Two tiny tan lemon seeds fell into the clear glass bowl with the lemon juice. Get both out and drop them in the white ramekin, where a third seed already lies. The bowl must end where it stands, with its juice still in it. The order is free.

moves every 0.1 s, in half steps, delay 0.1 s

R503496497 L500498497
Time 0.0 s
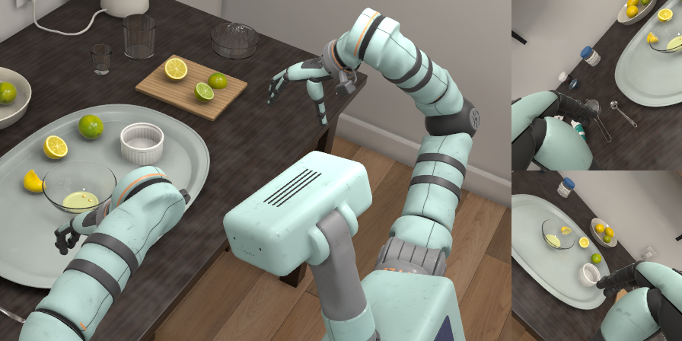C541 R542708529500600500413500550080t513490603i518589604m503590605e614714537 L467723450500600500587500450080t513510603i518411604m503410605e463697370

Rm500499500
Ri498500500m500484499
Ri496500500m500463488 L503496497
Ri496500500m501452468
Ri497500500m502462462
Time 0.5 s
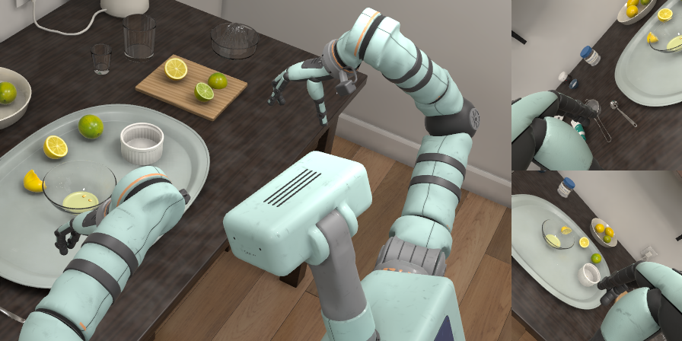C541 R542708529500600500413500550074t513490603i515589604m503565601e614714537 L468723450500600500587500450080t513510603i518411604m503410605e463697370

hold
Rm501495487
Rm500498494
Rm500500496
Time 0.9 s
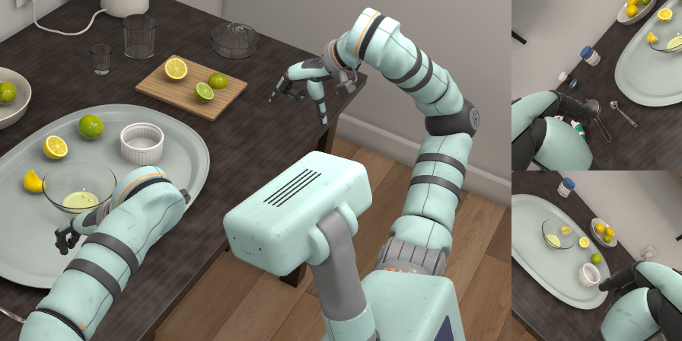C541 R542708529500600500413500550060t513490603i513589604m505537566e614714537 L468723450500600499587500450080t513510603i518411604m503410605e463697370

R490502498t500506501i499495501
R475510499t500511501i499489501
R476510501t500512501i500489501m500500499
R489504500t500513500i500487500
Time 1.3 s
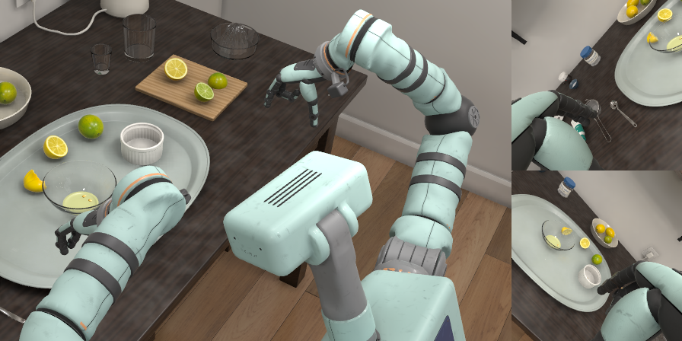C541 R539710529500600500413500550049t513497604i513581605m505537563e613713537 L468723450500600499587500450080t513510603i518411604m503410605e463697370

Rt500512500i500488500
Rt500513500i500487500
Rt500513500i500487500
Rt500511500i500488500
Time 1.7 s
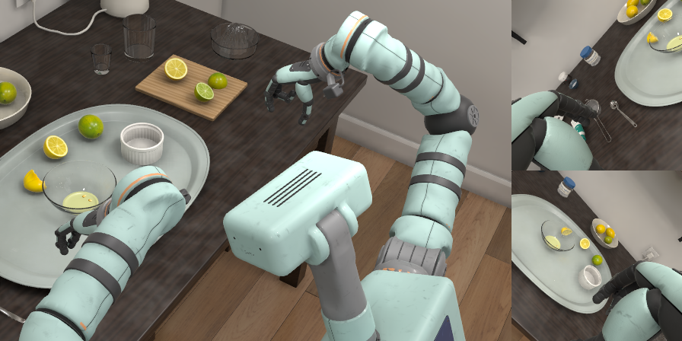C541 R538711530500600500413500550028t513511605i513567605m505536563e613713537 L468723450500600499587500450080t513510603i518411604m503410605e463697370

Rt500509500i500488500
R503494494t500509500i501488500
R504492493500502500500t500510500i500495500
R503494494t500507500i500495500
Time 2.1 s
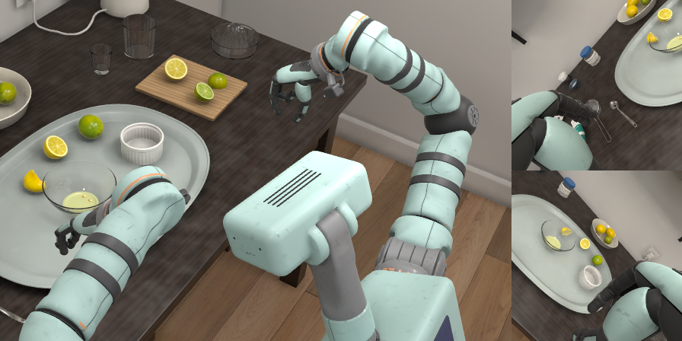C541 R538710529500600500413500550012t513521605i513554606m505536562e613712537 L468723450500600499587500450080t513510603i518411604m503410605e463697370

Rt500503499i500495499
Rt500501500i500499500
Rt500502499i500498499
R503496503t500499500i500501500
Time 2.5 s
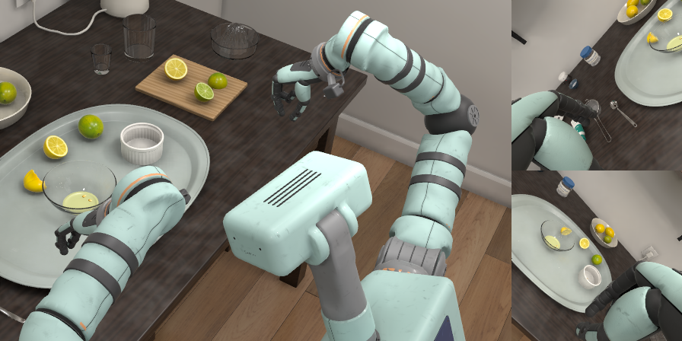C541 R538710529500600500414500550003t513527604i513549605m505536562e613712537 L468723450500600499587500450080t513510603i518411604m503410605e463697370

R502496520497504506500t500501500i500499500
R502500545491512511500t500505499i501494499m500500499
R501506571485518517500t501511497i502489497m500500497e502544517
R496516592481522521500t500500501i500501500m500501500e497562523
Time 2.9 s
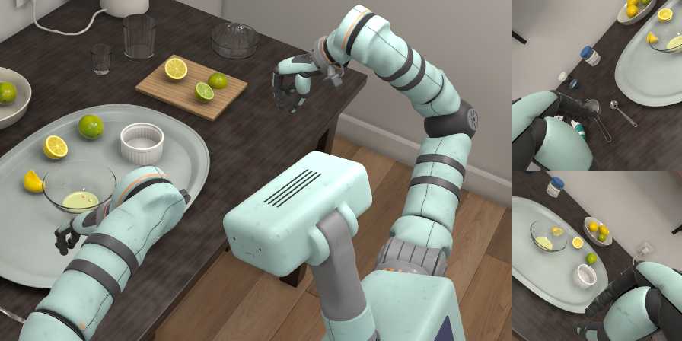C541 R538711537494600495417498556000t513530604i514546605m505536562e614715538 L468723450500600500587500450080t513510603i518411604m503410605e463697370

R486534607477524522500t499498501m500500501e481574526
R470558617474524519500e464584529
R443580612473522515500t500499500i499503501e441588528 Le497504503
R413600594474516508500e413590525
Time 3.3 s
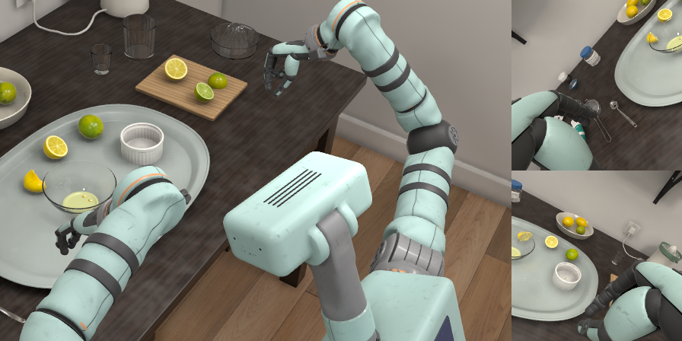C541 R532721561477595478428499570000t513530604i514548605m505537562e610731544 L468724451500600500587500450080t513510603i518411604m503410605e463697370

R378612560479510501500e385580518
R345612523486502494500e363566506
R325598484497494489500e349544492
R319576448510488485500e344520477
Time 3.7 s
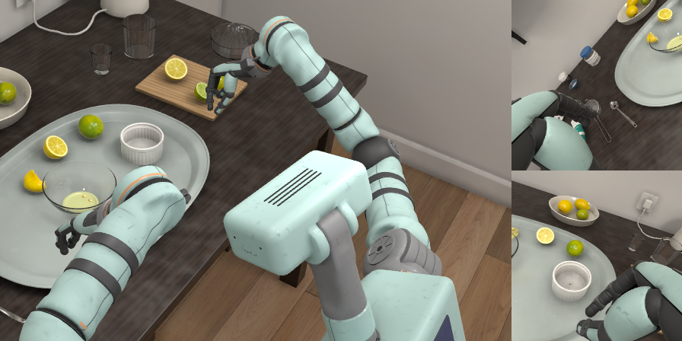C541 R508743572477591465432511573000t513530604i513549605m505536562e587747547 L468724451500600499587500450080t513510603i518411604m503410605e463697370

R325550423522486485500e348498465
R340524409529484487500e361480452
R365502407533484488500e378468447
R392488415536484491500e401466448
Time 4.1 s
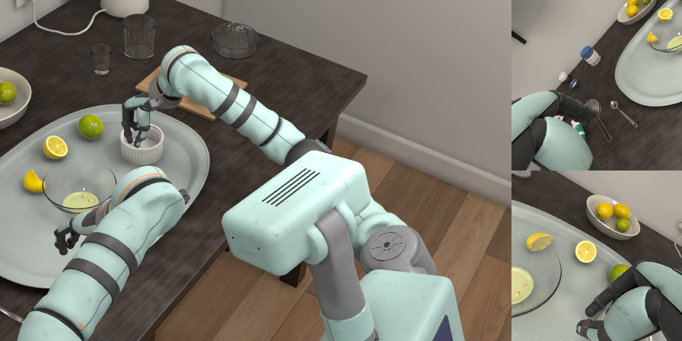C541 R466756556494597477425511565000t513530604i513549605m505536562e555747541 L467723450500600499587500450080t513510603i518411604m503410605e463697370

R418482431533488494500e425468453
R446478449526492498500e447474462
R471482470517494500500e470486477
R490490487
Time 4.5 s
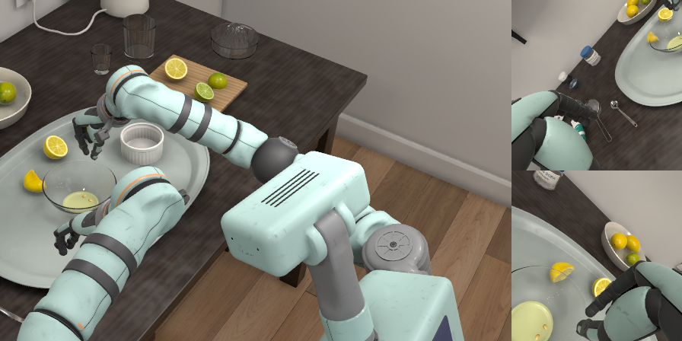C541 R450753544500600498420501560000t513530604i513549605m505536562e538740531 L467723450500600500587500450080t513510603i518411604m503410605e463697370

hold
hold
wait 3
R504498499
R506498500
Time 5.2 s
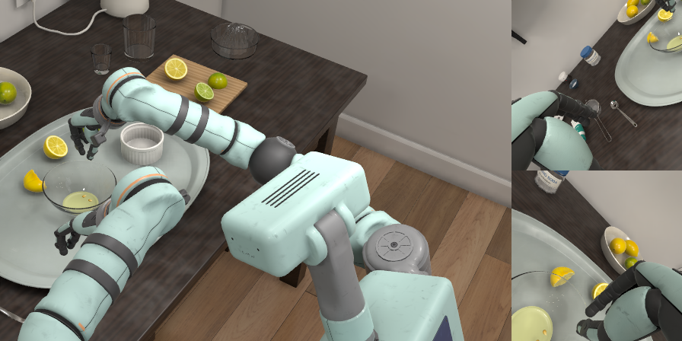C541 R450753544500600500420500560000t513530604i513549605m505536562e537739530 L467723450500600500587500450080t513510603i518411604m503410605e463697370

hold
hold
hold
R503514497
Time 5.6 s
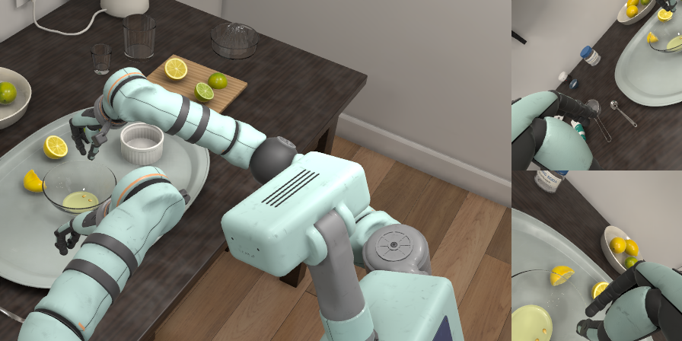C541 R450753544500600500420500560000t513530604i513549605m505536562e537739531 L467723450500600500587500450080t513510603i518411604m503410605e463697370

R503534497
R501542499
R501538499
R503522497
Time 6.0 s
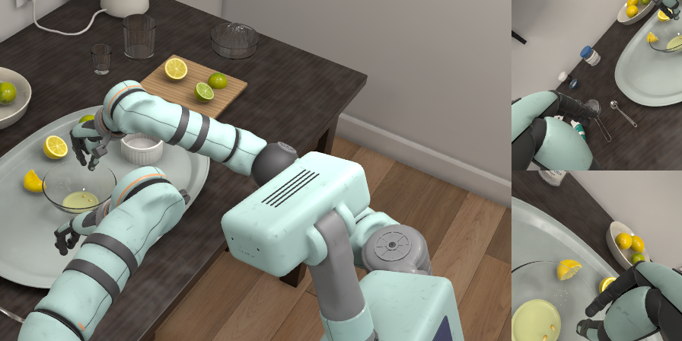C541 R450761544500600500420500560000t513530604i513549605m505536562e538743531 L467724450500600500587500450080t513510603i518411604m503410605e463697370

hold
hold
hold
R501500499 L501500499
R500516500499500499500e487526495 L499514501e503500497
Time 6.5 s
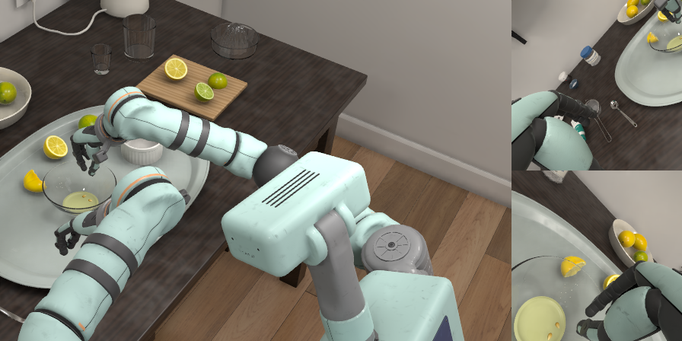C541 R450763544500600500420500560000t513530604i513549605m505536562e539745532 L468723450500600500587500450080t513510603i518411604m503410605e463697370

R500536500e480558499 L496532501499500499500e507506493
R500546500500500497500e479576506 L496540501e502520496
R500534500e480568508 L500532500e502524496
R503510497501500501500e484546507 L507514496501500501500e504514496
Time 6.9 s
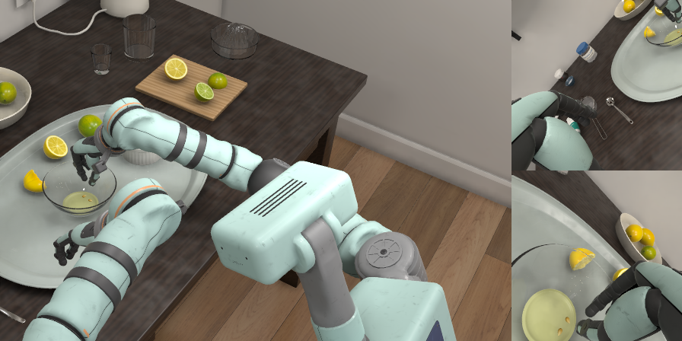C541 R450771544501600499420502560000t513530604i513549605m505536562e537756532 L467731451501600499587499450080t513510603i518411604m503410605e464699369

R507486493503500503500e492518500 L512492492e509498495
R509482495e496502496 L510488493501500501500e506494497
L506494497
hold
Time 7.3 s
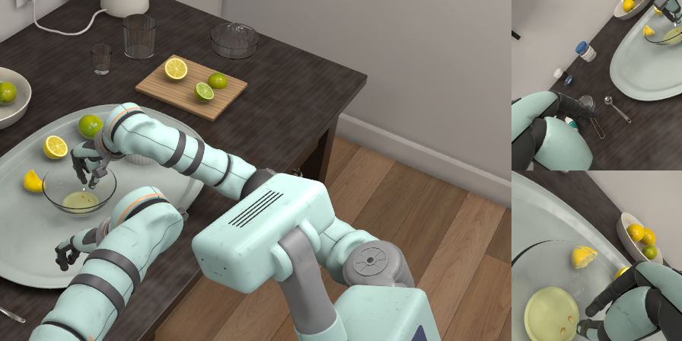C541 R450771544500600500420500560000t513530604i513549605m505536562e535761534 L468732450500600500587500450080t513510603i518411604m503410605e466698367

hold
R501512501t500503500i501497500
R506522503499500501500t500504500i501495500
R507528504i501495500 L503496497
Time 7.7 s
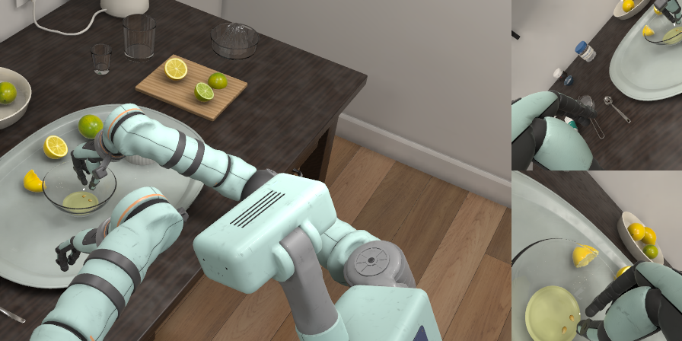C541 R450773544501600500420500560000t513530604i513549606m505536562e535762534 L467732450500600500587499450080t513510603i518411604m503410605e466699367

R506530506t500504500i500495499
R503524503t500504500
R503516500t500501500i500498500
R503510497t500503499i501496499m500500498
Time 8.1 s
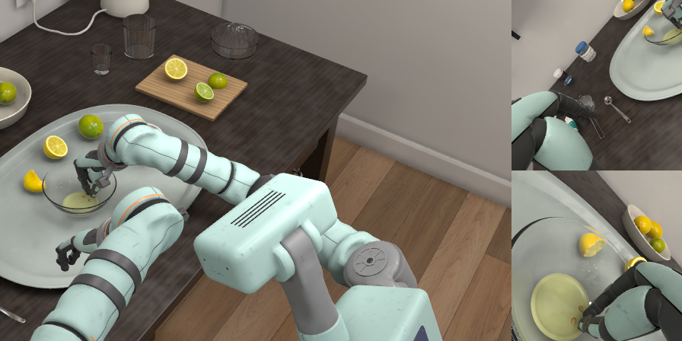C541 R451780545500600499420500560000t513534605i514544605m505536562e538766535 L467732450500600500587500450080t513510603i518411604m503410605e466699367

R502506496501502501500
R499504493500506500500t500503499i501495499m500500497
R496504490500512500500
R492504486500522500500m500500498
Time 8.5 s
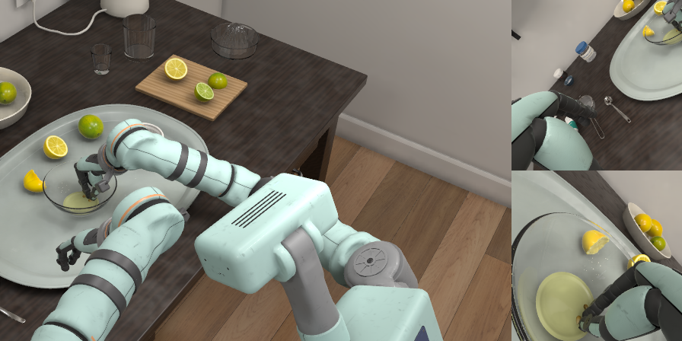C541 R451781545499600500421500561000t512534604i514543606m505537561e538767534 L468732450500600500587500450080t513510603i518411604m503410605e466699367

R489504483500532500500i500496498
R489504483500538500500t502503499
R489504483500536500500m500500499
R492504486500530500500t503505499i501495498
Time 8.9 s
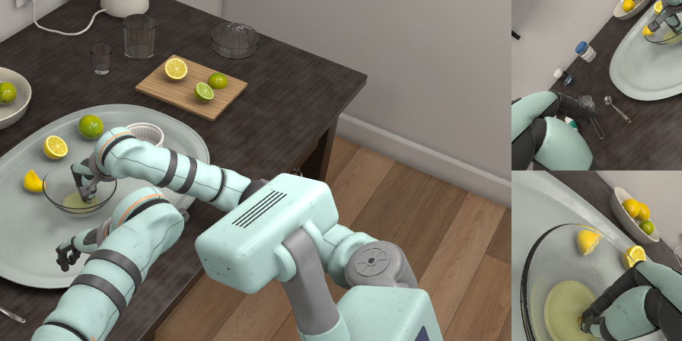C541 R449781543499600500434500575000t510535604i514542605m505537559e533766531 L468732450500600500587500450080t513510603i518411604m503410605e466699367

R495504491500522500500
R497504494
Rt503506499
Rt503503500i499500500m500500501
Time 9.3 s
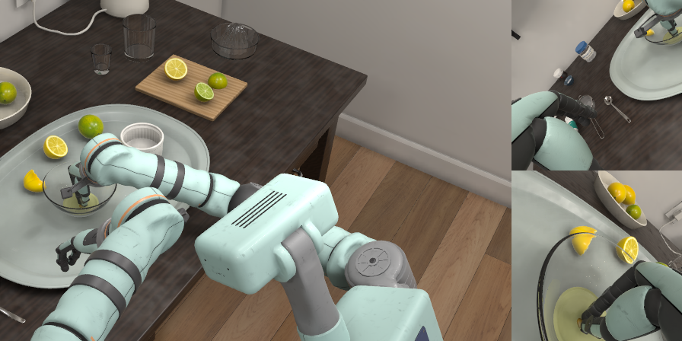C541 R447781541499600500449500586000t510534604i514541605m505537558e529765527 L467732450500600500587500450080t513510603i518411604m503410605e466699367

Ri500501500m500500502
Rm500500503
R501504499t503505499i501497499
Rt502504499i500498499
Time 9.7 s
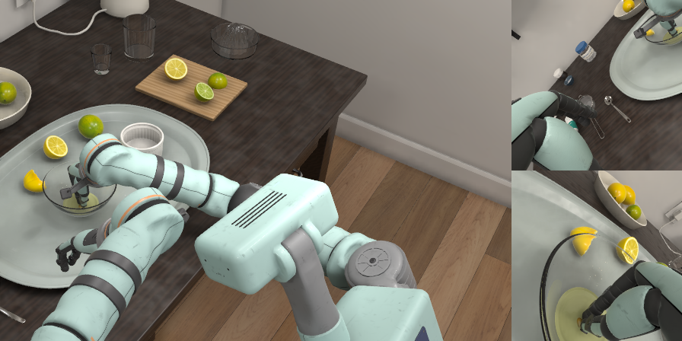C541 R447781540499600500450500586000t510534605i514542605m505536560e528765527 L467732450500600500587500450080t513510603i518411604m503410605e466699367

hold
Rt502503500i499499500m500500501
hold
Ri500499500
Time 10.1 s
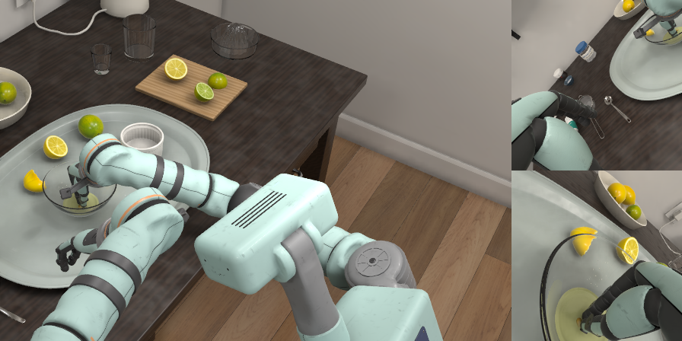C541 R447781540499600500450500586000t510535605i514543605m505536561e528765527 L467732450500600500587500450080t513510603i518411604m503410605e466699367

Rt502503499
hold
hold
Ri501497499
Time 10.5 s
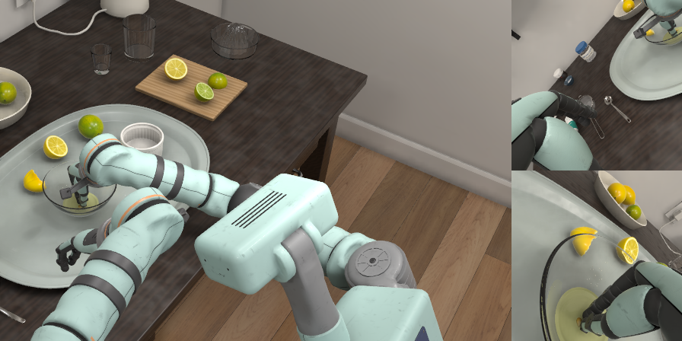C541 R447781540499600500450500586000t510535605i514544606m505536562e528765527 L467732450500600500587500450080t513510603i518411604m503410605e466699367

Rm500500499
Rt502504499
Ri500496499
Rt502505498m500500498
hold
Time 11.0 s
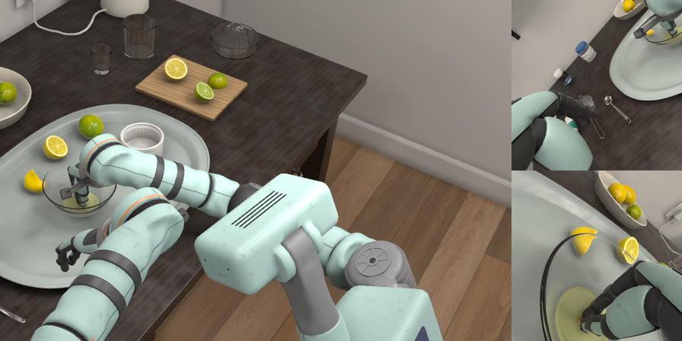C541 R447781540499600500450500586000t510535605i514544606m505537561e528765527 L468732450500600500587500450080t513510603i518411604m503410605e466699367

Rt502504499
Ri501496499
Rt502504499
Ri501497499
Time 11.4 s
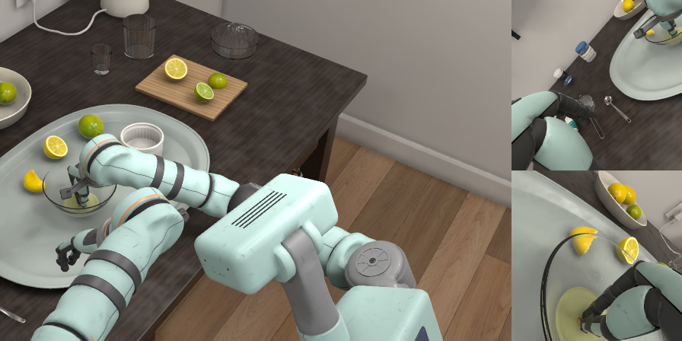C541 R447781540499600500450500586000t510535605i514543605m505537559e528765527 L467732450500600500587500450080t513510603i518411604m503410605e466699367

hold
hold
Rt502503499i500499500
Rm500500501
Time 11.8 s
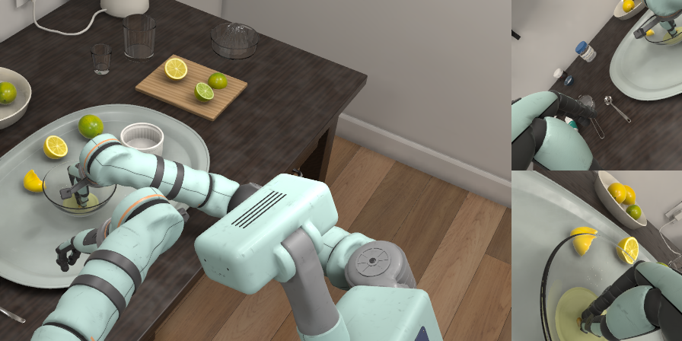C541 R447781540499600500450500586000t510535605i515542605m505537559e528765527 L467732450500600500587500450080t513510603i518411604m503410605e466699367

hold
Rt502504499i501497499
Rm500500499
R503498500
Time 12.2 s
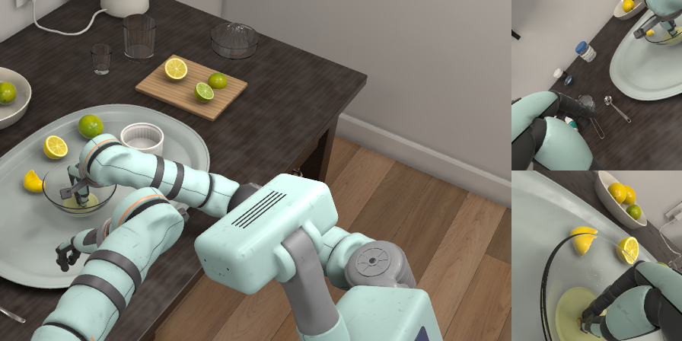C541 R447781540499600500450500586000t510535604i515543606m505537560e528765527 L467732450500600500587500450080t513510603i518411604m503410605e466699367

R503490500500498500500t502505499
R501484501500488500500i500496499m500500499
R503484503500476500500
R506490503500470500500
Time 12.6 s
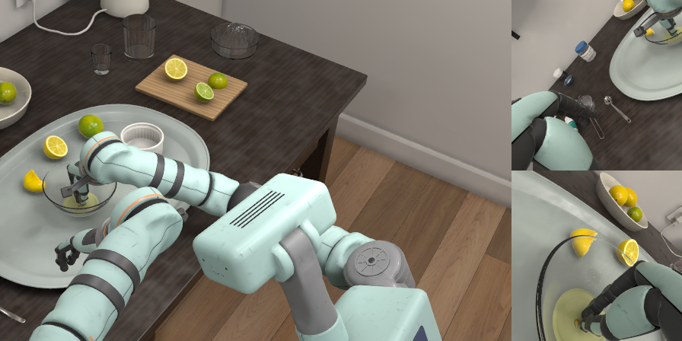C541 R447780541499600499446500584000t511535604i515543606m505537559e529765527 L467732450500600500587499450080t513510603i518411604m503410605e466699367

R504496504500466500500t502504499i500495498
R501498504500464500500
R500498506500464500500m500500501
R500496503500464500500t502505499
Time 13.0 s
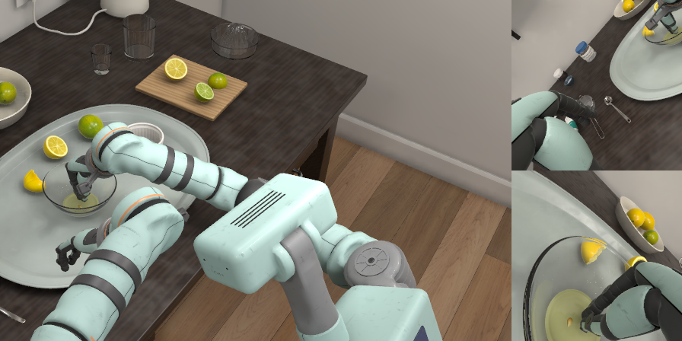C541 R447779542500600500427500568000t511535605i515543605m505537558e533765531 L467732450500600500587500450080t513510603i518411604m503410605e466699367

R501496504500466500500m500501500
R501498504499466501500i500496499m500500499
R501498504499464501500t502504498
R501496504501464501500
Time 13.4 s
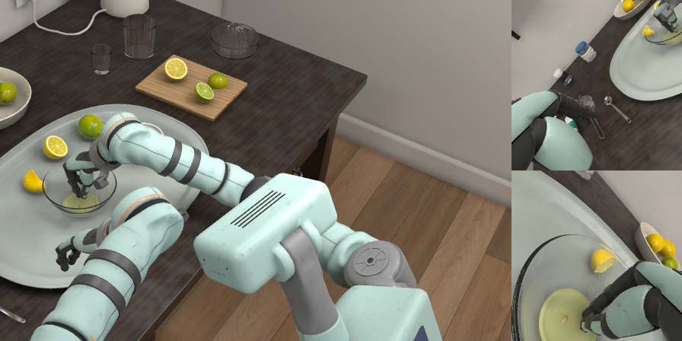C541 R446779543500600499411500546000t511535605i514543606m505537559e535766533 L467732450500600500587500450080t513510603i518411604m503410605e466699367

R501496504501464501500t502502499i501497499m500500501
R503496503500464500500t502504499i501497499
R503496503500464500500i501497499
R500498503500466500500t501504499i500499500
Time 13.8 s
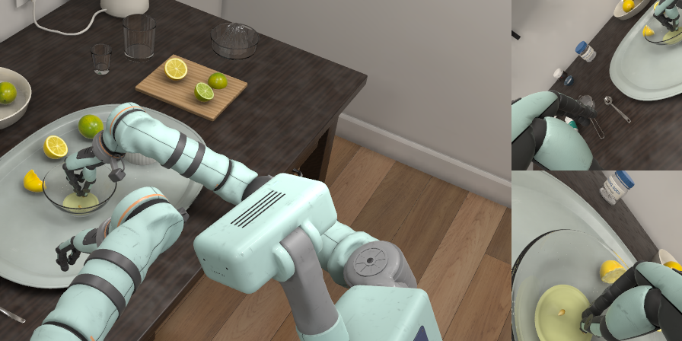C541 R446779544499600500402499519000t511534605i515542605m505537559e536765533 L467732450500600500587500450080t513510603i518411604m503410605e466699367

R500498503500466500500t501502499i500501500
R500496503500464500500t501503499i500500499m500500501
R501496501500464500500t501504498i500498499
R503496503500464500500
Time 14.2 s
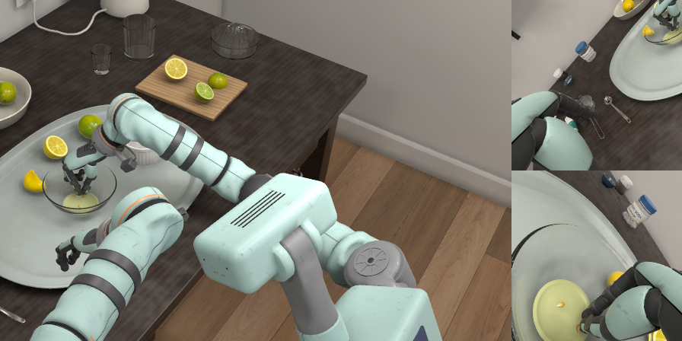C541 R446779545500600499400499492000t511534605i515542605m505537559e534764532 L467732450500600500587500450080t513510603i518411604m503410605e466699367

R501496504500464500500t501502499i500501500
R503496503501466501500t502503499m500500501
R503496503501466501500
R501496501501472499500
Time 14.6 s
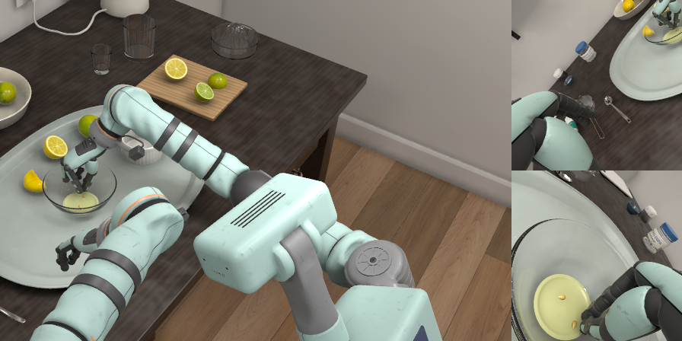C541 R446779547499600499406499465000t511533604i515541605m505537560e530759530 L467732450500600500587500450080t513510603i518411604m503410605e466699367

R501496499501480499500
R506496497500488500500
Rt501503499
hold
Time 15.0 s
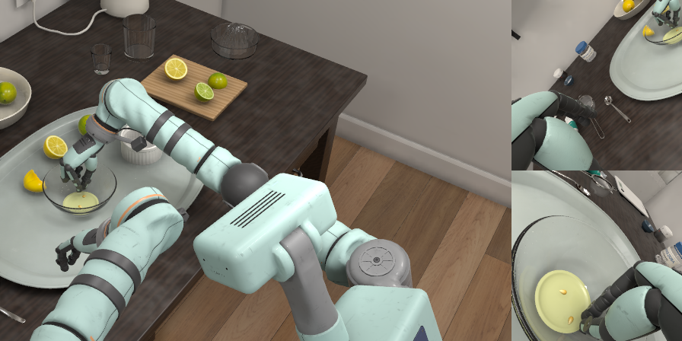C541 R445779547500600499414499450000t511533604i515541605m505537561e525752526 L467732450500600500587500450080t513510603i518411604m503410605e466699367

hold
hold
hold
Rm500500499
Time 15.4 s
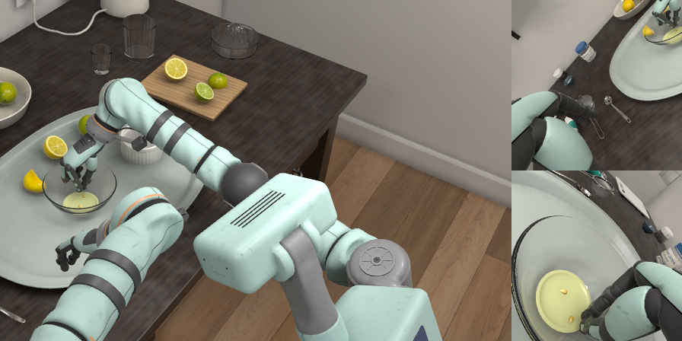C541 R445779547500600499414499450000t511533604i515541605m505537561e525752526 L467732450500600500587500450080t513510603i518411604m503410605e466699367

R506498494
hold
hold
hold
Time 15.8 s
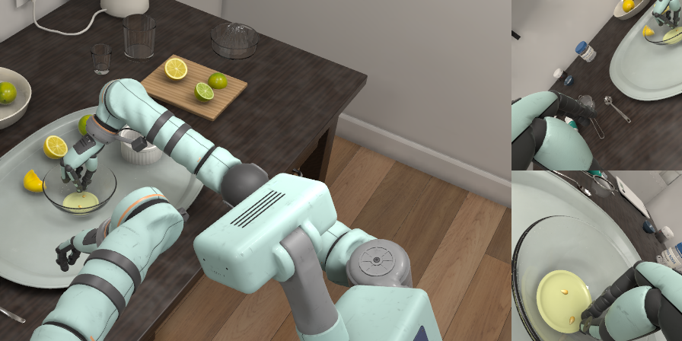C541 R445779547500600499414499450000t511533604i515541605m505537560e525752526 L467732450500600500587500450080t513510603i518411604m503410605e466699367

hold
hold
hold
Ri501502500
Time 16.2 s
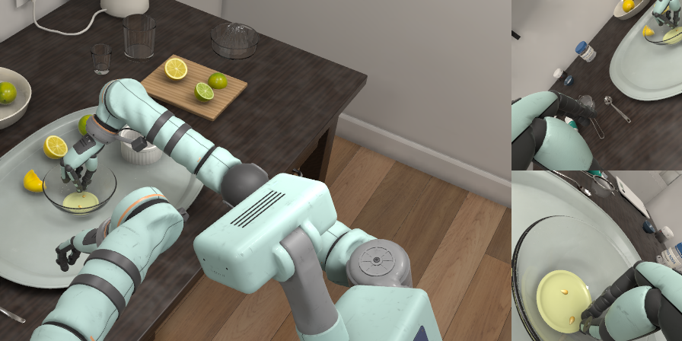C541 R445779547500600499414499450000t511533604i516541605m505537560e525752526 L467732450500600500587500450080t513510603i518411604m503410605e466699367

hold
hold
Ri500502500
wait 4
R510502493
R512506492
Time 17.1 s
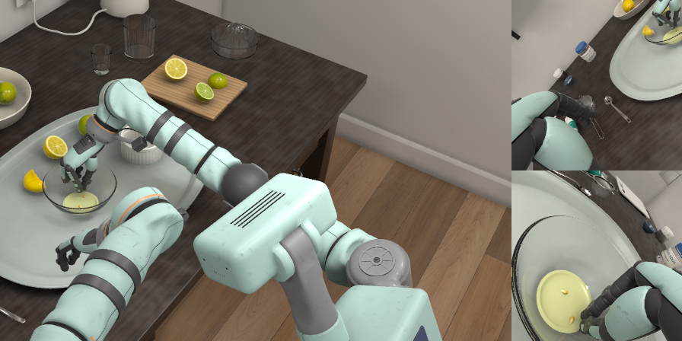C541 R445779547500600499414499450000t511533604i516541605m505537560e525752526 L467732450500600500587500450080t513510603i518411604m503410605e466699367

R509508492
R507508493
R509504492500506500500i500501500
R507500490500516500500t501504499i500498499
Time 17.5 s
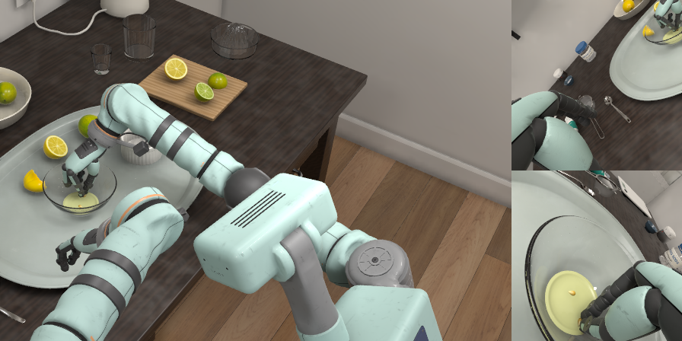C541 R446781546500600499414500450000t511534604i516542605m505537560e527756527 L467732450500600500587500450080t513510603i518411604m503410605e466699367

R509498486500526500500i500497499m500500499
R512498483500530500500t502505499
R509498483500528500500i500497499
R505496487500520500500t502506499m500500499
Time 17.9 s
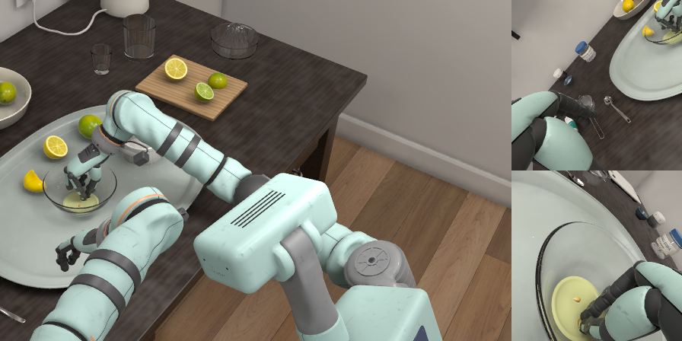C541 R448781544500600500406500465000t511533604i516540605m505537559e533764531 L467732450500600500587500450080t513510603i518411604m503410605e466699367

R502484493499512501500
R503470497499510501500t502505499i499500500
R503462497500518500500m500500501
R500458494500528500500t502505499i499499499
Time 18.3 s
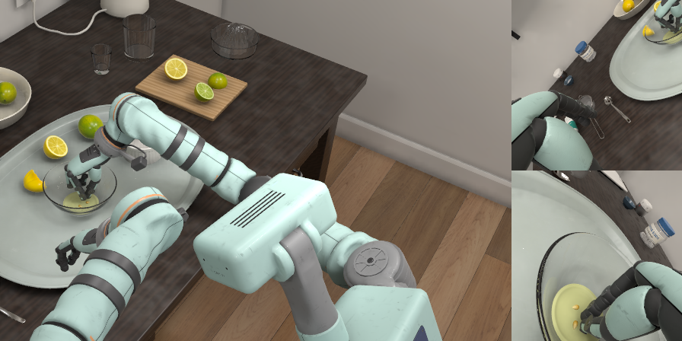C541 R448778542499600500403499477000t511534605i516541605m505537559e535764533 L467732450500600500587499450080t513510603i518411604m503410605e466699367

R499456493500534500500t502506499i500496499
R497456494500534500500m500500499
R499464496500526500500m500500499
R502474496500518500500
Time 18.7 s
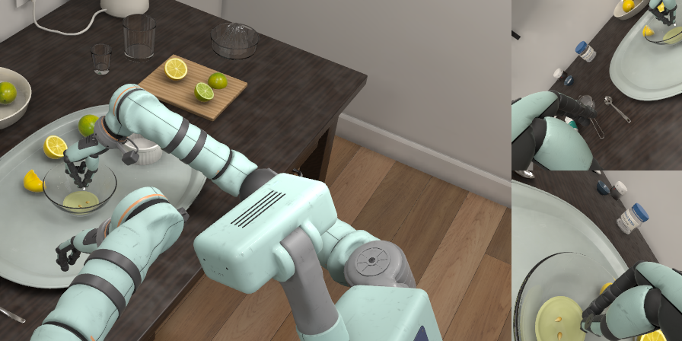C541 R447770542500600500400500501000t511535605i514543606m505537559e534760533 L467732450500600500587500450080t513510603i518411604m503410605e466699367

R503486497t502504499i500496499
Rm500500501
Rt502503499i500497499
hold
Ri501498499m500500501
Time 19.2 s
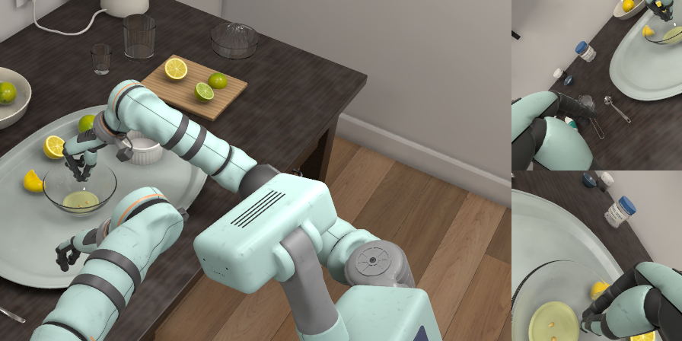C541 R447767541500600500400500509000t511535605i514543605m505537559e534758533 L467732450500600500587500450080t513510603i518411604m503410605e466699367

hold
R500496497t502503499
R499496499t502501499i500501500m500500501
Ri500502500
Rm500500502
Rt502504499i500501500
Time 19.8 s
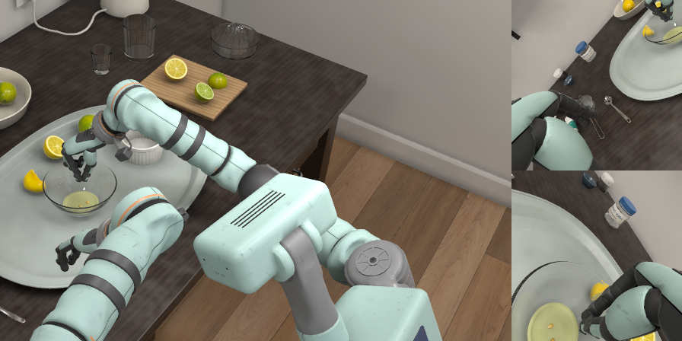C541 R447767541500600500400500509000t511533605i515541605m505537561e534758533 L467732450500600500587500450080t513510603i518411604m503410605e466699367

Rm500500501
Ri500501500
Rm500500499
Rt501503499
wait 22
Rt501502499i500504501
Rt500492501i499514503
Rt499476502i498528503m500500501
Rt500464501i498543499
Rt501462497i499534497
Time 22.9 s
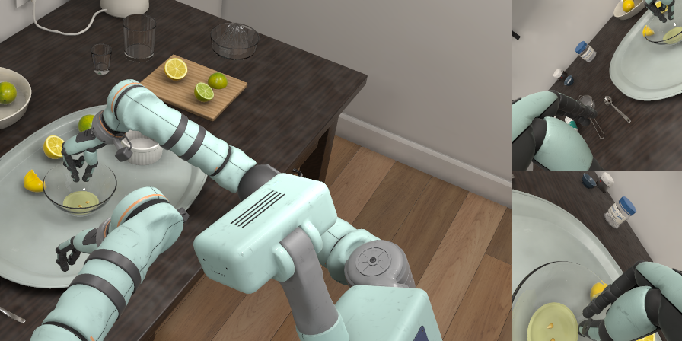C541 R447767541500600500400500509005t511527605i514551607m505537561e534758533 L467732450500600500587500450080t513510603i518411604m503410605e466699367

Rt502473496i500527495m500500501
hold
Ri500508497
Rt501498500
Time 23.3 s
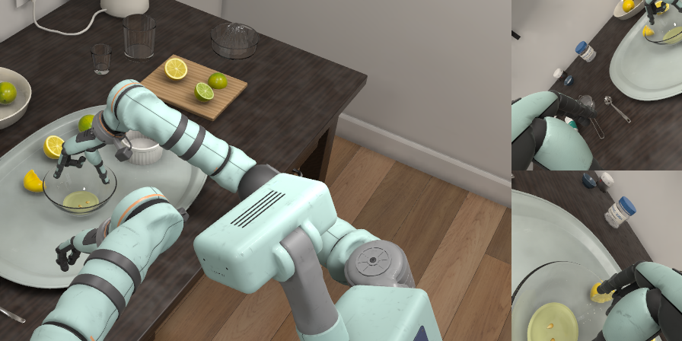C541 R447767541500600500400500509059t512490603i513587605m505537562e534758533 L467732450500600500587500450080t513510603i518411604m503410605e466699367

hold
R501496499500508500500t500505501i499492500
R501496499500520500500t500510501i499485493
R504496499500528500500t500513497i500481488
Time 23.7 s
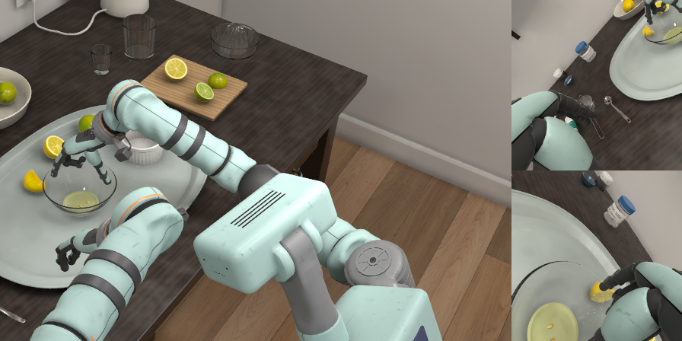C541 R447767541500600499401500511061t513489603i513588604m505537562e534758533 L467732450500600500587500450080t513510603i518411604m503410605e466699367

R504498499500530500500t500512494i500487488
R504500499500530500500t500509493i501490493
R503500497500530500500t499504493i501490498
R504502499500530500500i501489500
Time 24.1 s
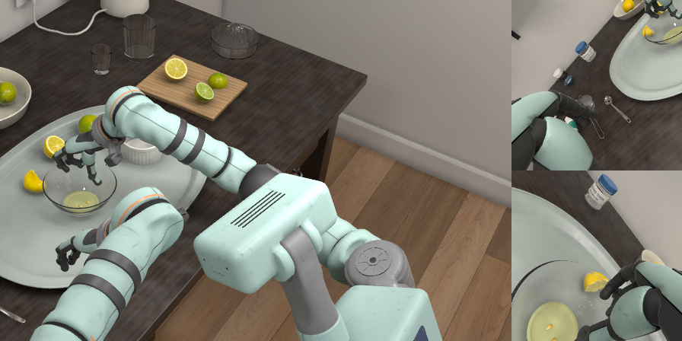C541 R447767542500600499406500533033t511507604i513568592m505537562e534758533 L467732450500600500587500450080t513510603i518411604m503410605e466699367

R506502497500530500500t499500489i501488500
R506502497500530500500t500506492i501488500
R504502499501532501500t501510495i501495500
R507506499501532499500t501510497i501495500
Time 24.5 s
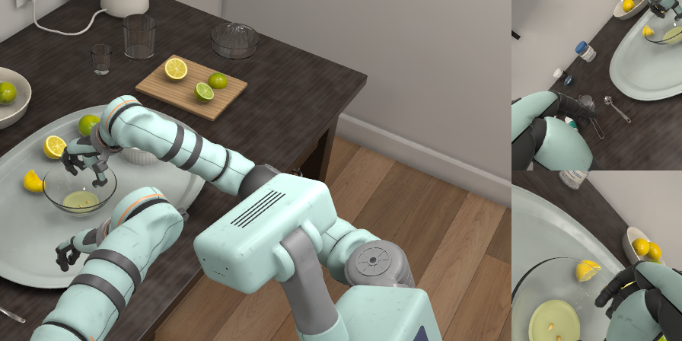C541 R448768542499600499416500554024t513508594i514554592m505537562e534758533 L467732450500600500587500450080t513510603i518411604m503410605e466699367

R507506499500530500500t501510499
R507506499500530500500t501510500
R507508499500530500500t501511500
R507508499500530500500t501504499i500498499
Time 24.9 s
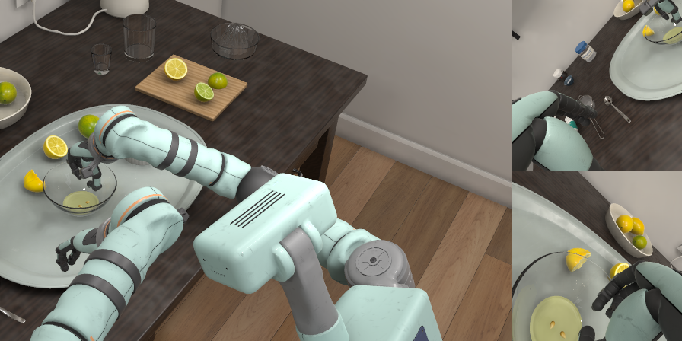C541 R449770542499600500432500573010t514520591i515550592m505537562e532759532 L467732450500600500587500450080t513510603i518411604m503410605e466699367

R508510500500530500500t500500498i500496498m500500499e489496491
R508510500500530500500t500500499i499500500m500500499
R510510499500530500500t500503500i500501500m500500501
R510512499500532500500m500500501
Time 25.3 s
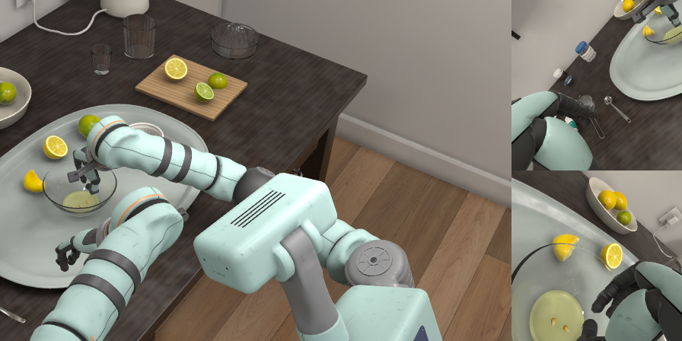C541 R449773542499600500448500585005t514525590i515548591m505537562e531758530 L467732450500600500587500450080t513510603i518411604m503410605e466699367

R510512499501532499500t500504500
R509508497501524499500t500501499i500498499m500500499
R506502497500512500500t500501500i500500501m500500499
Rt500501500i500499500
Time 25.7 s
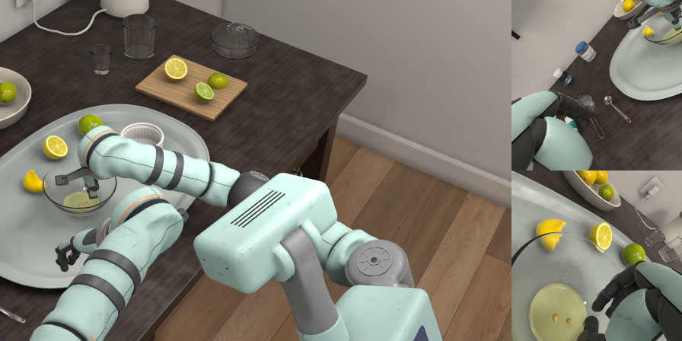C541 R451776542500600500471500596001t515529590i515549591m505537563e528759528 L467732450500600500587500450080t513510603i518411604m503410605e466699367

Ri500501501
Rm500500501
R501504499
R499518499
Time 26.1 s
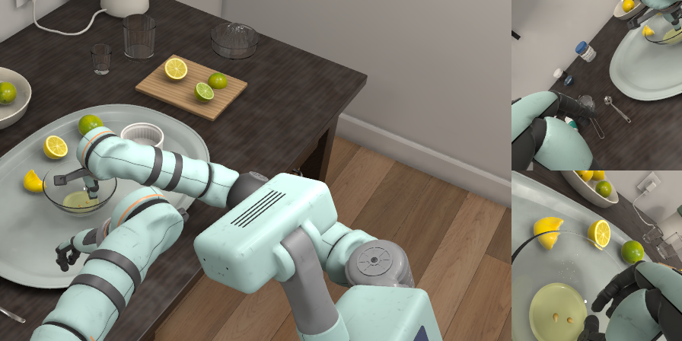C541 R451777542499600500472500596001t515529590i515549592m505536562e528759528 L467732450500600500587500450080t513510603i518411604m503410605e466699367

R497528497
R497528497
R497524497
R500514497
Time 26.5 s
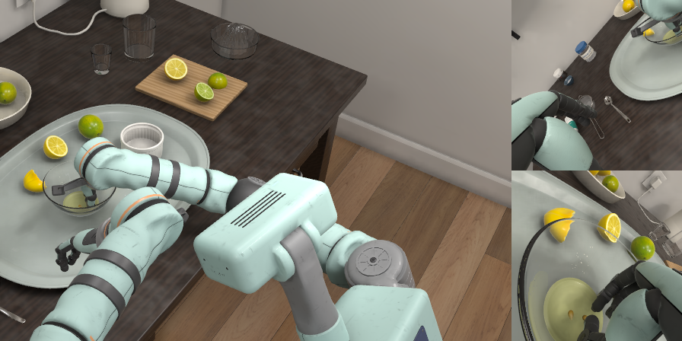C541 R450783542500600500472500596001t515529590i515549592m505537563e528762527 L467732450500600500587500450080t513510603i518411604m503410605e466699367

R504506499
hold
hold
hold
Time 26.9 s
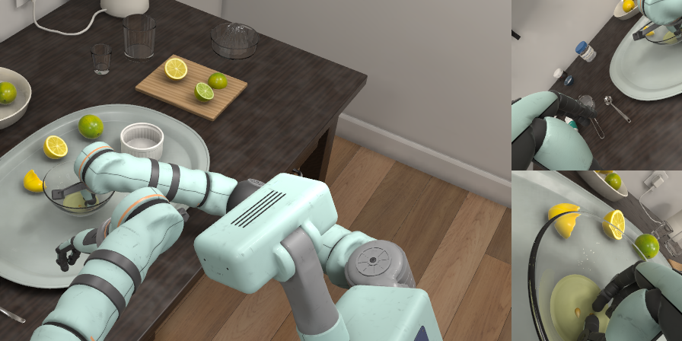C541 R450785542499600500472500596001t515529590i516549592m505536563e528763527 L467732450500600500587500450080t513510603i518411604m503410605e466699367

hold
Ri499501500
Rm500500499
hold
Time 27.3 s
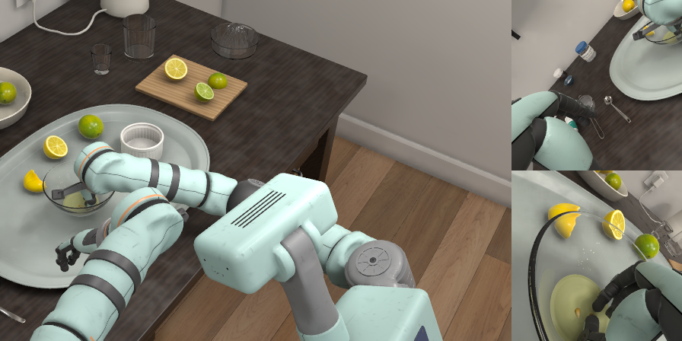C541 R450785542499600500472500596001t515529590i515549591m505536563e528763527 L467732450500600500587500450080t513510603i518411604m503410605e466699367

Rt500504501i500496501
hold
Rt500504500m500500501
R503500497t500504500i501496500
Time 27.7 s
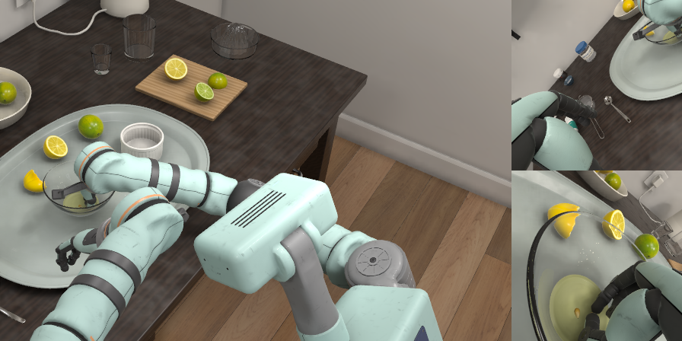C541 R450785542499600500472500596000t515532591i516546592m505536562e528763527 L467732450500600500587500450080t513510603i518411604m503410605e466699367

Rt500501499i500499499m500501500
Rm500500498
Ri500499499
Rm500500497
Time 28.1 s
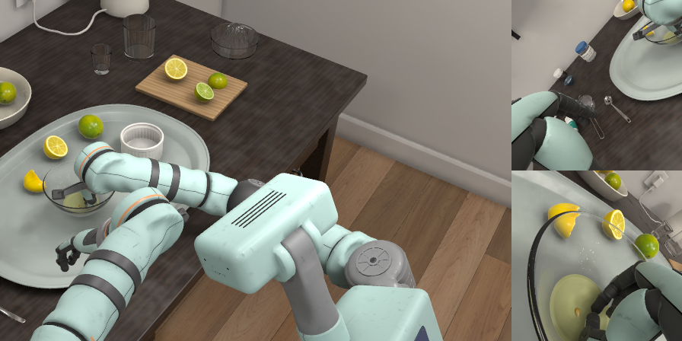C541 R450785542499600500472500596000t514533591i516546591m505537562e528763527 L467732450500600500587500450080t513510603i518411604m503410605e466699367

R501496499
R501490499
R504478499
R510464499
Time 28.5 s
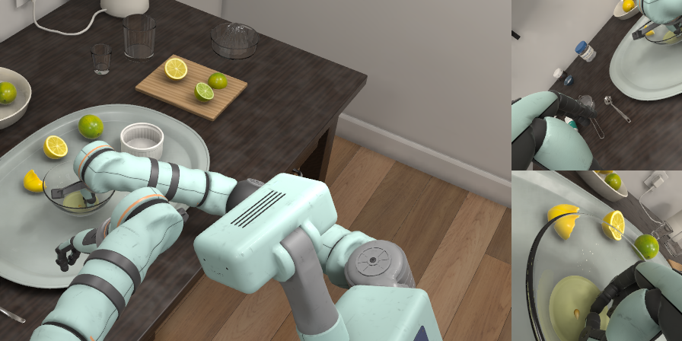C541 R450784542500600500472500596000t514533590i516546591m505537559e528763527 L467732450500600500587499450080t513510603i518411604m503410605e466699367

R513458499
R514458500
R511466500
hold
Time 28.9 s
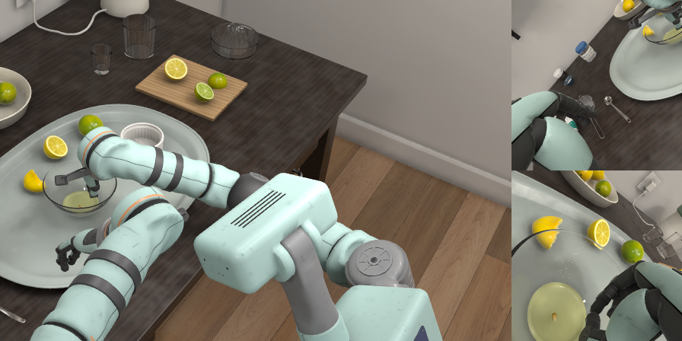C541 R452776543499600500472500596000t514533590i516546591m505537559e528760528 L467732450500600500587500450080t513510603i518411604m503410605e466699367

R504494499
hold
hold
R504486502500494500500
R507474504500486500500
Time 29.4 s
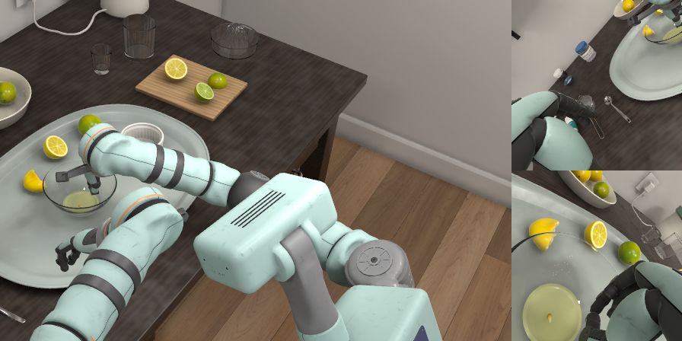C541 R452775543499600500472500596000t514533590i516546591m505537559e528759528 L467732450500600500587500450080t513510603i518411604m503410605e466699367

R510462510500478500500
R514456520500470500500
R520466536500466500500
R528480550500466500500
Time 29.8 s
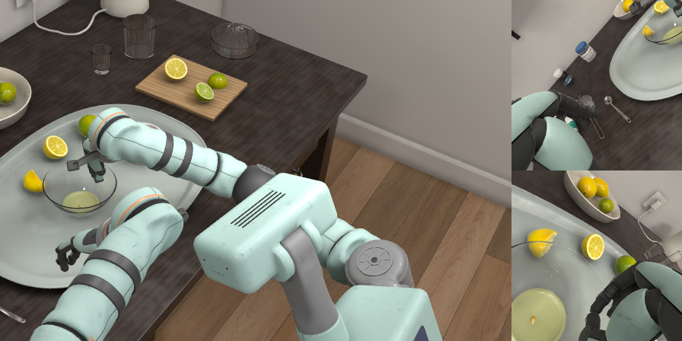C541 R453768546500600500457500590000t514533590i516546591m505537559e531756531 L467732450500600500587500450080t513510603i518411604m503410605e466699367

R534490562500466500500
R535496569500466500500
R536498570500466500500
R536498570500466500500
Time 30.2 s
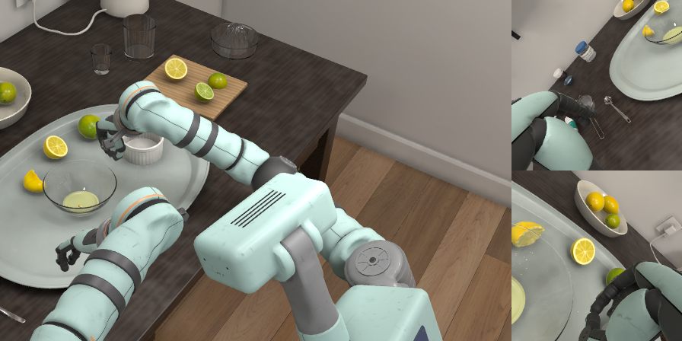C541 R460766559500600500435500576000t514533590i516546591m505537559e541757538 L467732450500600500587500450080t513510603i518411604m503410605e466699367

R535500569501466501500
R535502566501464501500
R531512556500464500500
R524522543501468499500
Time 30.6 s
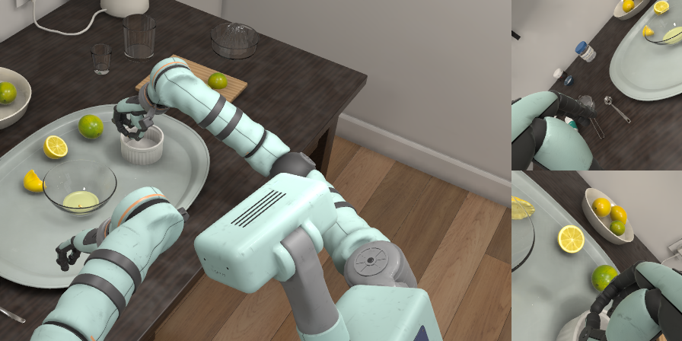C541 R466766573499600500419500558000t514533590i516546591m505537559e549757543 L467732450500600500587500450080t513510603i518411604m503410605e466699367

R516528529501474499500
R509526516501480501500
R506526506501488501500
R504522499
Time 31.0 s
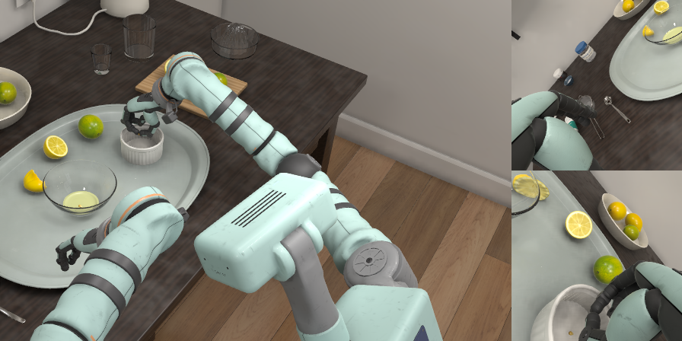C541 R471773583499600499407500537000t514533590i516546591m505537559e552759544 L467732450500600500587500450080t513510603i518411604m503410605e466699367

R502510496
R502500496
R502496496
hold
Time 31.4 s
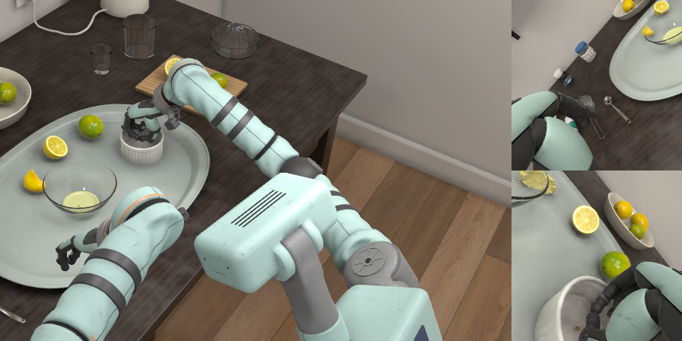C541 R471776583499600500406499535000t514533590i516546591m505537559e553761544 L467732450500600500587500450080t513510603i518411604m503410605e466699367

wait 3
Rt501500500
Rt500499500i500501500
Rt500498500i500502500
Rt500497500i500504500
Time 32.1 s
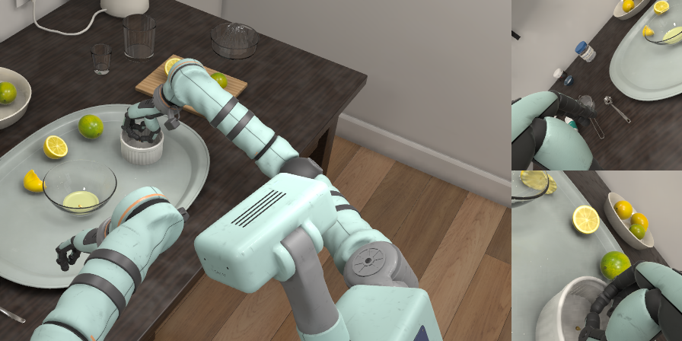C541 R471776583499600500406499535000t515532590i516545591m505537559e553761544 L467732450500600500587500450080t513510603i518411604m503410605e466699367

Rt500496500i499505500m500500502
hold
Rm500500503
hold
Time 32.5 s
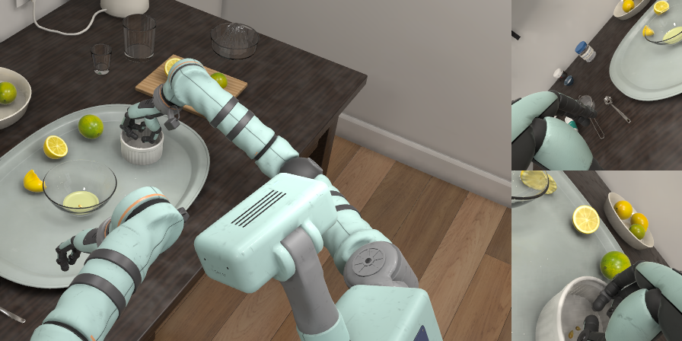C541 R471776583499600500406499535002t515529590i515550591m505537560e553761544 L467732450500600500587500450080t513510603i518411604m503410605e466699367

hold
hold
hold
R502490496500496500500
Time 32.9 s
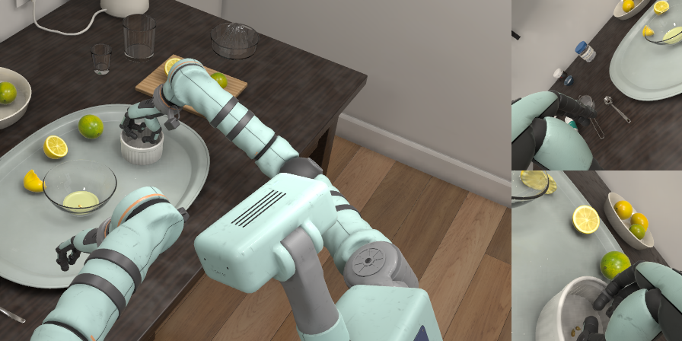C541 R471776583499600500406499535003t515528590i515551591m505537562e553761544 L467732450500600500587500450080t513510603i518411604m503410605e466699367

R502478496500492500500
R497462491500484500500
R495450486500474500500
R485452470500468500500t500502500i500499500
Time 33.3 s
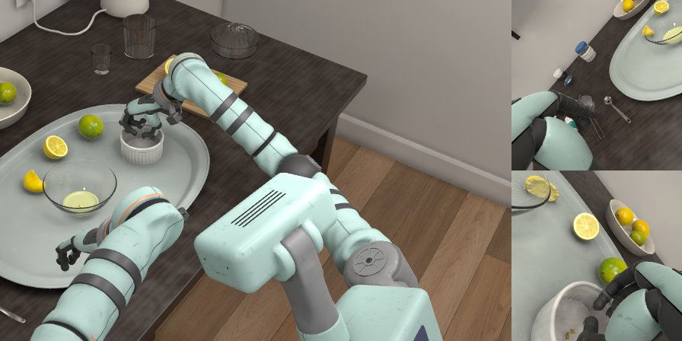C541 R471773583499600500405499531003t515528590i515551591m505537562e551759543 L467732450500600500587500450080t513510603i518411604m503410605e466699367

R473470448500468500500m500500499
R464484433500468500500m500500501
R458492424500466500500t500502499m500500499
R457494422500466500500i500499499m500500498
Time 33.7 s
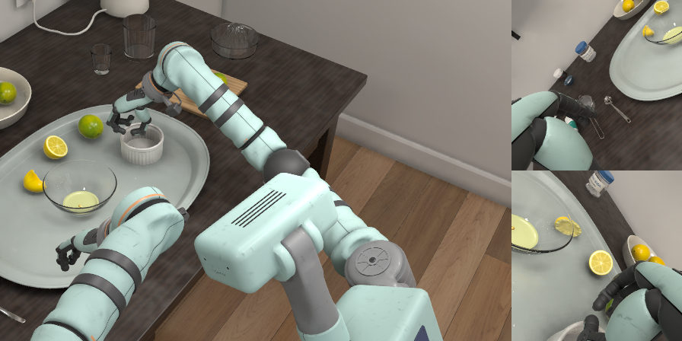C541 R465766573500600499400500504001t515530590i515551591m505537562e544754540 L467732450500600500587500450080t513510603i518411604m503410605e466699367

R457496422500466500500
R457496420500466500500m500500498
R457496420500466500500
R461502427499466501500
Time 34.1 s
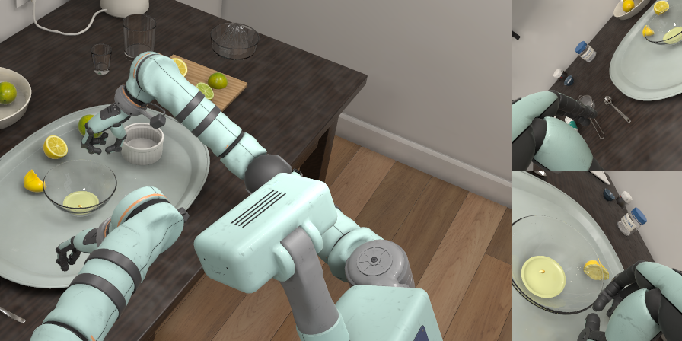C541 R454766556500600500402500478000t515531589i515550591m506537560e535754535 L467732450500600500587500450080t513510603i518411604m503410605e466699367

R468514440500466503500
R477526456501468501500
R488536473500472500500
R496538484500476500500
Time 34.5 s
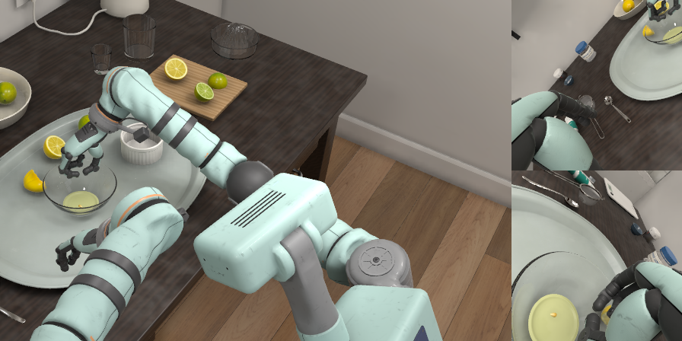C541 R446769543499600500411500454000t515531589i515550591m506537559e527752528 L467732450500600500587500450080t513510603i518411604m503410605e466699367

R500530489500482500500
R503516492500488500500
R503504494
R504498496m500500499
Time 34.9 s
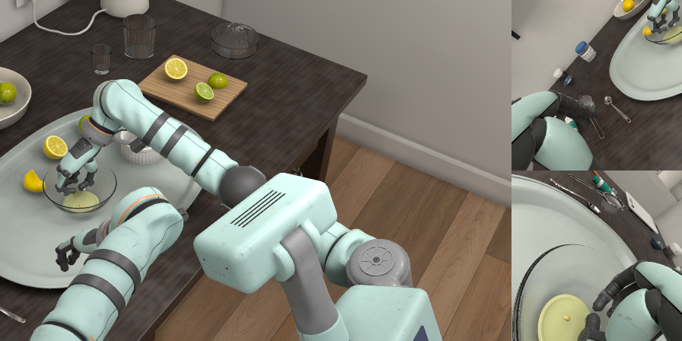C541 R445776541500600500419500441000t515531589i515550591m506537559e524753525 L467732450500600500587500450080t513510603i518411604m503410605e466699367

hold
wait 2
Rt500498501i500500501m500499503
hold
R507496496
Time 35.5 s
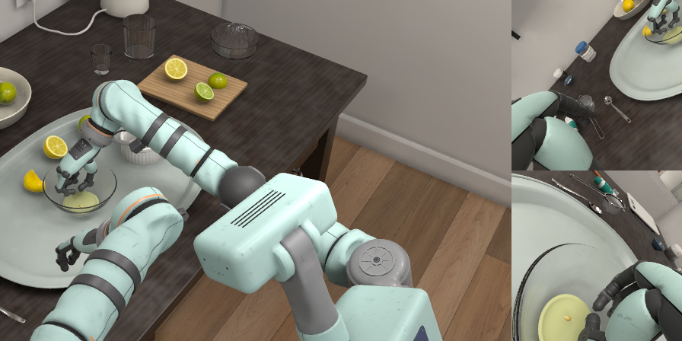C541 R445777541500600500419500441000t515531589i515550591m506537559e524753525 L467732450500600500587500450080t513510603i518411604m503410605e466699367

Rm500500502
R506496497m500501501
hold
R504500496
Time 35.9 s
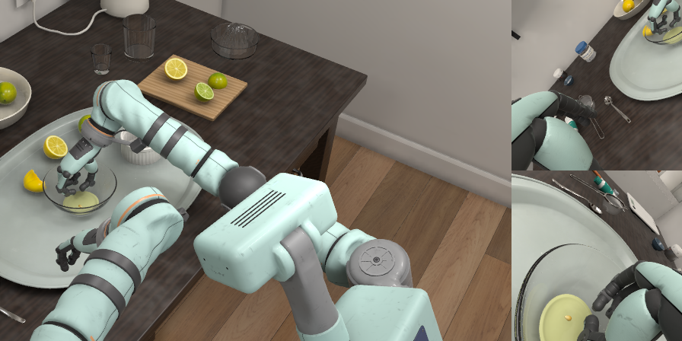C541 R445776541500600500419500441001t515529590i515550592m506536562e525753525 L467732450500600500587500450080t513510603i518411604m503410605e466699367

R507512493
R510524490
R510528490
R509526492
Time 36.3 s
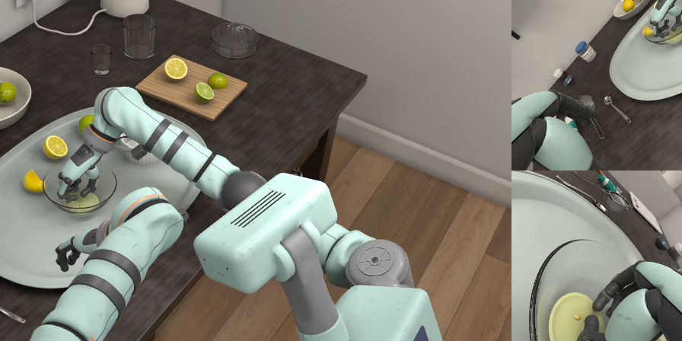C541 R446781540500600500419500441001t515529590i515550592m506537562e526757526 L467732450500600500587500450080t513510603i518411604m503410605e466699367

R506520494
R504512496
hold
hold
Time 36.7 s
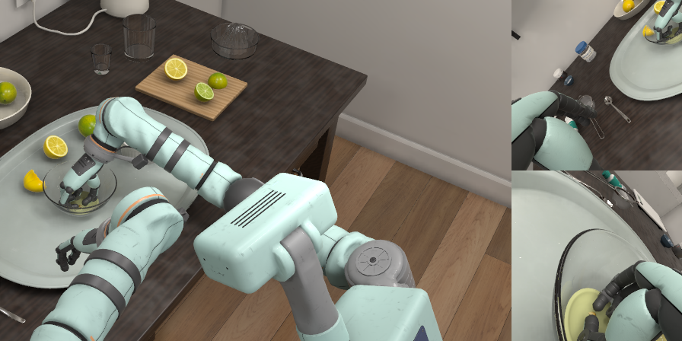C541 R446785539500600500419500441001t515529590i515550591m506537562e527761527 L467732450500600500587500450080t513510603i518411604m503410605e466699367

R503498497t500502500i500498500
Rt500505500i500496500
hold
Ri501496501
Rt500498500i500500501
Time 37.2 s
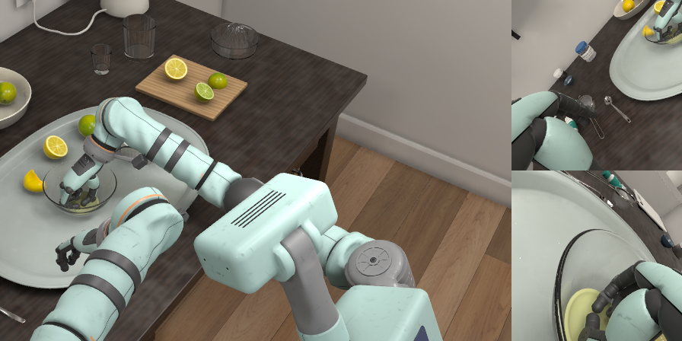C541 R446785539500600500419500441000t515533590i516547591m506537562e527761526 L467732450500600500587500450080t513510603i518411604m503410605e466699367

Rt500499499i500499499m500500499
Rt500500499i500500499m500500498
Rt500502499i500499499
Ri500499500m500500498
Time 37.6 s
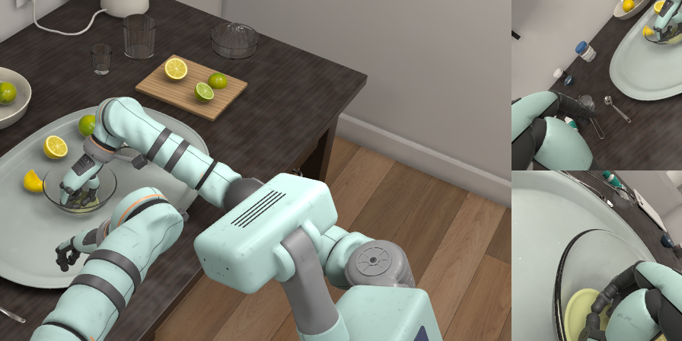C541 R446785539500600500419500441000t515532590i516546591m506537561e527761526 L467732450500600500587500450080t513510603i518411604m503410605e466699367

R504490499
R504482499t500501500
R500470500
R500462503
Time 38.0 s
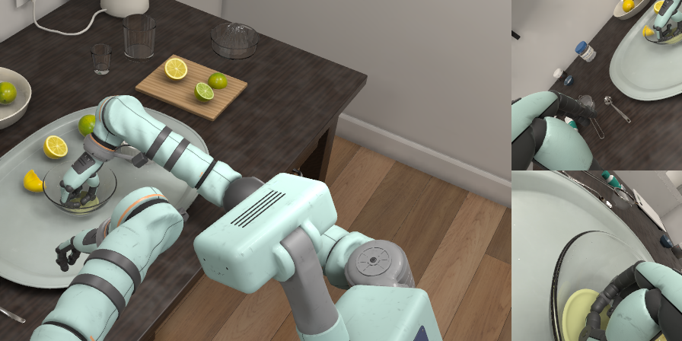C541 R446783539500600500419500441000t515533590i516546591m506537559e527760526 L467732450500600500587500450080t513510603i518411604m503410605e466699367

R498458504
R498460504
R501476501
R503490497
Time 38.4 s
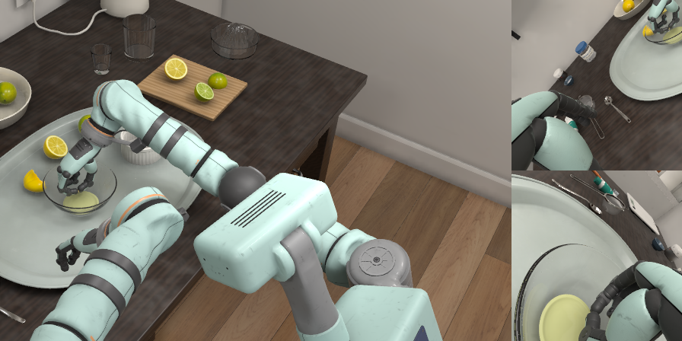C541 R445776541500600500419500441000t515533590i516546591m506537559e524752524 L467732450500600500587500450080t513510603i518411604m503410605e466698367

R504496496
hold
R506494497
R508484500500506500500
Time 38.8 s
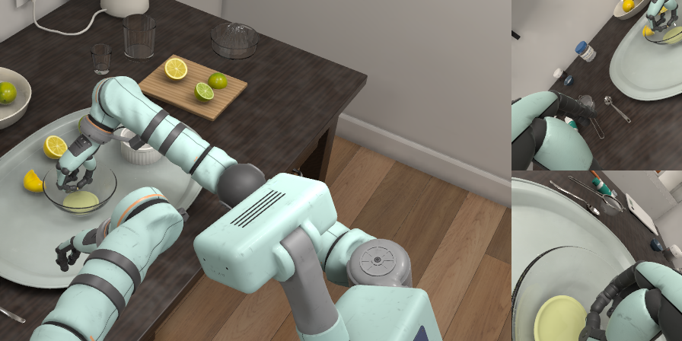C541 R445775541500600500419500441000t515533590i516546591m506537559e524751524 L467732450500600500587500450080t513510603i518411604m503410605e466699367

R513472505500514500500
R518460516500522500500
R526454530500528500500
R540468551500530500500
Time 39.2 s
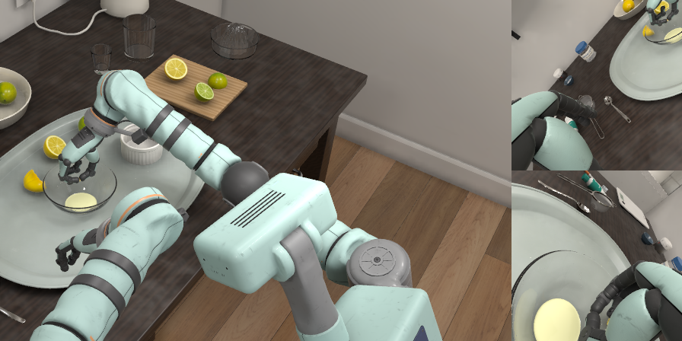C541 R446769543500600500414500449000t515533590i516546591m506537559e526751526 L467732450500600500587500450080t513510603i518411604m503410605e466699367

R550486571500530500500
R556496582499530501500
R557500584500530500500
R557500581500530500500
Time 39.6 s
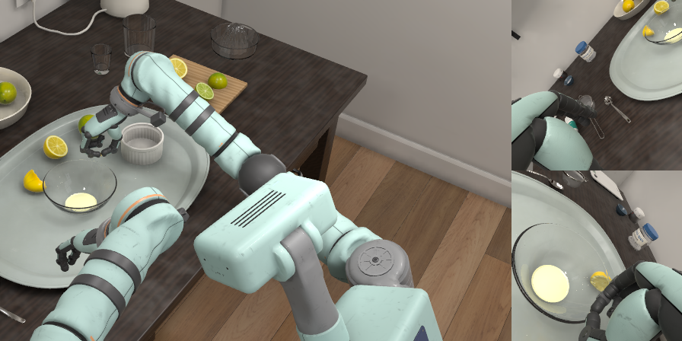C541 R456766558500600499404499471000t515533590i516546591m506537559e535752534 L467732450500600500587500450080t513510603i518411604m503410605e466699367

R556500579500530500500
R550508571500530500500
R541520558501530499500
R529528539503526500500
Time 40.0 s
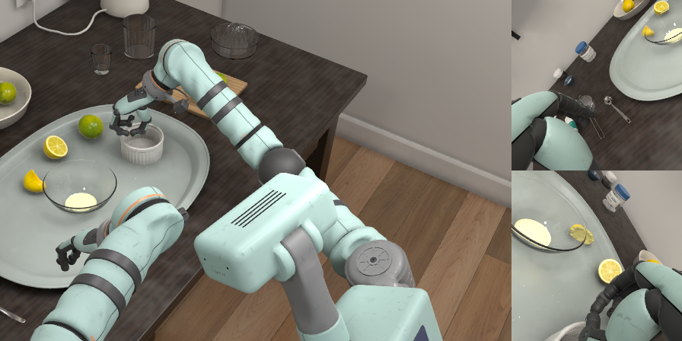C541 R466767575499600499400499491000t515533590i516546591m506537559e544753540 L467732450500600500587500450080t513510603i518411604m503410605e466699367

R518532519501518501500
R508528506500510500500
R503522497
R502510496
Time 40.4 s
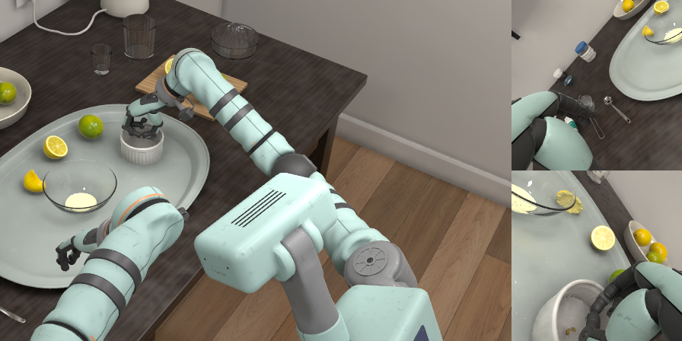C541 R472775583499600499400499508000t515533590i516546591m506537559e549758543 L467732450500600500587500450080t513510603i518411604m503410605e466699367

hold
R502496496
hold
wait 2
R502496496
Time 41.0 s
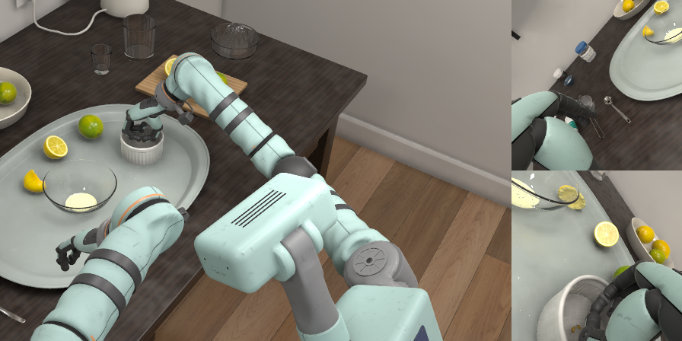C541 R472776583500600499400500508000t515533590i516546591m506537559e549760543 L467732450500600500587500450080t513510603i518411604m503410605e466699367

R499496496
hold
hold
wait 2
Rt500500499i500500501
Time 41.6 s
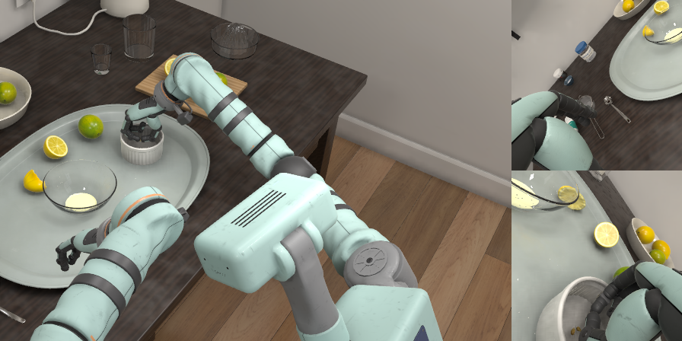C541 R471776583500600499400500508000t515533590i516546591m506537559e549759542 L467732450500600500587500450080t513510603i518411604m503410605e466699367

Rt500499500i500501500
Rt500498500i500502500
Rt500496501i499505500m500500501
Rm500500502
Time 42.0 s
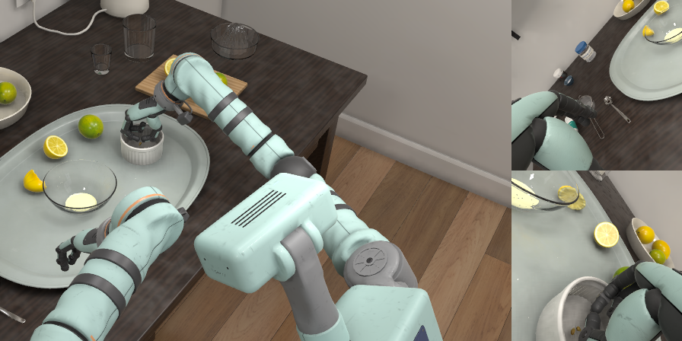C541 R471776583500600499400500508000t515532590i516547591m506537559e549759542 L467732450500600500587500450080t513510603i518411604m503410605e466699367

Rt500497500
Rt500498500
Rm500500501
hold
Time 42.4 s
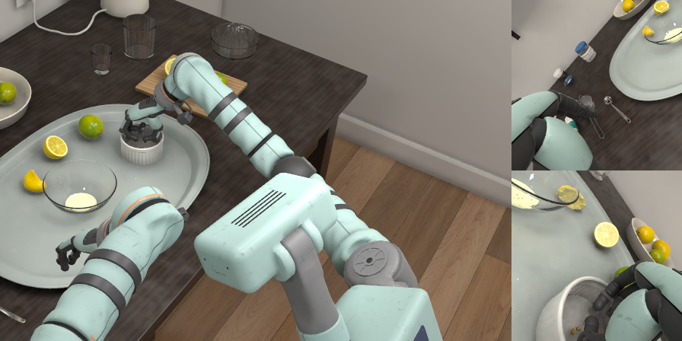C541 R471776583500600499400500508002t515529590i515551592m506537561e549759542 L467732450500600500587500450080t513510603i518411604m503410605e466699367

R502482496t500495501i500505500
R502458496t499494501i499506500
R510434496500502500500t500494501
R526418495500504500500t500497500e504456504
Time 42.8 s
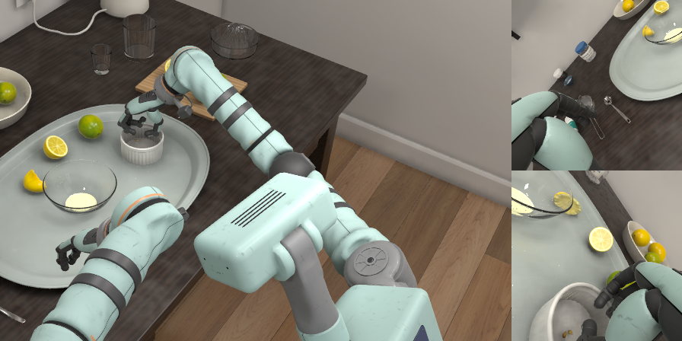C541 R471773583500600499400500508008t514525591i515554592m506537562e548757542 L467732450500600499587500450080t513510603i518411604m503410605e466699367

R544412494500508500500t500496500i500504500
R564414495500514500500t499492500i499509500
R567424495500516500500t498487501i498514501
R555440494500512500500t499485506i499517507
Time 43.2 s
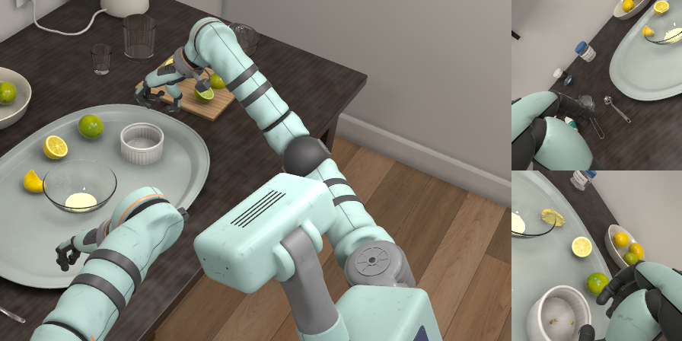C541 R482753582499600500401499516018t514518591i514562592m506537562e554749545 L468732450500600500587500450080t513510603i518411604m503410605e466699367

R537462495500508500500t499484511i499517513
R516482496t499482512i500517511
R504494496t502484507i500512505
Rt501490502i501507500
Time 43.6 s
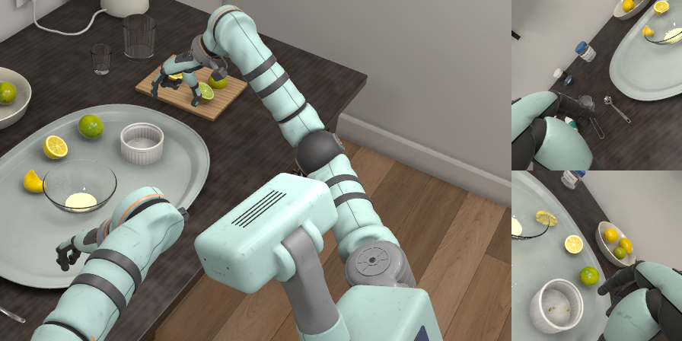C541 R488746582499600500402499522051t513497604i512585605m506537562e560746547 L467732450500600500587500450080t513510603i518411604m503410605e466699367

Rt500495499
hold
hold
hold
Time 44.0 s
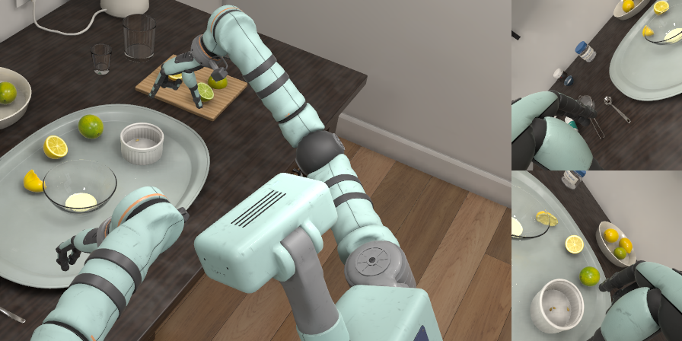C541 R488746582499600500402499521060t513490604i513589604m506537562e560747547 L468732450500600500587500450080t513510603i518411604m503410605e466699367

hold
hold
hold
hold
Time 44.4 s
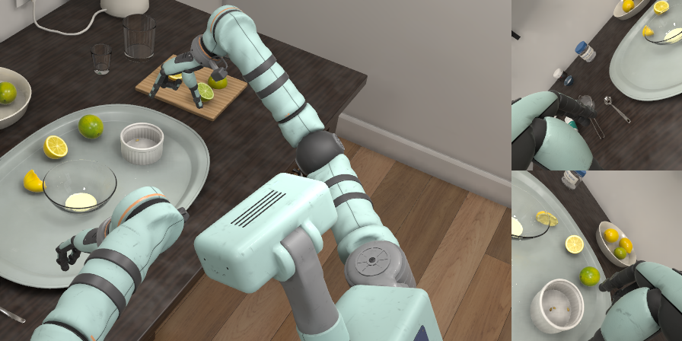C541 R488746582499600500402500521060t513490603i513589604m506537562e560747547 L467732450500600500587500450080t513510603i518411604m503410605e466699367

done
